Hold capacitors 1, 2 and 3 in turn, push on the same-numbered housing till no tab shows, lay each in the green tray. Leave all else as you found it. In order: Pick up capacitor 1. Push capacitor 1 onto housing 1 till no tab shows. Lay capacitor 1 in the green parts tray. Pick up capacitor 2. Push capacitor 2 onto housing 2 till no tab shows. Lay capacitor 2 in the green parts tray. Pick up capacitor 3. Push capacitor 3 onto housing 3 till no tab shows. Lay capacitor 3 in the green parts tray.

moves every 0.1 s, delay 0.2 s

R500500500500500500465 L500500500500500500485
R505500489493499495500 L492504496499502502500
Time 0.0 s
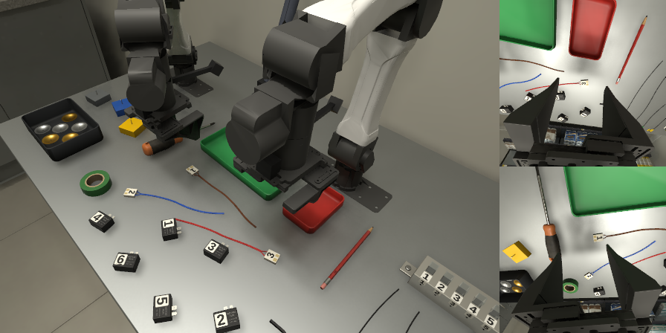C544 R465611396501600502572500431075 L519604348500600502571501430075

R513499471483497486500 L479511491496505506500
R518502460473495477500 L462519483493510511500
R520504458465493469500 L444527477490515515500
R516503466461493466500 L428533476488519518500
R512503478460492466500 L414535478487522521500
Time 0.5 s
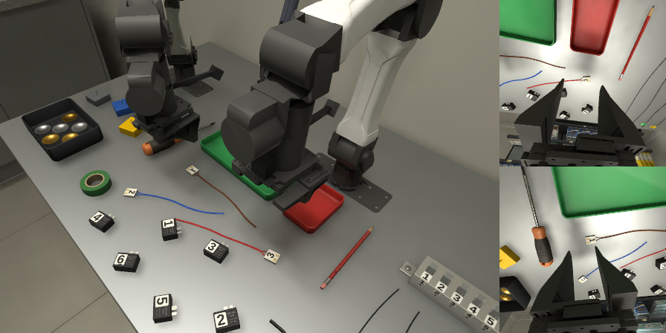C544 R467613393507600497572493431040 L517605347497600499570502428060

R510501491462491469500 L405535484487524523500
R509500500465491474500 L400533490487525524500
R508496504471491480500 L402532499488524523500
R506493503476493486500 L409530507490523522500
R505489499481494491500 L422529513492520519500
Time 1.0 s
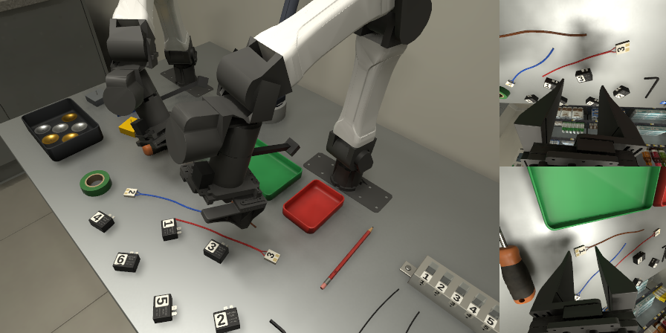C544 R469622393541586469563448442040 L489616342475596489548503413060

L438529517494517515500
L456529514496513510500
L473528510498509506500
R500491497494498498500 L485523505
R500492499 L492517502500503501500
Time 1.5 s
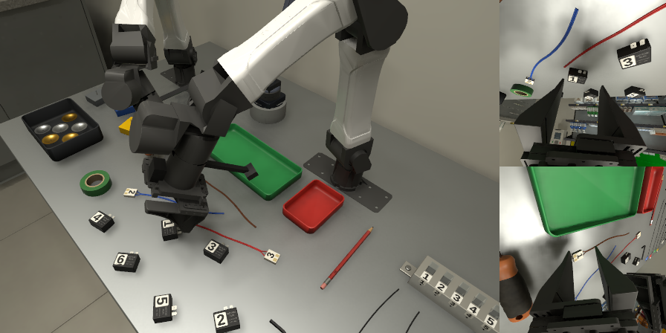C544 R470622394550576459560436453040 L467625346457590488529502404060

L495511501
hold
hold
L496509501500501500500
L493512499499499501500
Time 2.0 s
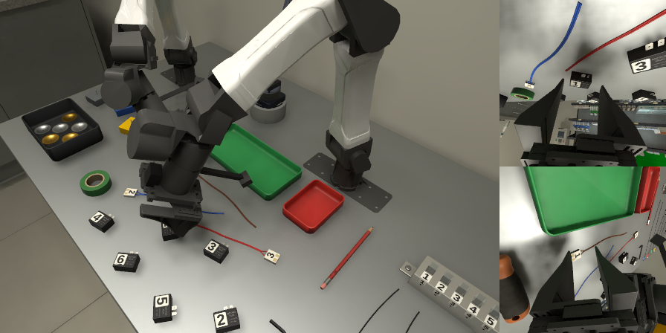C544 R470621393551576459560435454040 L464629347456589489528501404060

L490517499499498501500
L489522500
L490524501
L493523501
L496518501500498499500
hold
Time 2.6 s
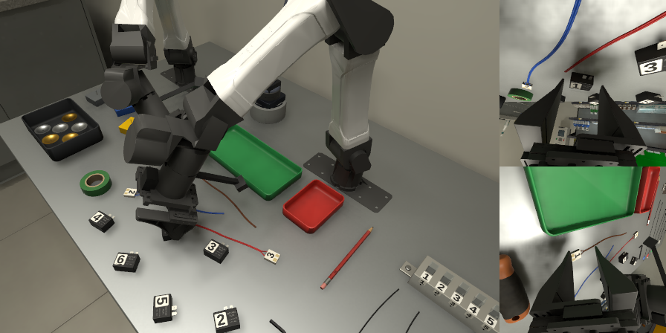C544 R470621394551576459560435454040 L461631346454588488528501404060

hold
hold
L500508501500499499460
L501509501500499499460
L501509501500499499460
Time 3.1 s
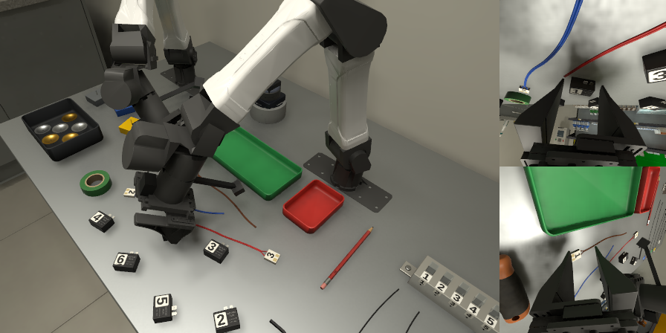C544 R470621394551576459560435454040 L460634346454588488528501404060

L501509501500499499490
L501509501500499499490
R502491491492499494500 L501508501500499499490
R506487478487500486500 L501506501
R504481467480500477500 L504506503501500497500
R497477461474499469500 L509508507503502495500
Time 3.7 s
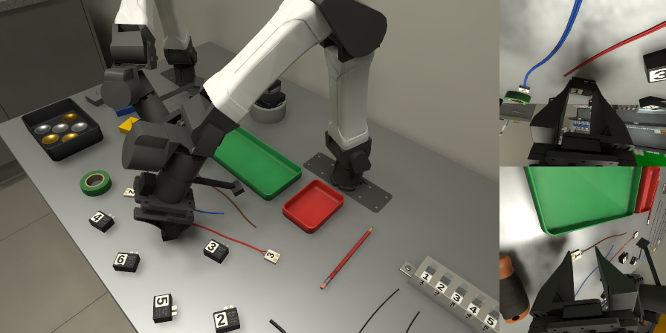C544 R470621393551575458560434454040 L460634346454588487528501404037

R487481465472497465500 L506498510503506497500
R477486476473495465500 L498481511502510501500
R473490490475493469500 L494468521502519506500
R475490501478492475500 L495459536502530512500
R481490507482491481500 L497453551502539518500
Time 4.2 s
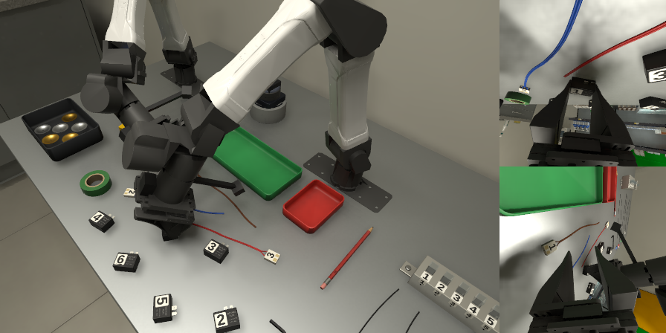C544 R468617383565552444542415469040 L460634346454588488528501404037

R488492510487492487500 L504453563502544521500
R494494509491493491500 L514468567502544519500
L520484561502539515500
R501501507 L518493548501532512500
L513496534501523510500
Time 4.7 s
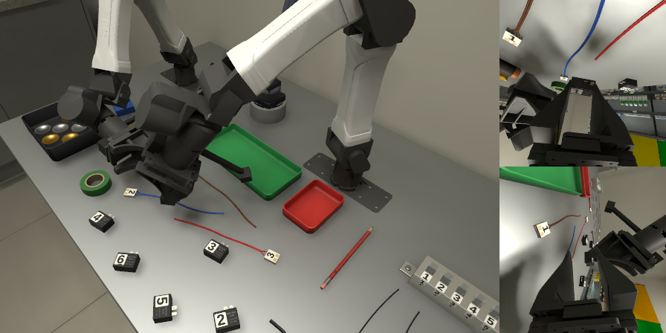C544 R459615382576522440520403490040 L461621360441581507493504400037

L506495521500516509500
L500493513
hold
hold
R500506504
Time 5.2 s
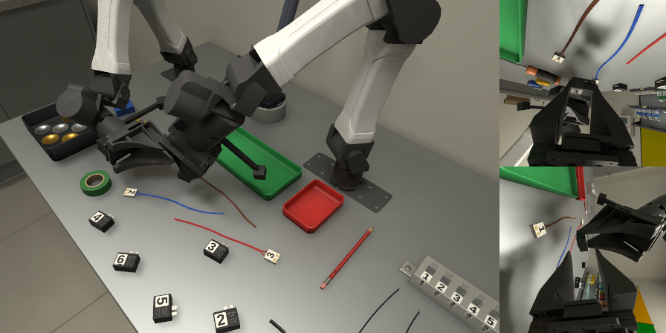C544 R459614382578519441519402494040 L467621372440576524468505405037

R501504495501501498500
R504502485500503499500
R510503478499503499500
R517505474499502499500
R522505473499501499500
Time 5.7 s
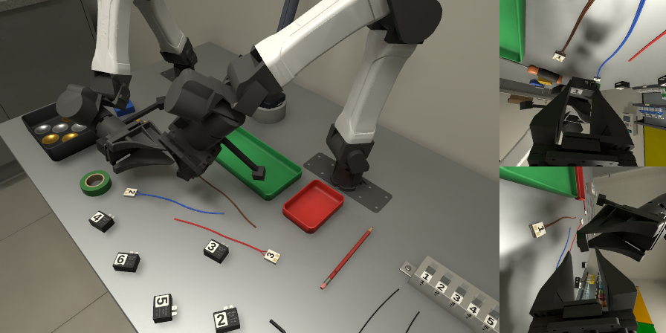C544 R459614382579518441519402494040 L467620372439575525466504406037

R523504476499500499500
R517503480
R511502484
R506502487
hold
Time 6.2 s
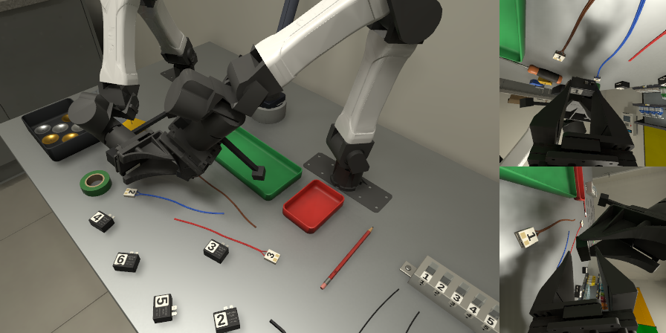C544 R466616377579518442517402494040 L467620373439575525466504406037

hold
hold
R501502493500501500460
R501502493
hold
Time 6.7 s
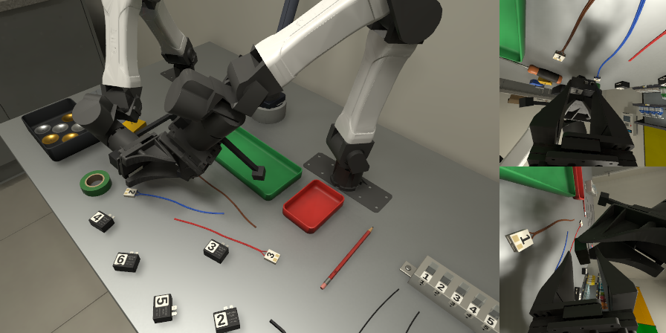C544 R467616375579517441517402494040 L467620373439575525466504406037

hold
hold
hold
hold
hold
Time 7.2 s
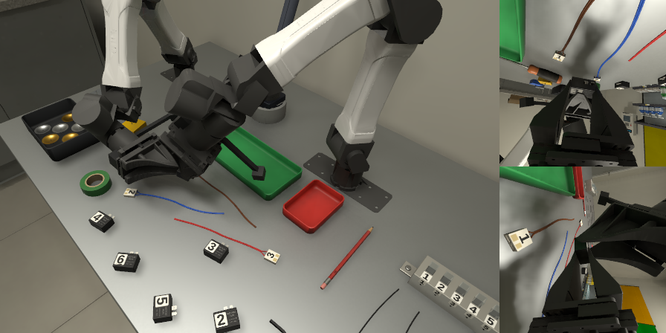C544 R467616375579517441517402494017 L467620372439575525466503406037

L498496505500503503515
hold
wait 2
L504494503500505502500
R502501495 L514490502501507499500
R502501498500499499500 L522480496500512498500
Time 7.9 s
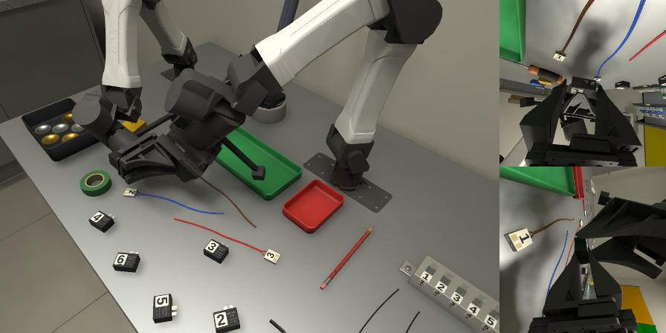C544 R467616375579517441517402494017 L467620373439575525466503406052

R504503501501497499500 L526467488499517500500
R501504508502497500500 L516469475499518500500
R493504515505499500500 L497484464500518496500
R483503528509503502500 L483503479498518492500
R473501545514509505500 L476519513494518487500
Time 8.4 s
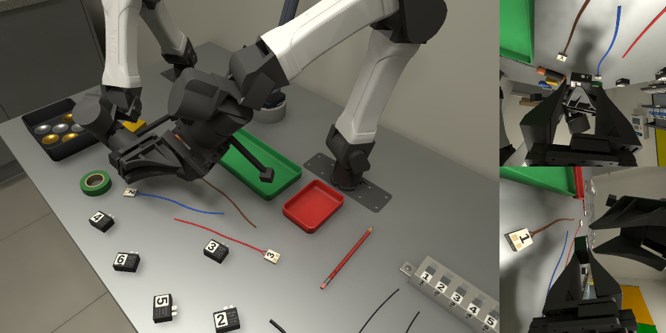C544 R467616375579517441517402494017 L471614368442576529457503410052

R468496562516514507500 L482530547491518486500
R470489570516516510500 L493532572490518489500
R479491570515515510500 L499531569490515492500
R489499564514512509500 L504538546493507493500
R495508554514509507500 L508543523495501492500
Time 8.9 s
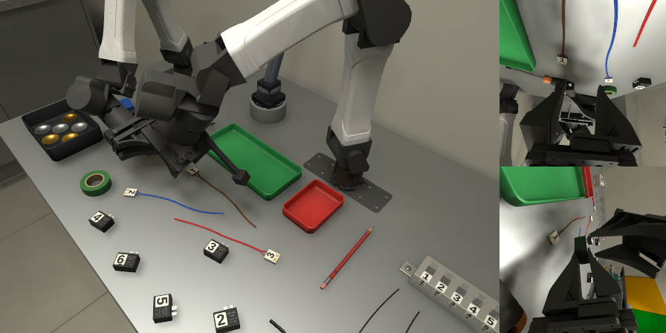C544 R458614390570529435520404479017 L464619377458583536437502422052

R497514542512507505500 L508540508
R497514528 L504529501497496495500
R497510518 L500517500
hold
hold
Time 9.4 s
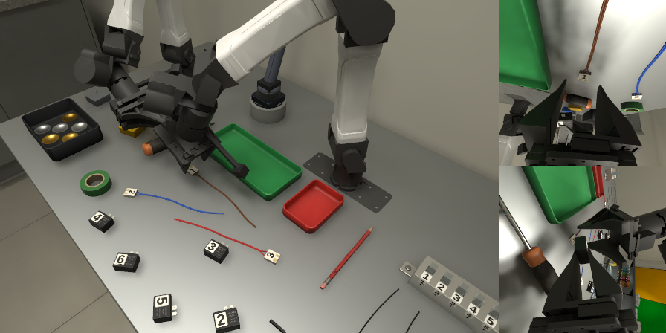C544 R456614406562540433523409467017 L467629386467588535433504426052

hold
L499511502499499499500
L498514503500499500500
L498519505
L500523505500500499500
L502523504500499498500
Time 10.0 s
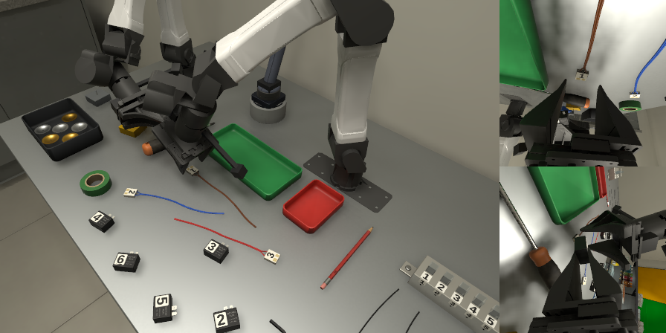C544 R456614407562542433524409465017 L465630386465587534434502425052

L502521503
L502516502
L501512501499499499500
L501510501
hold
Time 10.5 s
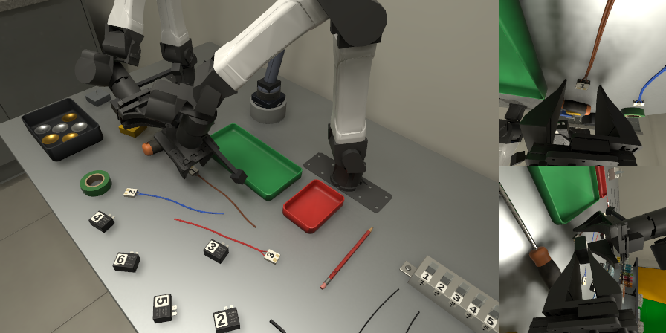C544 R456615407562542433524409465017 L465634387465587534434503425052

L501510501499499499460
L501510501499499499460
L501510501499499499460
L502510501499500499471
hold
hold
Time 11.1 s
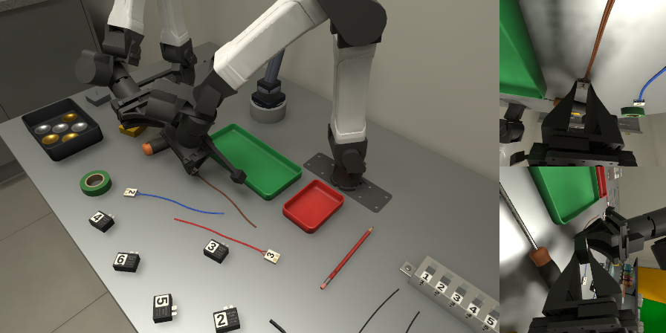C544 R456615407561542433524409465017 L465634387465587534434503425019

L503507501
R499501503 L505494502502502498500
R499501502500501501500 L509479502505503499500
R497500499500503501500 L520467496509502500500
R496499494500504501500 L533456489514500502500
R500496484 L543447479519495508500
R507493471 L554449472521490512500
R520488454498502502500 L565461473522487513500
R536482439496499502500 L569474481521486513500
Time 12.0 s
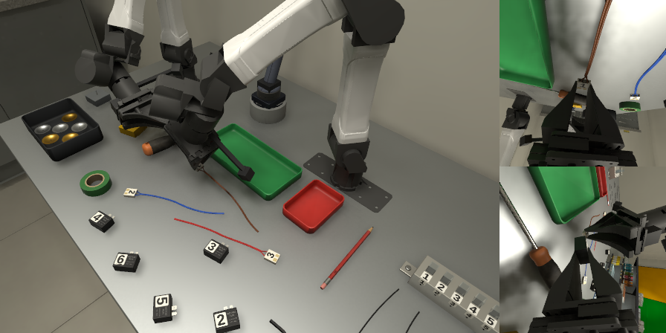C544 R456615406561542433524410464017 L469626384462584539436507424019

R551476432493497502500 L561482492520485512500
R561473434492496501500 L549486502518485511500
R560473443492497499500 L532490514515491507500
R553475453493498498500 L518493524512499504500
R539480465495500498500 L509497525510503501500
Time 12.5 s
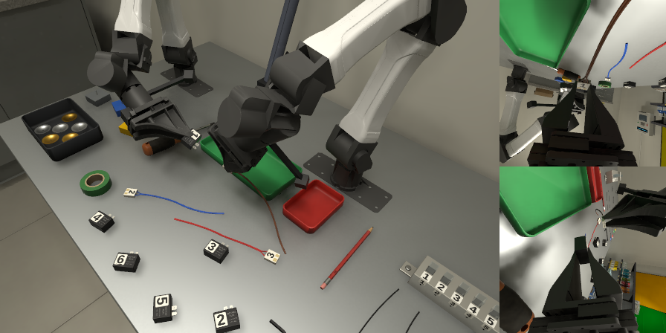C544 R470611392564542436527409468017 L490614371438568541454511412019

R526485475496501498500 L505500520
R514491485498501498500 L502501511505502499500
R505495493499501499500 L501501504502500499500
L500501502
R500498496
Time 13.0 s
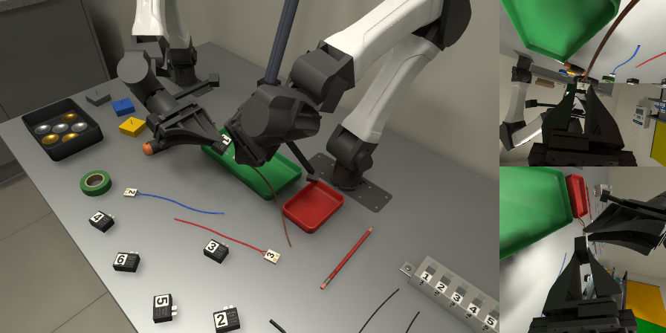C544 R486605382568537437528407475017 L493612375435562544455515412019

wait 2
R500498496501502498500 L497500503504500500500
R500497496502502497500 L493499504506500501500
R500497497503502496500 L492500505
L491499505506500502500
R501497497
L493498504504501502500
hold
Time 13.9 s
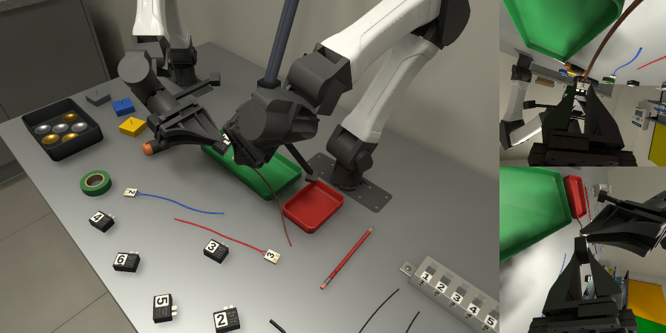C544 R486604382568537437526407473017 L492613376435561545455518412019

hold
hold
R502497500500499498500 L496496504502502503500
R504496502500498498500 L496495505501503504500
R504496502500497497500 L495493506502504505500
L495492507503504506500
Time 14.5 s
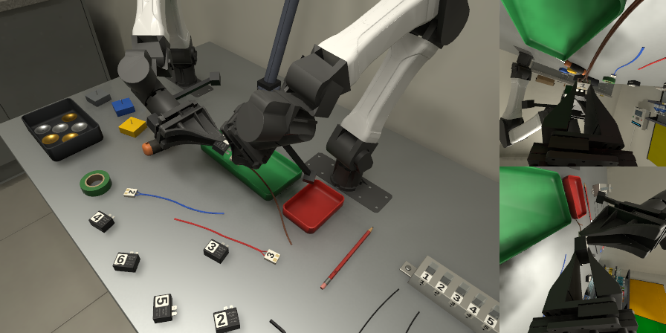C544 R486604382568537437525407472017 L491613376435560547455519413019

L495491508503505506500
L495491508503505506500
hold
hold
hold
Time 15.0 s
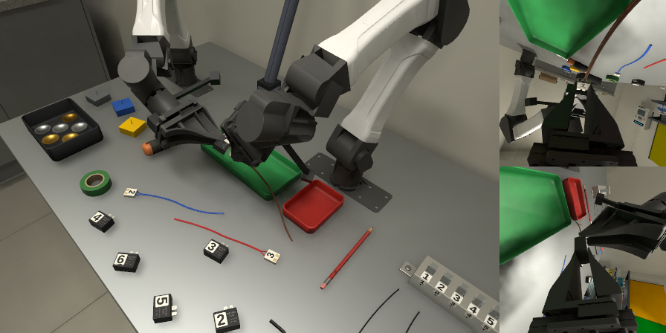C544 R486604383569537438525407473017 L491612377434557550453520414019

R520509507504495499500 L475464509501510522500
R537522514509491499500 L455432515500518540500
R554534525514487500500 L443393526499530559500
R567543535518484500500 L436360536498540575500
R568545537519483501500 L435353538497542579500
R565544536 L436353537
L437354535497541578500
R557540533515484501500 L439361532497539576500
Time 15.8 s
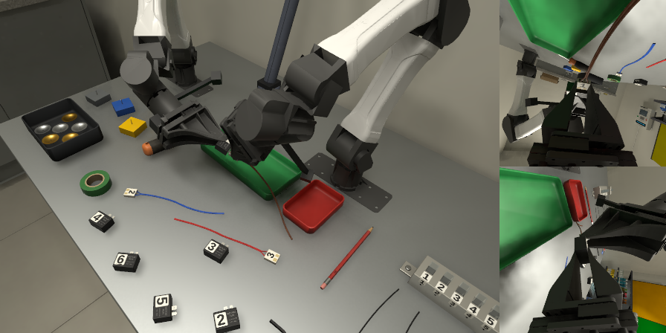C544 R490605383570538440524408470017 L490611379434555551450519415019

R543532521511489502500 L446393521496529560500
R527522508507494502500 L457431508496517540500
R510510497503500502500 L481472498495507518500
R496500487499505503500 L505507490495499499500
R489494484497507502500 L519521489495495489500
R486491483496507502500 L526527491496494484500
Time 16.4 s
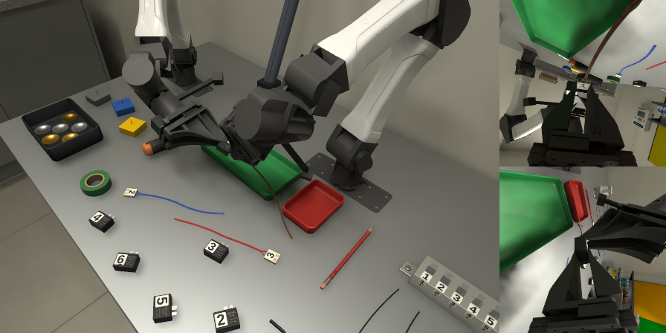C544 R489605383570538440524408469017 L490611378434556550452521415019

R491495489498504501500 L515517496497496490500
R498498494499502501500 L503505499498499498500
R502499496500501500500 L500502500499500500500
hold
L500502499
hold
R499500495500501500523
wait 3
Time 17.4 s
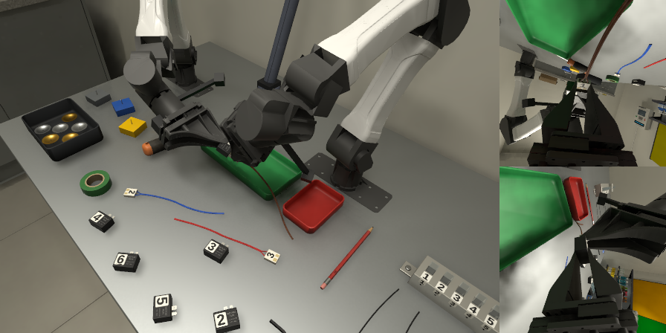C544 R488605382568539438525408470019 L491612377435558549453519414019

R499500497
R497500509502497501500 L500502499
R493499521503494501500 L500501500499500500500
R483493532503490502500 L503501504501501500500
R469487538502486502500 L506500508503502499500
R451492529503485501500 L509494508504502497500
R439502515504485499500 L512485506505501494500
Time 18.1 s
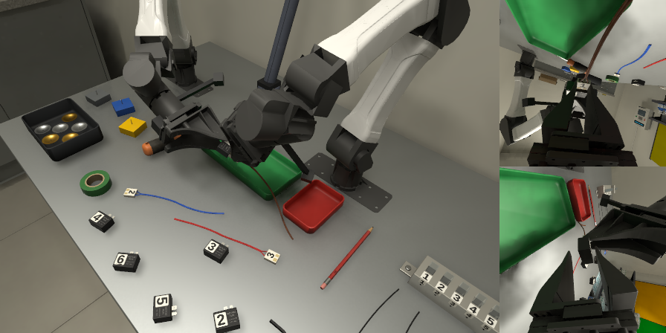C544 R487606384569541440526409468040 L491612377435558549453519414019

R434511498504486496500 L515472499502499490500
R436519488504487493500 L514456493497497488500
R445525491505489491500 L507443496489500485500
R456522496504491491500 L503441508483504482500
R469513500502493491500 L493449530477511482500
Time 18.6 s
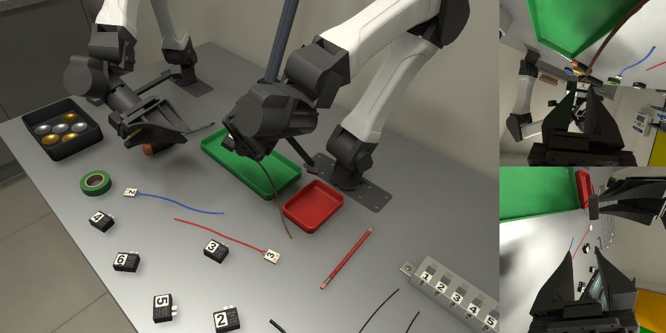C544 R464605383573542446530410470040 L493607378438560550455524414019

R479505501 L484463550473515485500
R489501502 L480489565474517489500
L479515570476516493500
R499499502 L482543554482510496500
L483561536487504499500
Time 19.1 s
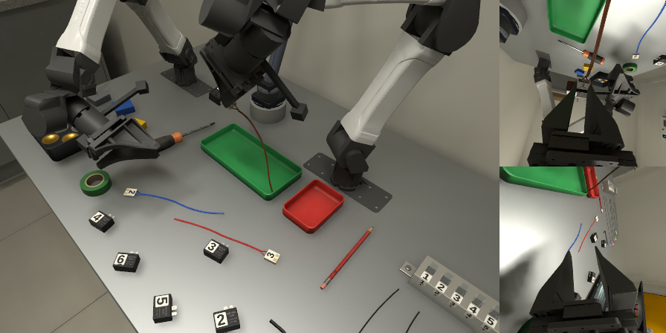C544 R451611381578540452526409468040 L487587391453576545438508422019

L486573516492498501500
L491578505495495500500
L492571502
L492562503499496503500
L491552504500498504500
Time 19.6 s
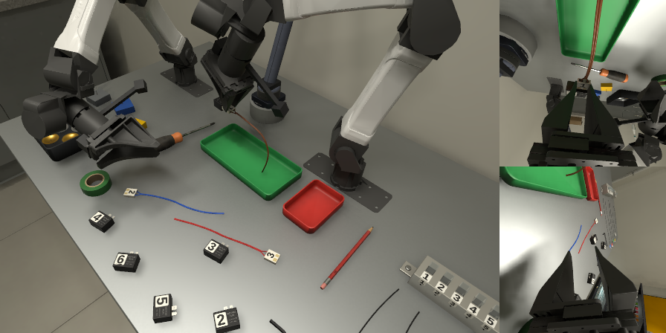C544 R451611382579539453526409468040 L486607406467586538428503430019

L492544505500499504500
L494538504500499503500
L496532503500499502500
L498524503500499501500
L498517502
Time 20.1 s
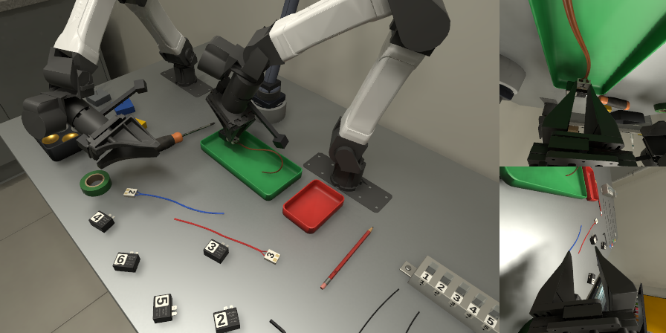C544 R451611382579539453526409468040 L488627406468588535430503429019

hold
hold
L501508500
L502508500
hold
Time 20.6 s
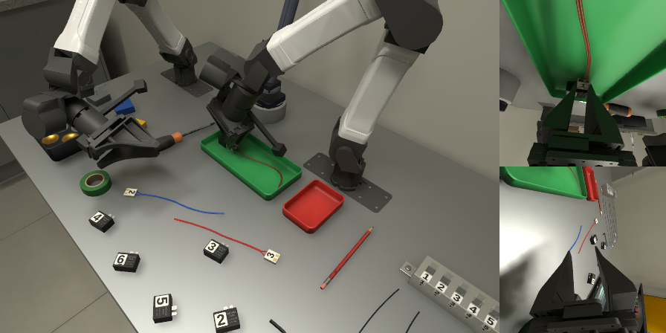C544 R451611382579539453526409468040 L487632406466587536430502429019

L503508500499499498540
L503508500499499498540
L503508500499499498539
hold
hold
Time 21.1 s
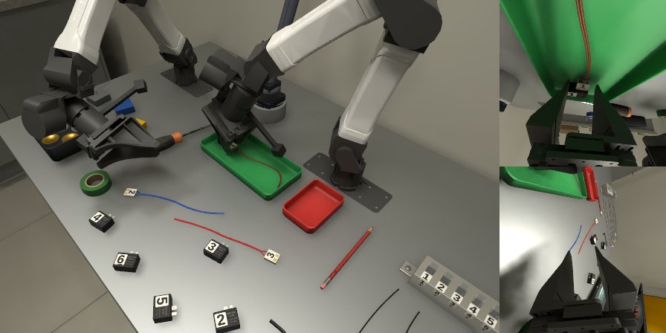C544 R451611382579539453526409468040 L487632406466587536430502429054

hold
L503504499499498499500
L504493495498495497500
L504480488498490496500
L497467478498481495500
L486455468498470496500
L477458456497459496500
L477471447496450492500
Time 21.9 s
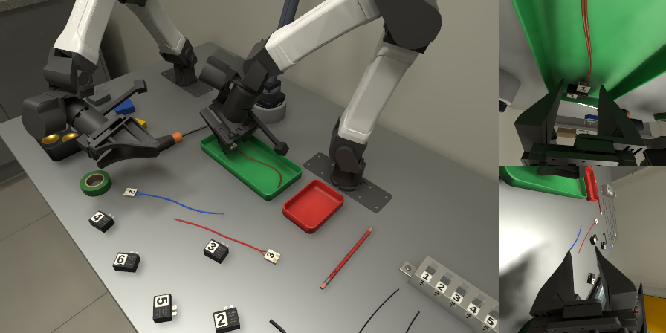C544 R451611382579539453526409468040 L488631405469589533433504426060

L482485440496445489500
L487496436496442487500
L489501434497440487500
L490501434497440490500
L491500433496440493500
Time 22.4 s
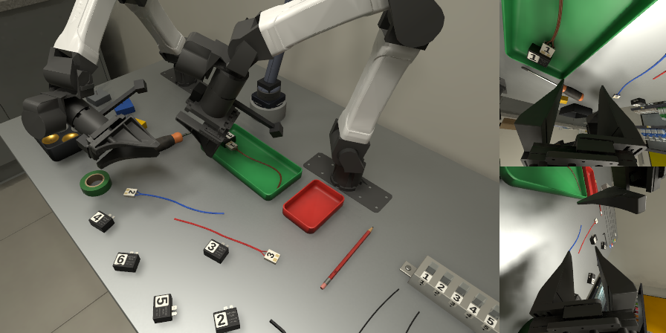C544 R451611382579539453526409468040 L478620388460590513476504403060

L492501431496440495500
L496501430495440496500
L499501428495439497500
L501499426494439498500
L504498424493440499500
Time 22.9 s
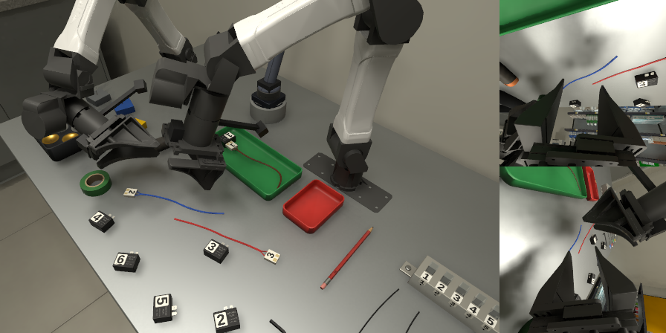C544 R451611382579539453526409468040 L475620365468594486541501409060

L508498422492440500500
L514499420491440500500
L521501421491441501500
L526503421490442501500
L527505420489446503500
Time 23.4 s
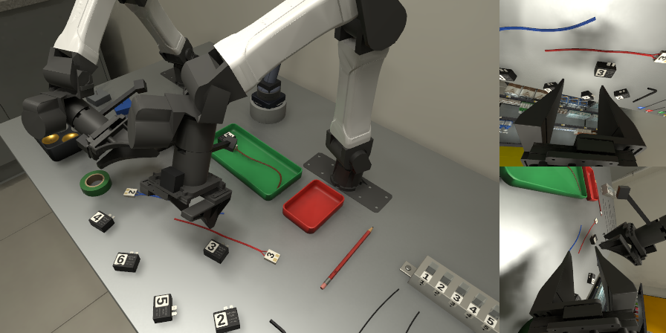C544 R451611382579539453526409468040 L476620339485592464588497453060

L525507421488450505500
L522510430488458504500
L519512442490466504500
L515517461493477501500
L511520478496485499500
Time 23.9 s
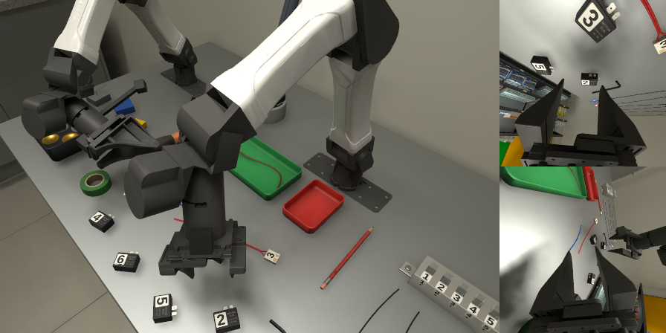C544 R451611382579539453526409468040 L485622313508588453599497511060

L506517488
L503513493
hold
hold
L500513497500500500500
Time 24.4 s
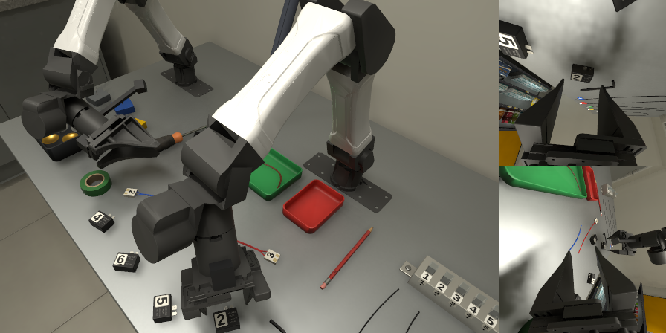C544 R451611382579539453526409468040 L490626305517586452596498529060

L499518497502502501500
L500526497
L502532499503503500500
L504532501504502499500
L504528502
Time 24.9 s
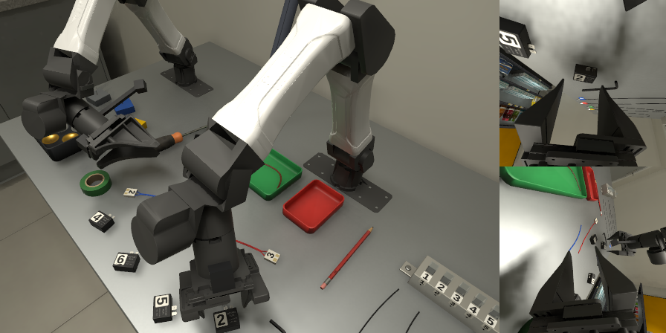C544 R451611381579539453526409468040 L489627304515586451596500529060

hold
hold
hold
hold
L502510502502501499460
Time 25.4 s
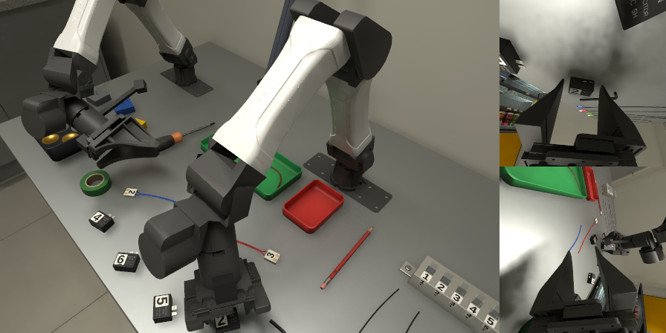C544 R451611381579539453526409468040 L490633304515587452596499528060

L503511502503501499460
L503511502503501499460
L503511502503501499462
L503508502
L504494505504503499500
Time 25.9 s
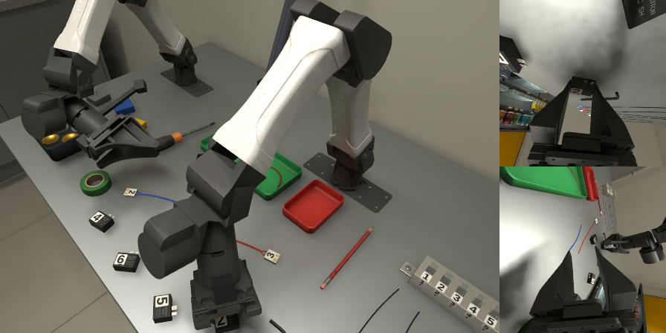C544 R451611381579539453526409468040 L490633304515587452596500528037

L502476509505507500500
L489459515506515504500
L473444522506525509500
L457444533505537514500
L448456545506547518500
L447474559507555518500
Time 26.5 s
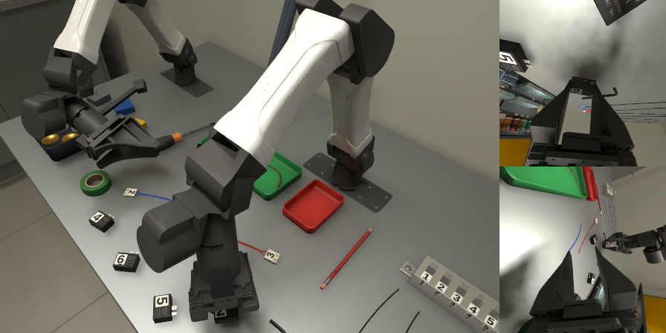C544 R451611381579539453526409468040 L488628307509589456598499519037

L450491566507559517500
L457502569506560516500
L461502568503561517500
L461496566500561520500
L462490564497561524500
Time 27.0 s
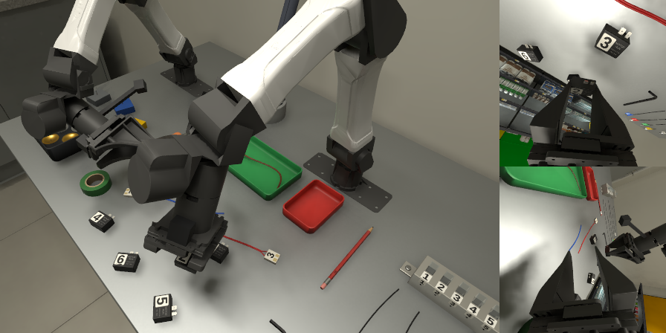C544 R451611381579539453526409468040 L473622326472591469592516465037

L465485564495561527500
L469483564494561528500
L474482566494560529500
L478482567493558529500
L483482566493554529500
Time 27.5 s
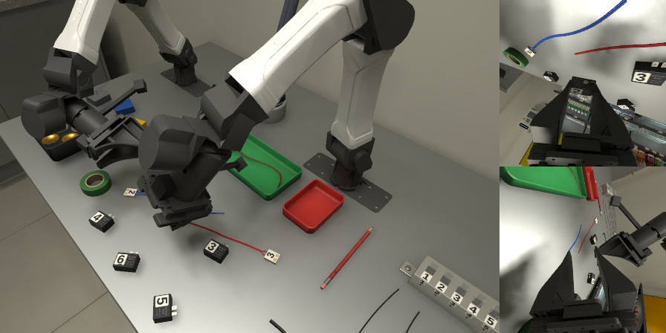C544 R451611381579539453526409468040 L464622348444583498549531418037

L488484564493550528500
L492485556494543525500
L495487546495535522500
L497488534497527518500
L498489524498519515500
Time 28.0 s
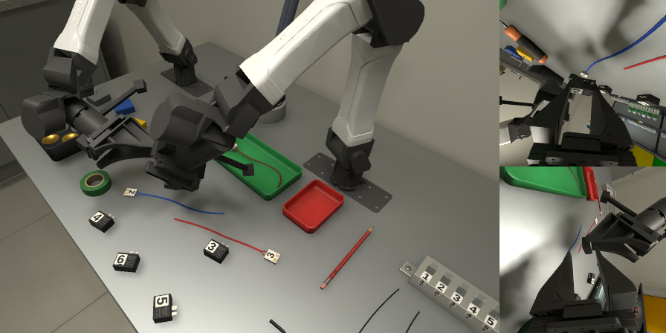C544 R451611381579539453526409468040 L460620369433568529491532406037

L498490516498513511500
hold
hold
hold
R504506494501500499500
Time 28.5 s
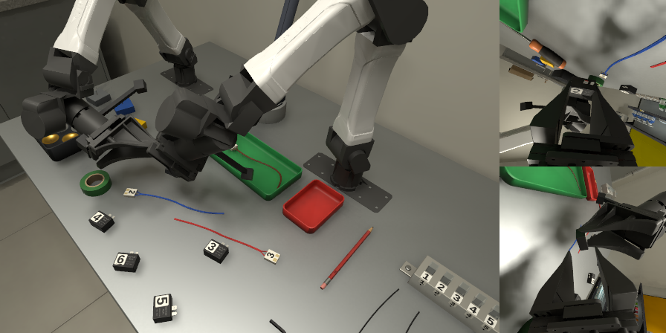C544 R451611381579539453526409468040 L460619375432562539472528408037

R509512490502501499500
R517517487
R523522486
R528526489503500499500
R527527492504499498500
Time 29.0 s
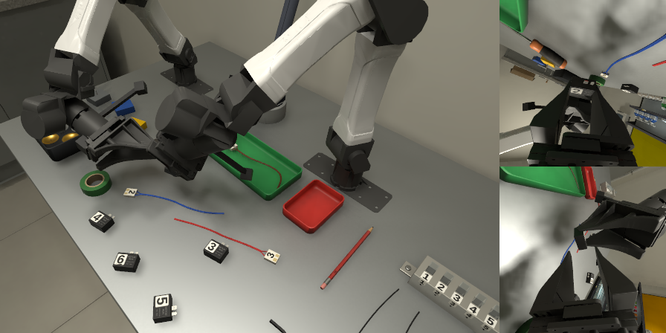C544 R453611379579538453525408469040 L460619375432562540471527408037

R519523493
R512518494
R507514496
hold
hold
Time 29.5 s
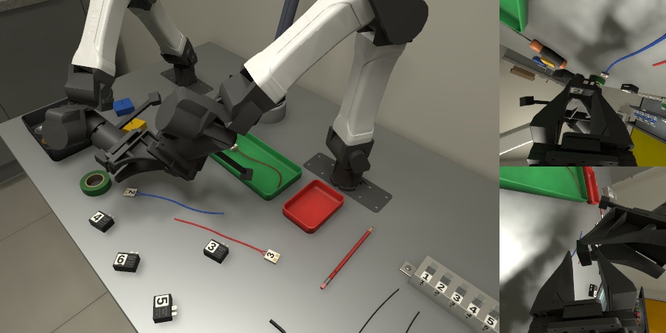C544 R461616378581537455524408469040 L460619375432562540471527408037

hold
R502512500503501500460
hold
hold
hold
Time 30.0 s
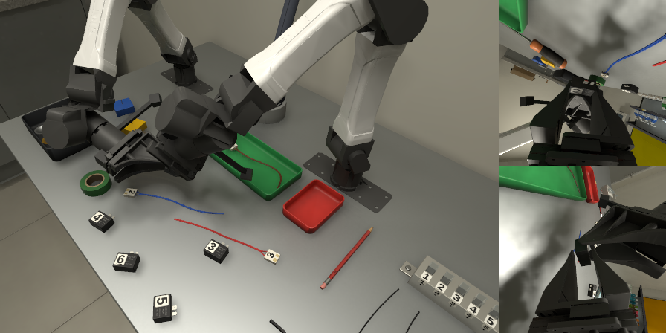C544 R461616377581536454524408469019 L460619375432562540471527408037

hold
hold
L499493504500503505515
hold
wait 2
R503511501 L507494503500503501500
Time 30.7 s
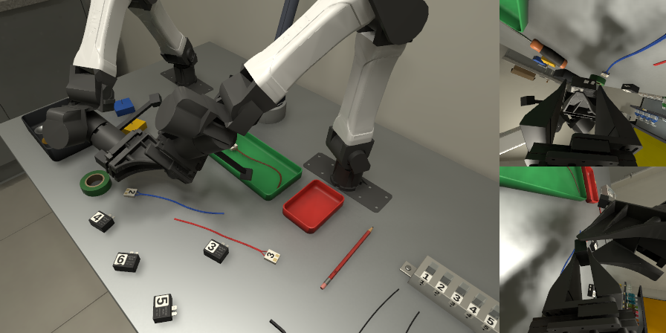C544 R461616377581536454524408470017 L459619376432561540470527408052

R502508501503500500500 L519492501501505497500
R502508502 L535486493502504492500
R503510505503499501500 L552476483503502488500
R497507502503502503500 L551476457503494482500
R486500497502508506500 L536487428502486474500
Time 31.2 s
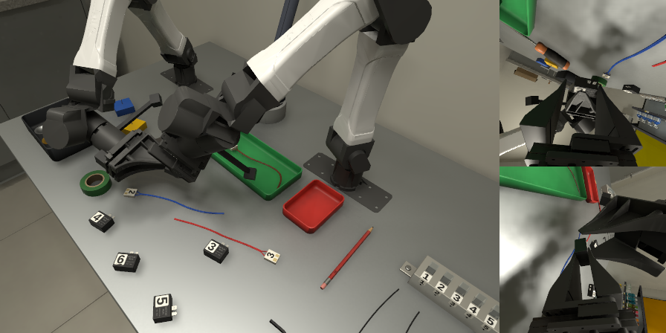C544 R461616377581536454524408470017 L463618375434563541470529409052

R491492496502513509500 L507504424497483470500
R510483502501517512500 L471522444490486470500
R533472512499519513500 L446535479483492475500
R552463522495520512500 L430532513477496483500
R561461527492519508500 L421522536475499492500
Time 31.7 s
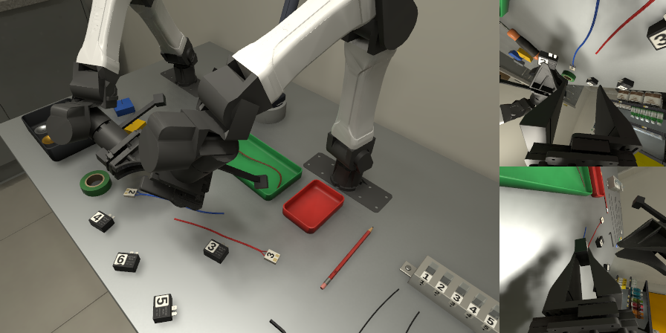C544 R461617378575544450527411463017 L465614351444577530492531405052

R555467528491518504500 L419515542476498500500
R537477523493517500500 L427515537479497505500
R522485515 L443522530484496505500
R511489506496512498500 L461525521489496504500
L474523509
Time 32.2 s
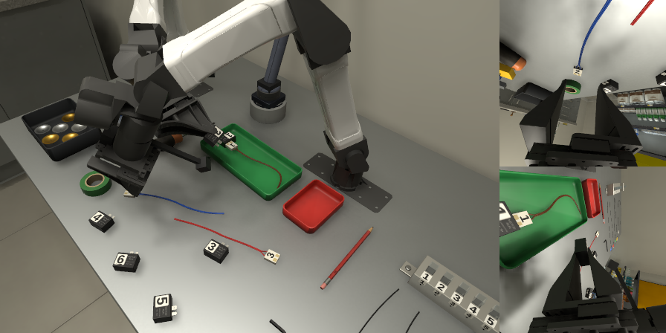C544 R482607393564546439530412464017 L441622366453587514488509401052

L482516500
L485509495
hold
L490503496
hold
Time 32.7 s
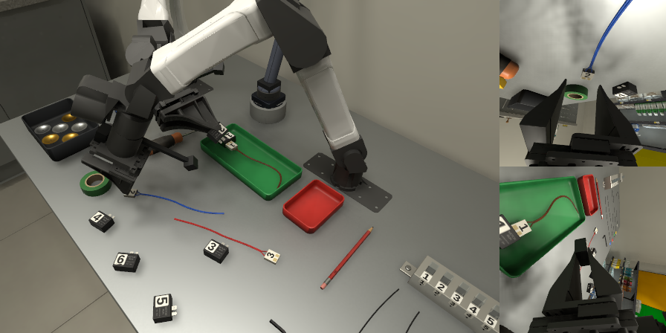C544 R483606393560545434527411463017 L434629371452587507489502401052

L494507495499498501500
L496513493498499500500
L497519491498500499500
L499526490
L501529490
L503529490499499497500
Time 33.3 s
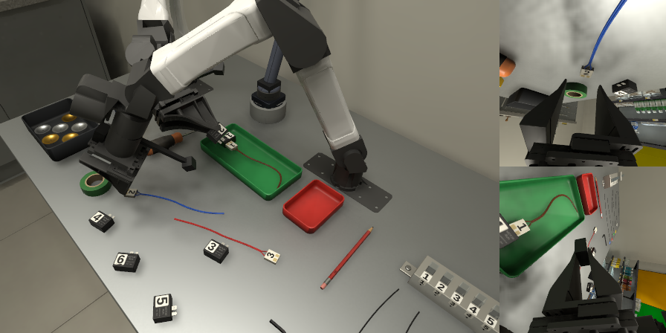C544 R483606393559545433526411463017 L433629370450587506490501401052

L504526492
hold
hold
hold
L502513496
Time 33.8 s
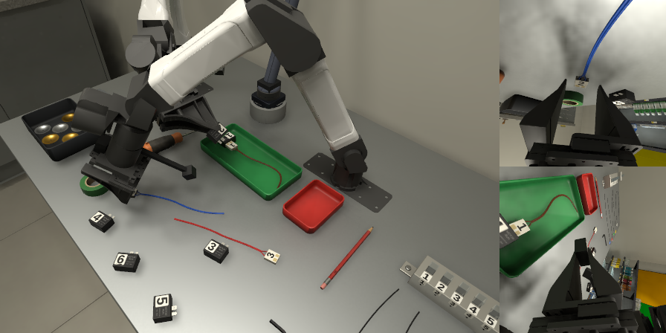C544 R483606393559545433526411463017 L433634369452587506490501400052

L502513496499500498460
L503513496499500498460
L503513496499500498460
hold
hold
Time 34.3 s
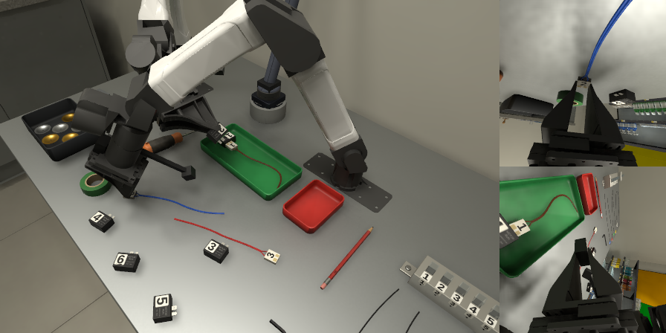C544 R483606393559545433526411463017 L433634369451587506490501400019

hold
L504504498500501498500
L507486502501503497500
R502494501497499500500 L509465503503507499500
R504493503496497500500 L510443502504511502500
R503491499494496500500 L521430497507515505500
R501488491492496499500 L540426490509518509500
R499486483490495499500 L562433487512520512500
R497484476488495499500 L582449490513522512500
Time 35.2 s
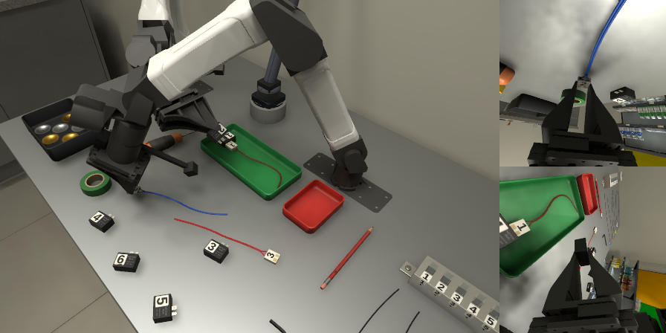C544 R483606393559545433526411464017 L436629369454588511485504401019

R497484473488495500500 L600471502515524511500
R496485475488496500500 L604487516516526512500
R497486482 L598494526515525517500
L585496531513521523500
L567496533511516525500
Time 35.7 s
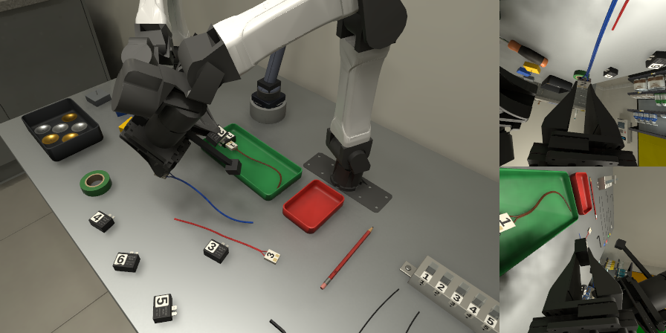C544 R482604388562540432527409470017 L460610363444578528468511406019

R499492493 L549497535510511523500
L529496536509509518500
L511495537507510513500
R499493494496499500500 L500494530505509509500
R500494496497499500500 L495496519502507505500
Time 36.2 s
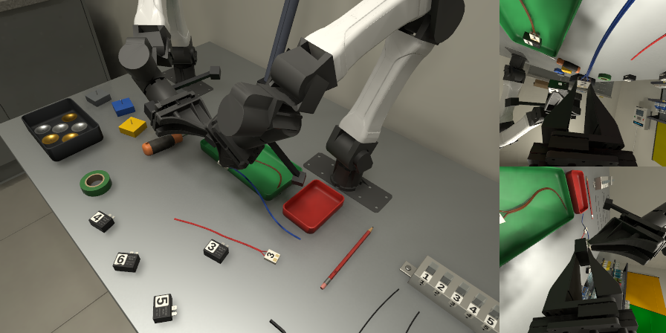C544 R482603387562538432527408473017 L486611371436563543454513412019

R500495497498499500500 L495498510
L497500503501501501500
R500495497
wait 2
R502494499499499498500 L500502504501499498500
R504493500501498496500 L500502505502498496500
R505492501501498495500 L501503507
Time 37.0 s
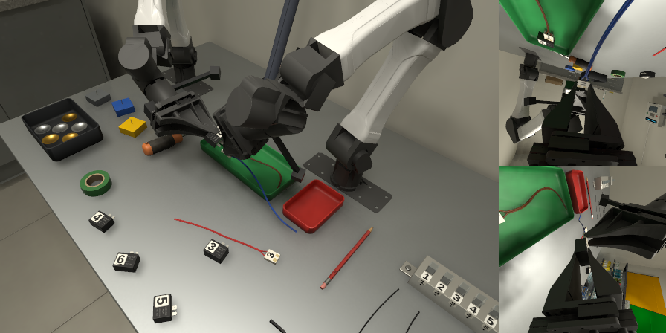C544 R482603387562538432527408473017 L487610378435557550446512417019

L501503506502498496500
R504492501501498495500
L500503501
hold
L500503500
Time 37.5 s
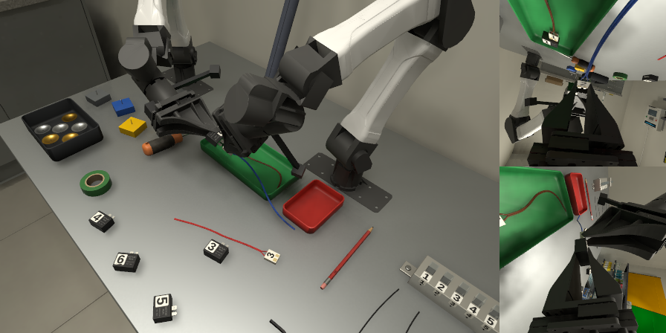C544 R483602387564538433525407472017 L487610381437558551447516417019

hold
R502496497500501498500
R502498495501503499500
R503498495501504499500 L499503500499500500500
R503499494
R507499496501502500500
R510499498
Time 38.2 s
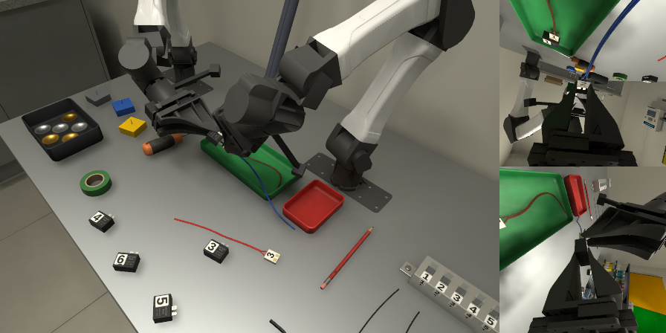C544 R484602387564538433524407471017 L487610381437558551447517417019

R509498499500500500500
hold
hold
R517506507503495499500 L476464510502510522500
R529516515506490499500 L456425521503522544500
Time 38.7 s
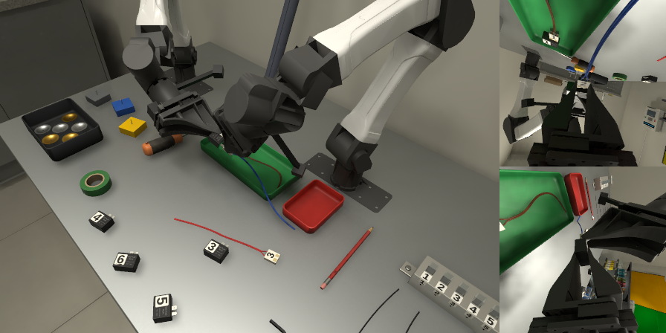C544 R485603387563539433524408469017 L487610381437558551448517417019

R543526524510485499500 L447384535503536565500
R553534531513481499500 L442351547503547582500
R554536533 L442344549502549585500
L444345548502549584500
R551536532514482500500 L446347547
R548534531513483500500 L449355544501545578500
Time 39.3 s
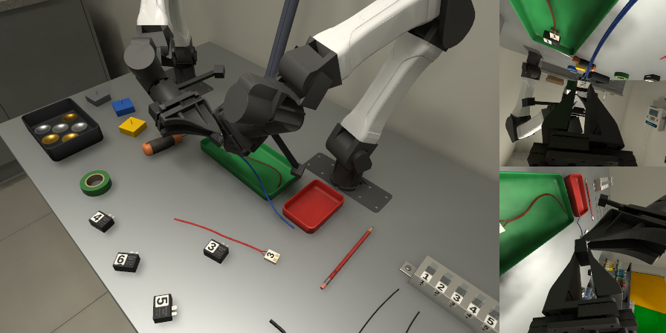C544 R487603387564539434524408470017 L486608382436555554445515418019

R537527524510487500500 L452386532502534561500
R525517515506491500500 L459423519502521542500
R511507506502496501500 L477462509502510520500
R500497498498500501500 L497497500501500501500
R493492494496502501500 L512513498500496490500
R491489492495503501500 L521521497500494484500
R495492495496501501500 L512510500500497491500
R501495497497500501500 L501498503501500499500
R505496499498499500500 L499495504501501501500
L498494504
L498495503
hold
R502497498498499501523
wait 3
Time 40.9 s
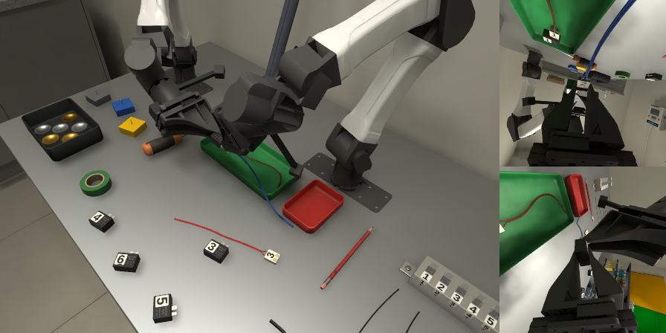C544 R486603387563539433525408470030 L487609381437556553445516418019

R502497500
R499498512500496501500 L498496502
R493498525502492501500 L499497502
R479489528498490503500 L502499504502501500500
R465481526495488504500 L506499507503502498500
R450492510494487503500 L511495507504502495500
R446509491495484501500 L517488505505501491500
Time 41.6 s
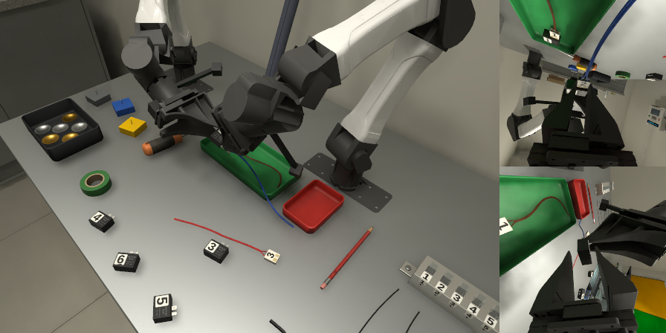C544 R483602390565539435527408471040 L487609382437556553445516418019

R462519476495478498500 L519472497502497487500
R484529470496473495500 L516454489497494485500
R508530480497470493500 L510442494487497483500
R523523490496471492500 L508442509478504481500
R527512496495476492500 L510458537470520481500
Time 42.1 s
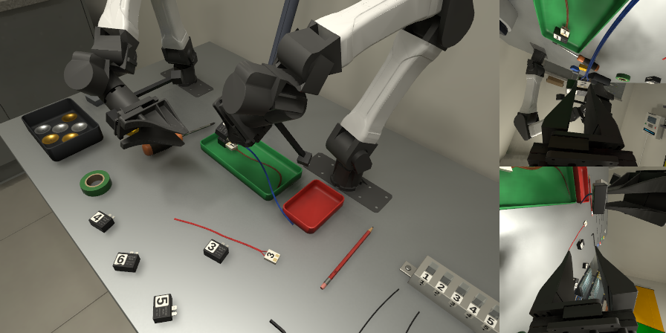C544 R466605382573537442532407481040 L490602381440561553448521417019

R526505500495481494500 L516478555467533483500
R519502502497487495500 L531505534471532486500
L543525496478522490500
L542537456484507497500
L536546435489498503500
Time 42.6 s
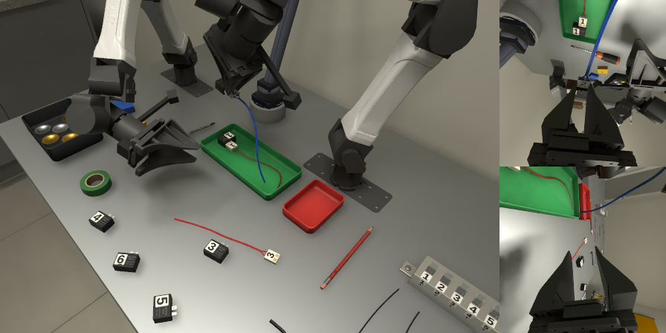C544 R473610379586531459529405490040 L490588397463580547426505433019

L530556441493495504500
L521564458496497504500
L511568481500501503500
L503566496502503503500
L497557504502503504500
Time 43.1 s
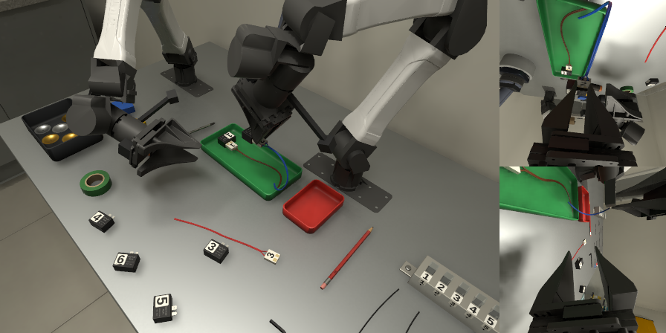C544 R474610380586530460529405491040 L504606378464586536432502427019

L493547507501503506500
L493538507501502506500
L494531508501502505500
L496523507
L496516507
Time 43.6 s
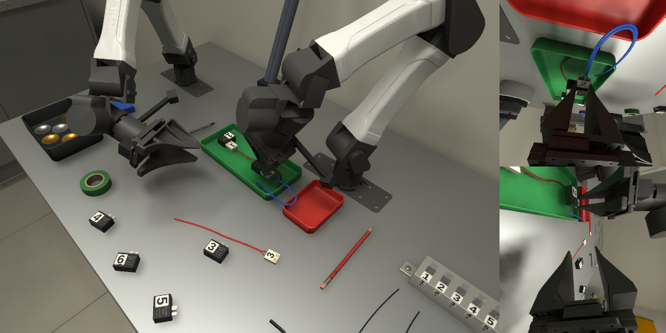C544 R474610380586530460529405491040 L508626379468587538430505429019

L496510506502500503500
hold
hold
hold
hold
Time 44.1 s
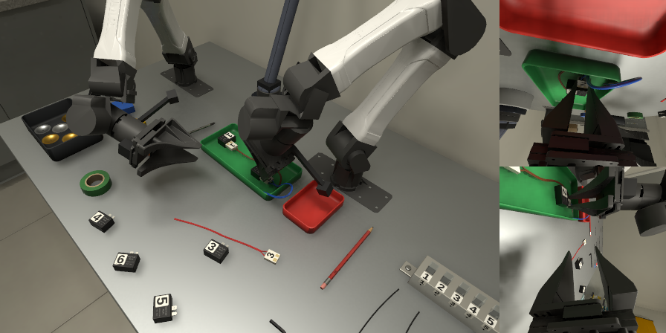C544 R474610380586530460529405491040 L507631380466586538429503429019

L500502504
L500502504502500500521
hold
hold
hold
L501501503
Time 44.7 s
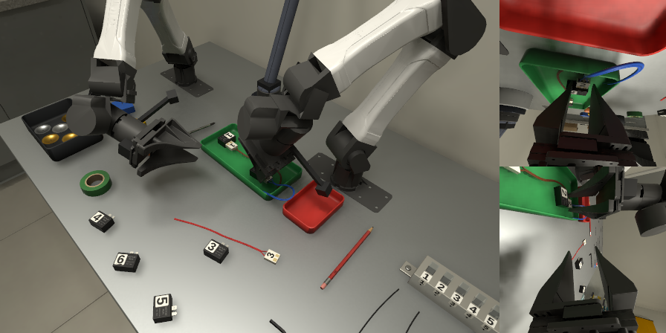C544 R474610380586530460529405491040 L507631380465586538429503429040

L506493498500495496500
R502499500500498499500 L511484492499489493500
R502496496499499498500 L507474481497479490500
R502493493498499496500 L498465469494468488500
R505494490499500493500 L487467458492457489500
R510495488500501490500 L481476454492449489500
R518496486501500486500 L481486454493443489500
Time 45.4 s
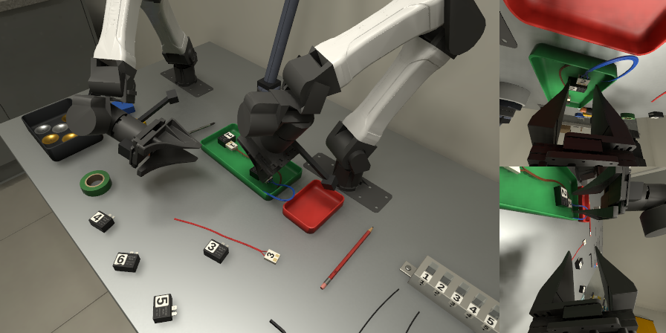C544 R474610380586530459529405491040 L508627377466588534438506422040

R526498487503499482500 L480492454493439490500
R533502493506496480500 L475493454492437495500
R536503499508494480500 L470493453491436499500
R532502503507493482500 L467494452490435503500
R527501507507493484500 L465495451490435506500
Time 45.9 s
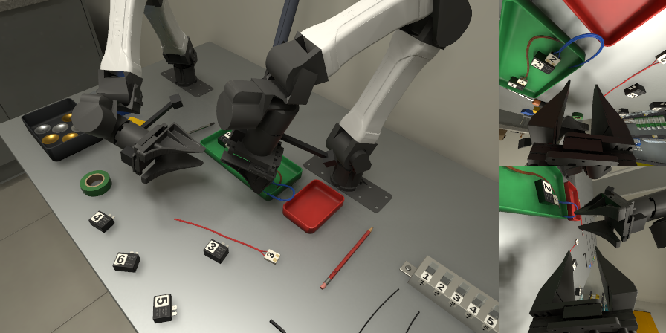C544 R478608375588520458517402491040 L502621364467594508488505401040

R520501508505494488500 L463497449490435509500
R514502509505495491500 L461499447489437512500
L461499447489441514500
L462500449489446515500
R505505507 L465501454490455515500
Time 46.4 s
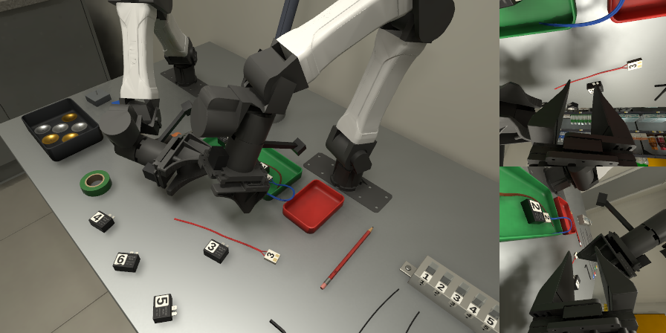C544 R487609375593508463503401485040 L494621350471593479551496414040

L471504461491464513500
L482510471494474509500
L493514481496483504500
L498512488
L500510492
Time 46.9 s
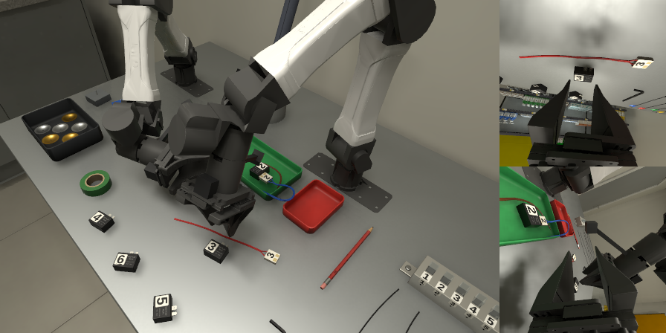C544 R488608375593506464500401485040 L486624338477588459585497447040

L502508495499495500500
hold
hold
L503507497500497499520
hold
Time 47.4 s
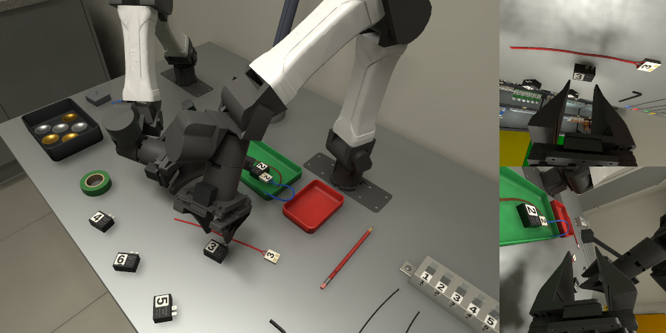C544 R488608375593506464500401485040 L484626336478587456588499453040

hold
hold
L502507497
L499510496500500500500
L496514496500502501500
L496521496501502501500
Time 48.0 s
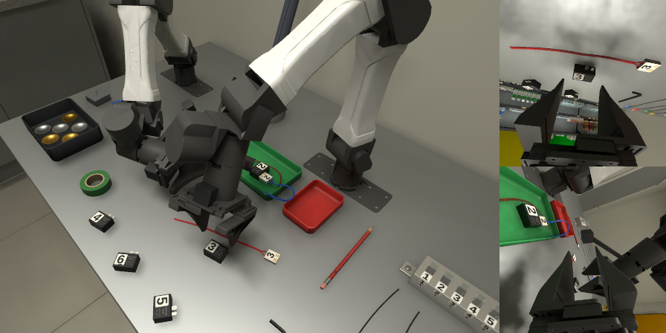C544 R488608375593506464500401485040 L484626336478587456588499453060

L499528496502502500500
L502530498
L503526498502502498500
L502519499
L499511499501502500500
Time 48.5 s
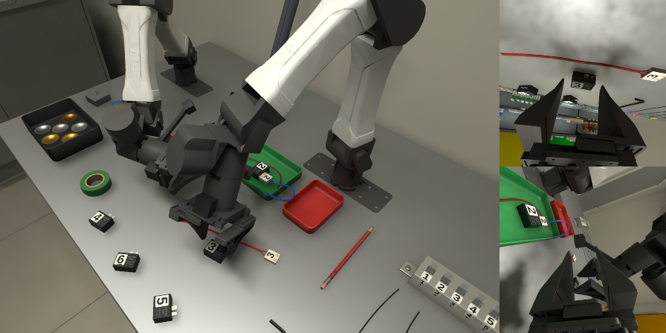C544 R488608375593506464500401485040 L484632335478587457588499453060

hold
L500507499
L502507500501501499460
L502507500501501499460
L503508500501501499460
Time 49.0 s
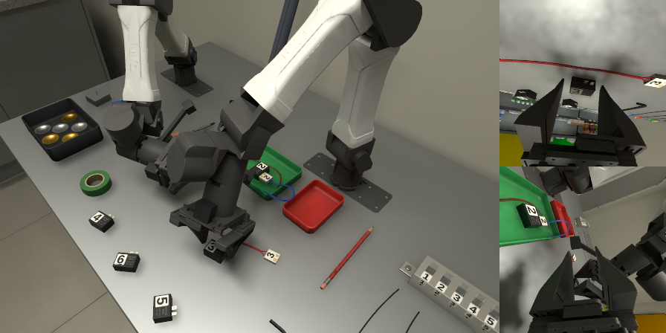C544 R488608375593506464500401485040 L484634334477587457588499452056

L503508501501501499490
R503509506 L503505501501502499490
R503507505502498499500 L505494505503508497490
R502505504 L507482511505516495500
L512472518507528494500
R502505503 L517463526508540494500
L522462532509550496500
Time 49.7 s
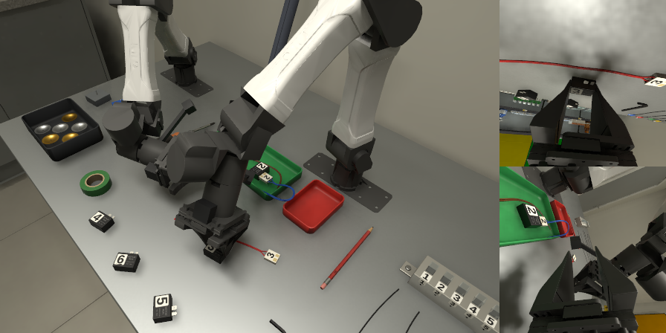C544 R488608375593506464500401485040 L484634334477588458587499450037

R502505503501499499500 L526467538509557498500
R501504500500501499500 L528473542509562499500
R500502495498502499500 L527478543508563501500
R501501488494504499500 L526483542506561504500
R502502479490505499500 L524486539505556506500
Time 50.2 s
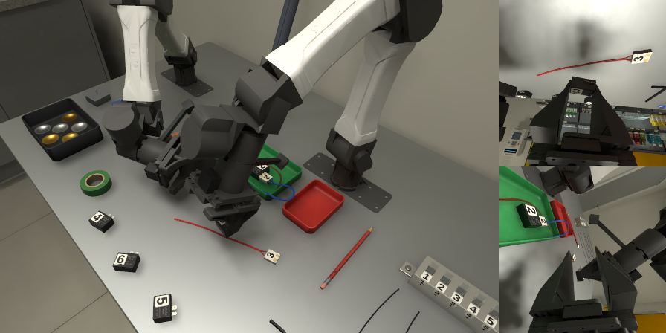C544 R488608375593506464500401485040 L489623343466591478555501417037

R502509471488507499500 L521489535504548507500
R503513466487507498500 L516491530503540507500
R503513469488506498500 L512494523502530506500
R502512477491505498500 L509497518502522505500
R502507485
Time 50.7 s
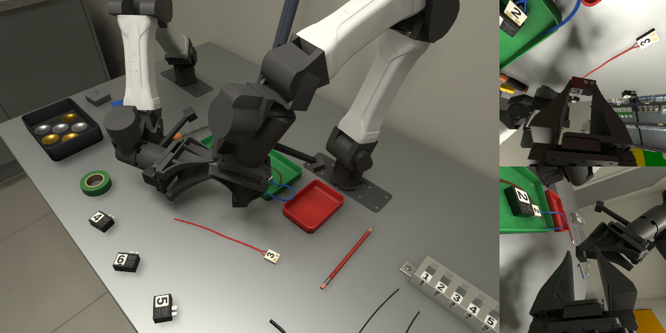C544 R487609370591502460499400494040 L495616354454589503501504400037

hold
hold
hold
R505505492502501499500
R509509490505501499500
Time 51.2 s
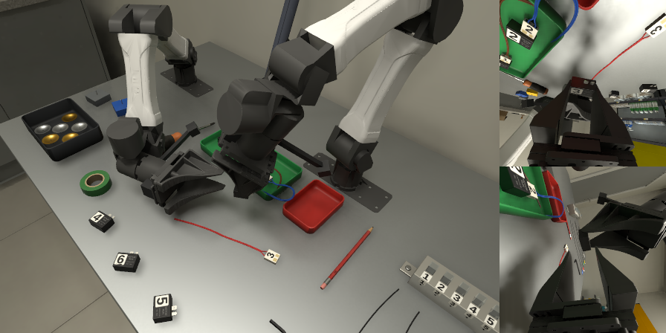C544 R487612365590498456498400501040 L496615357452587512484504401037

R516509487506501498500
R524509486506500498500
R527508486
R527507486505499499500
R522505487
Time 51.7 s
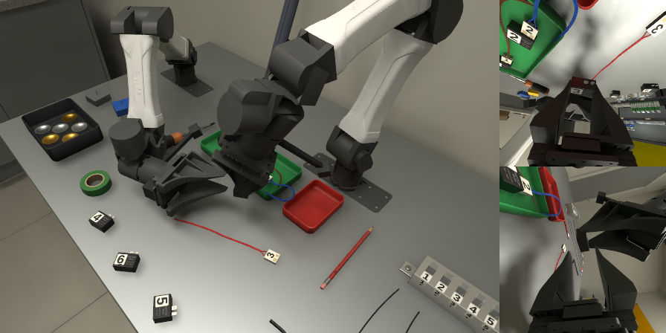C544 R490611363590497456498400501040 L496615357452587512483504402037

R515505488504500499500
hold
hold
hold
hold
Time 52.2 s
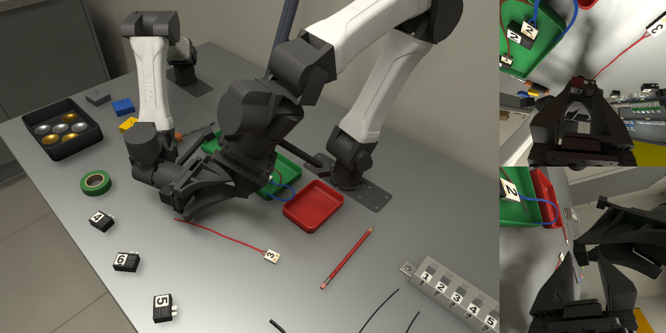C544 R497610360591497458497400502040 L496615357452587512483504402037

R502509496505501499460
hold
hold
hold
hold
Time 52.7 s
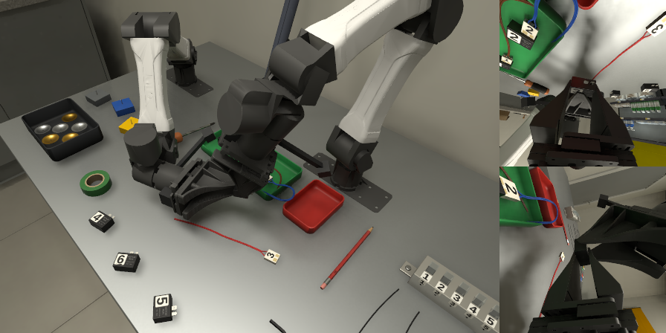C544 R497611360591497458497400501018 L496615357452587512483504402037

hold
L505502505501502500515
hold
R502507496
hold
R495506494503504500500 L508497504501503499500
R483505490504509502500 L516489504501507498500
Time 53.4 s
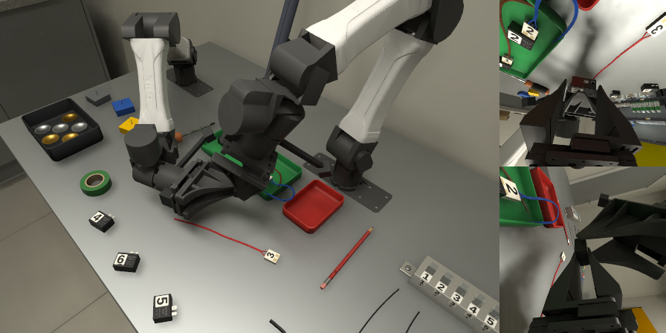C544 R497611360591497458497400500017 L496615357452587512483504402052

R471500486506519504500 L521481491498511495500
R461490485511531507500 L522473468493513491500
R456478488514543512500 L519476443490514485500
R460463494512549519500 L518494423490513475500
R463455504508552526500 L522515425490512462500
R458461516505554532500 L526528445488513452500
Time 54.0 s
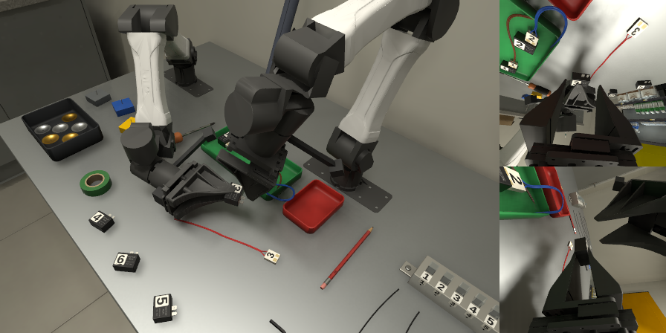C544 R491614358582507443500401488017 L501609351456589511477501403052

R454476527502556533500 L523530467483514451500
R450489531498557533500 L516526483478517455500
R452506530495557531500 L510526492478517463500
R462520527491556529500 L512532493481512472500
R477526528488551525500 L517536495487507479500
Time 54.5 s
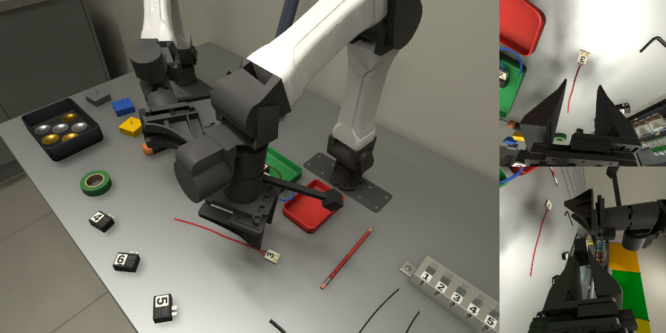C544 R481593365536520409517403485017 L505618333500600504464504407052

R493524532485545519500 L520535497492502485500
R501518535483538514500 L515526497
R503513535483532508500 L507515496495500496500
R499508533485525505500
R496501527488519502500
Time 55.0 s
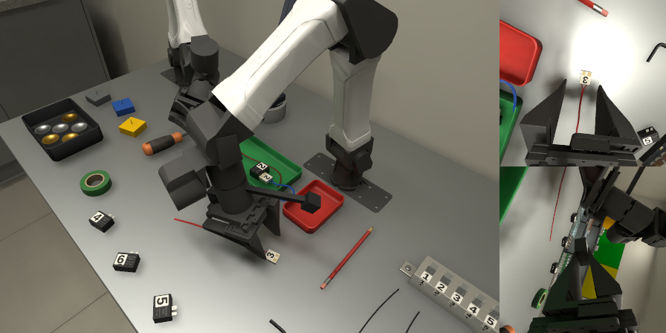C544 R481605377486517402535409479017 L509628334526596491454504412052

R493495520
hold
R492493506 L502504499499499498500
R493498504497505500500
hold
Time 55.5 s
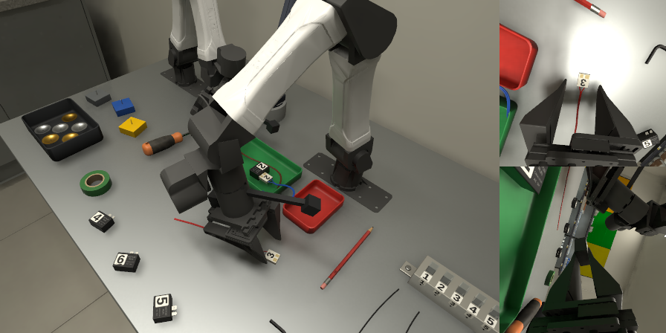C544 R484609386469506405536408482017 L509629333526596488453502412052

hold
L502508497499500498500
L501511494499501499500
L503516494
L504519494499501498500
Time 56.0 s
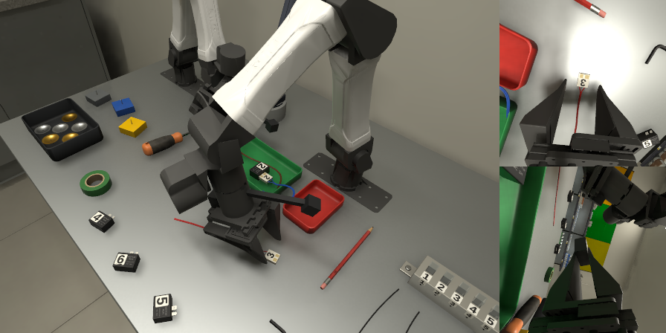C544 R482607386465504406534407483017 L509629333526596488453502412052

L506518495
L506515495500500497500
L505511495
hold
hold
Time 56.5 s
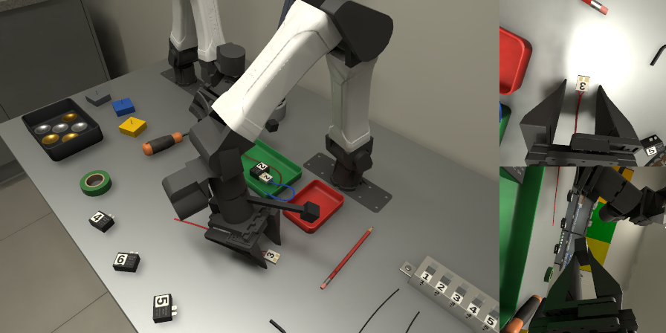C544 R482607386465504406534407484017 L509633332526596488454502411052

hold
L504506497499501498460
L504506497499501498460
L504505497499501498460
L504505498500501498469
hold
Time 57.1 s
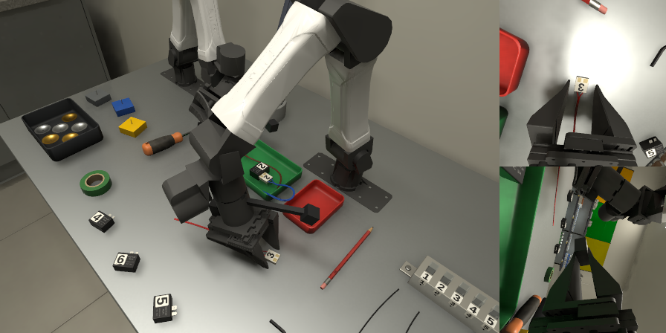C544 R482607386465504406534407484017 L509634332526596488454502411031

hold
L502499502501497500500
L499486510502489504500
L494479519504478509500
L488475529505465514500
L479475535506454519500
L473480540508446521500
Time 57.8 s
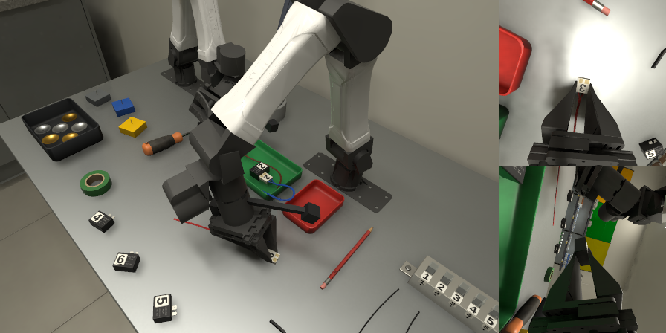C544 R482607386465504406534407484017 L510633333526596490457503410019

L470486545511441520500
L467489549515438517500
L463487550518437515500
L459483548520437513500
L454477545521437512500
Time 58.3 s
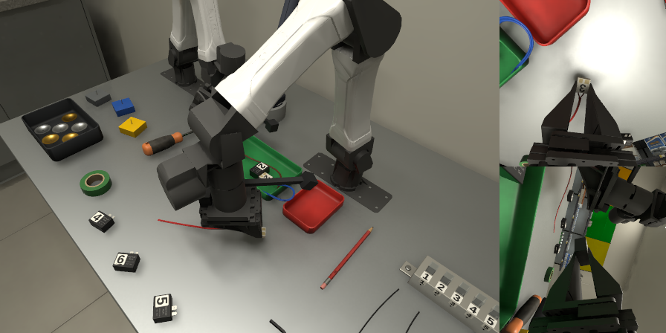C544 R482607386465504406534407484017 L503629344509599506506506400019

L450472541523437510500
L447467538525438508500
L445461534528440506500
L447459531529443504500
L452458529530447501500
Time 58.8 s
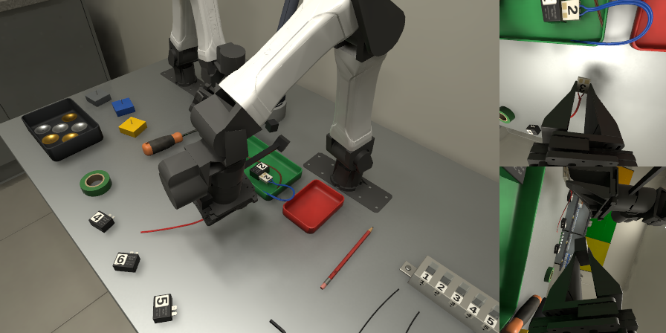C544 R482607386465504406534407484017 L493625359490596527563528427019

L458460528528454500500
L465463527525464500500
L474470526520474500500
L483477525
L491485522510490500500
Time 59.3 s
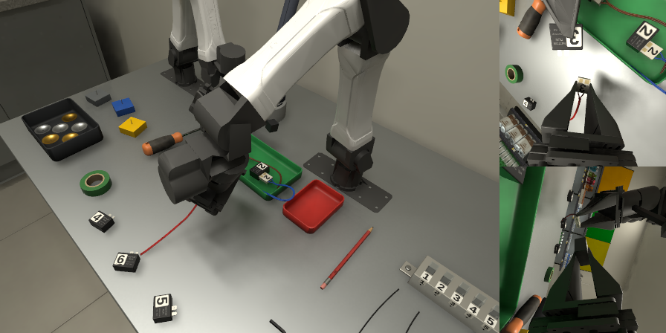C544 R482607386465504406534407484017 L479616369471586543589540480020

L496491514506495499500
L498495507
L499496502502498500500
hold
hold
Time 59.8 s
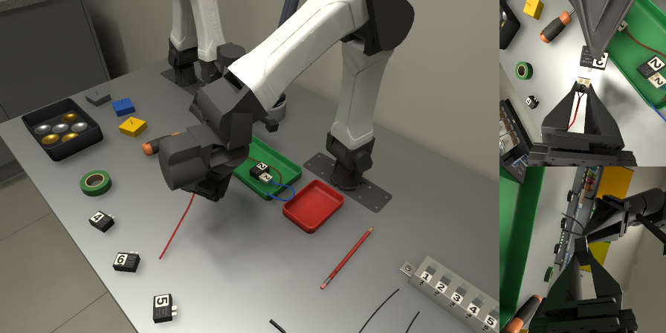C544 R482607386465504406534407483017 L476611374466581547591540496020

R498502502499502499500 L499499504500498498500
R497501502498503496500 L499500505499498496500
R497500502498503495500 L499501507
R497500502 L499501508498499496500
R498500502498502496500 L499501508498500497500
L499501507
L500500505498500498500
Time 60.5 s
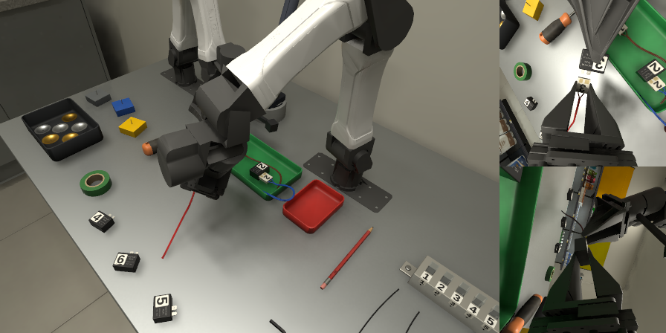C544 R482607386464504407532407484017 L475612376468582547592538497020

L500500503
hold
R499501501
R499501500 L503497508502501498500
R495499494499502499500 L514482532517503494500
R490498486499503499500 L528462560535505487500
R484496478500505499500 L539433586555504478500
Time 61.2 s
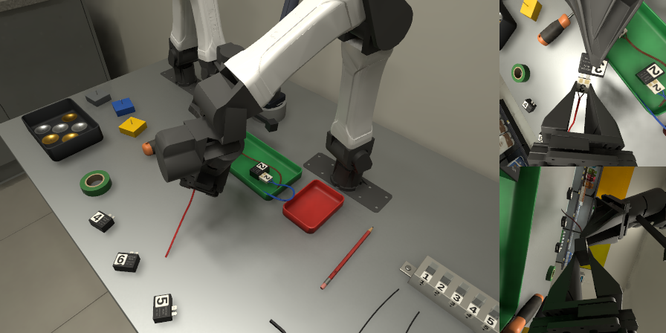C544 R481607386463504407531406484017 L475612377469583547593537497020

R479495473500506499500 L546407605572503471500
R478495472500507499500 L547402608575502470500
R478495472 L545402606574501470500
hold
R480495474 L541407599570500472500
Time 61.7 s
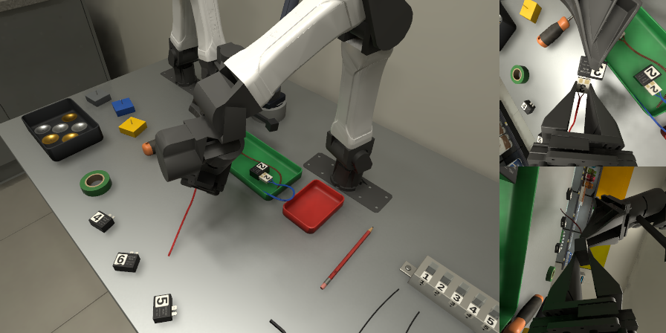C544 R480607385462504407531406484017 L477611379473582551594534496019

R486496480500504500500 L532432578553501481500
R492496486499503500500 L521459551533502490500
R499497493499501499500 L503482517512500499500
R504497500499499499500 L487500485494498506500
R506497502 L481506472487496508500
R505497503 L480507469485496509500
R503497501 L486502483492498506500
R500497498 L494497500499501503500
L496496504501501503500
hold
L496496503
hold
R501497498499500500523
hold
L496496502
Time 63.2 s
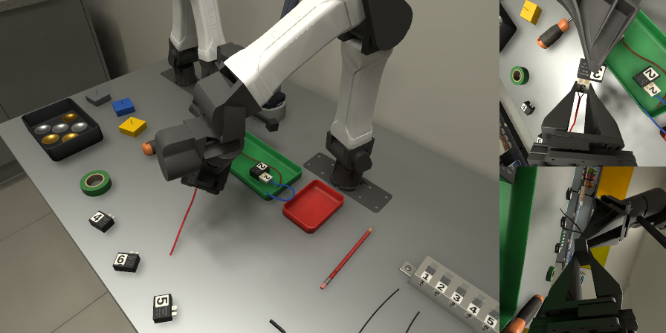C544 R481606386463504407530406484019 L476611378470582549593536497019

hold
R501498500500500500500
R500503508502501502500 L497496502501500502500
R500509519505501504500 L498497502500501501500
R500513530510497509500 L502499501499502500500
R498514540515492513500 L507502499497503498500
R477502539515494511500 L510507495496504493500
R457490535514497506500 L514512492493505488500
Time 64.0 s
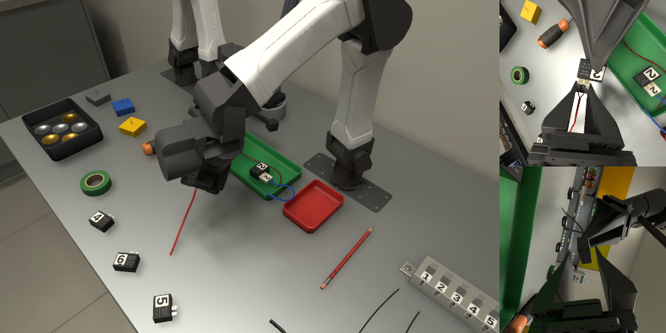C544 R482608388463505407532407482040 L476611378470582549593536497019

R456486535511498500500 L520512504489513482500
R466487538510496495500 L526510519484522478500
R482496539509494493500 L532504533480531477500
R494506536509492493500 L535498542477536479500
R497514528509493495500 L530495540476535488500
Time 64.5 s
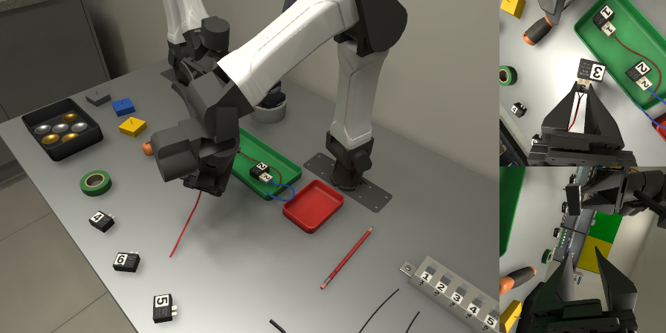C544 R471598399466509407533408478040 L479614378482588545596525489019

R499519520508495498500 L523499534478532496500
R501521514 L521521523483524497500
R501518509506497500500 L522541513489517496500
L521551504493510495500
R502511505 L519553499495506494500
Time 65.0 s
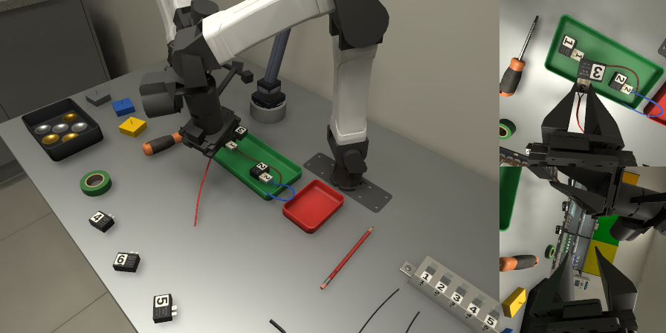C544 R469594408472514405527406478040 L487614395510596526585505448019

L511545499
L504536500498503499500
L503527502
L503520502499503500500
L503515502
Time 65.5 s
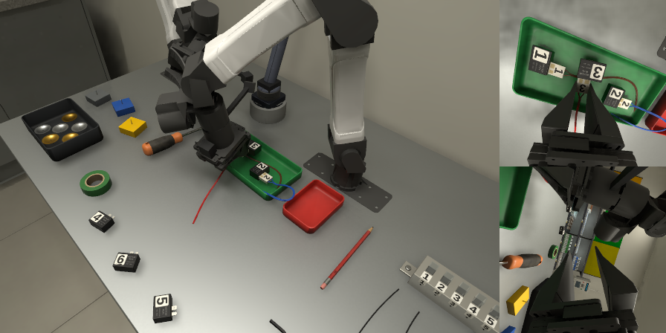C544 R469596409473516405528407476040 L494629397519596520581496442019

hold
hold
L502509500499502499519
hold
L503509500
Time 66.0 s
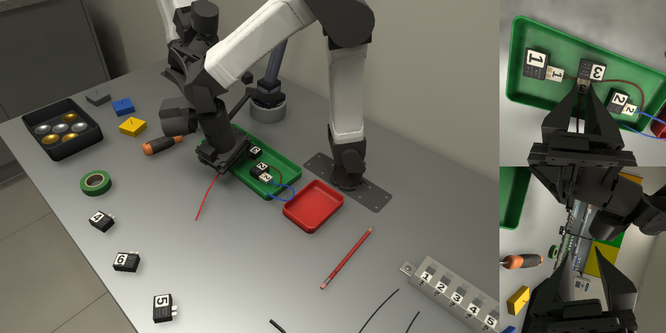C544 R469596409473516405528407476040 L494632398518596519581497441019

hold
L504505499
L507491496499502497500
L509475493499502496500
L508459490
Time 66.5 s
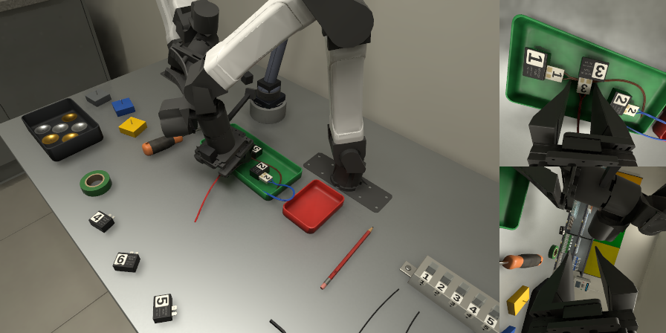C544 R469596409473516405528407476040 L494632398518596519580497441038

L503445488499503498500
L496436484499502501500
L493435479498502503500
L495442478498501502500
L498452478498501501500
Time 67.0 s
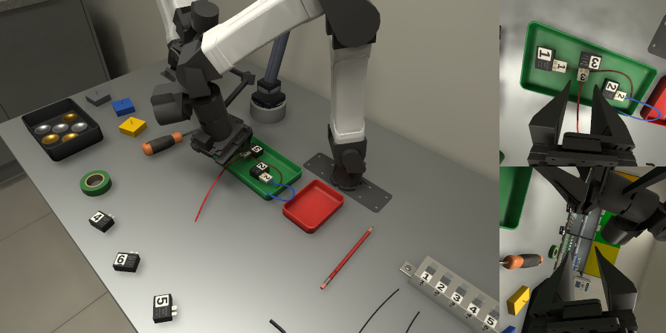C544 R469596409473516405528407476040 L493620395519596519580496440038

L503464481499501500500
L505474485499501500500
hold
hold
L503490496
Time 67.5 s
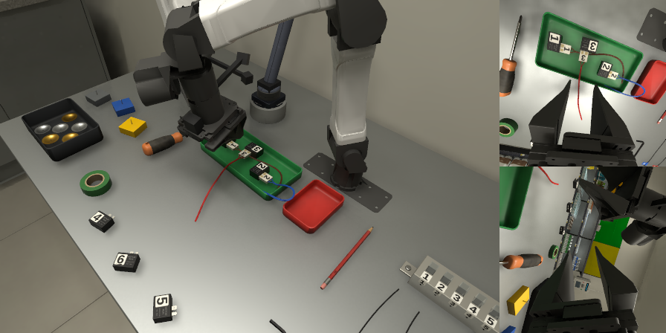C544 R469596409473516405528407476040 L490607389516597519581498442038

hold
hold
hold
hold
hold
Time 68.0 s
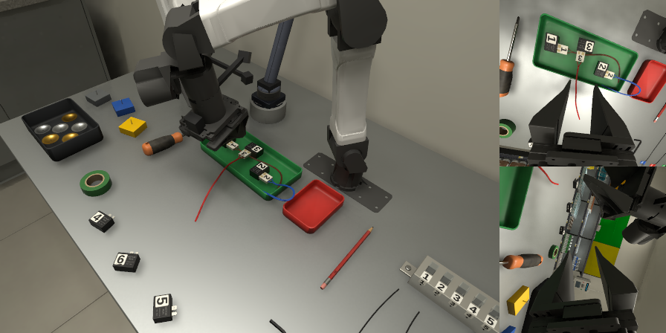C544 R469596409473516405528407476040 L491606389518597519581496441038

hold
hold
hold
hold
hold
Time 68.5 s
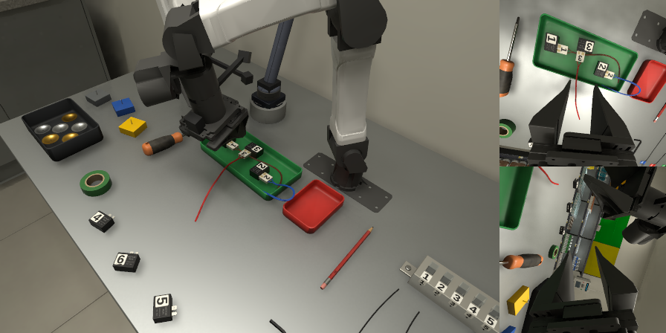C544 R469596409473516405528407476040 L491606389518597519581496441038

hold
hold
hold
hold
hold
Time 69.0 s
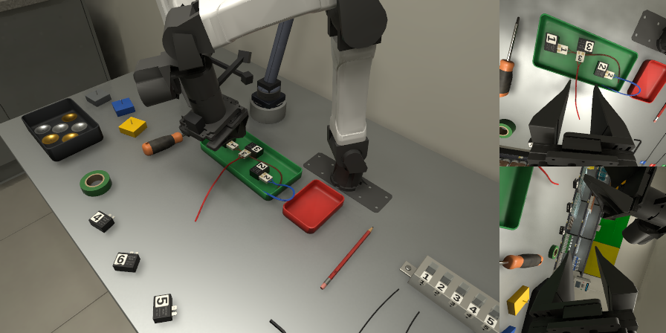C544 R469596409473516405528407476040 L491606389518597519581496441038

done
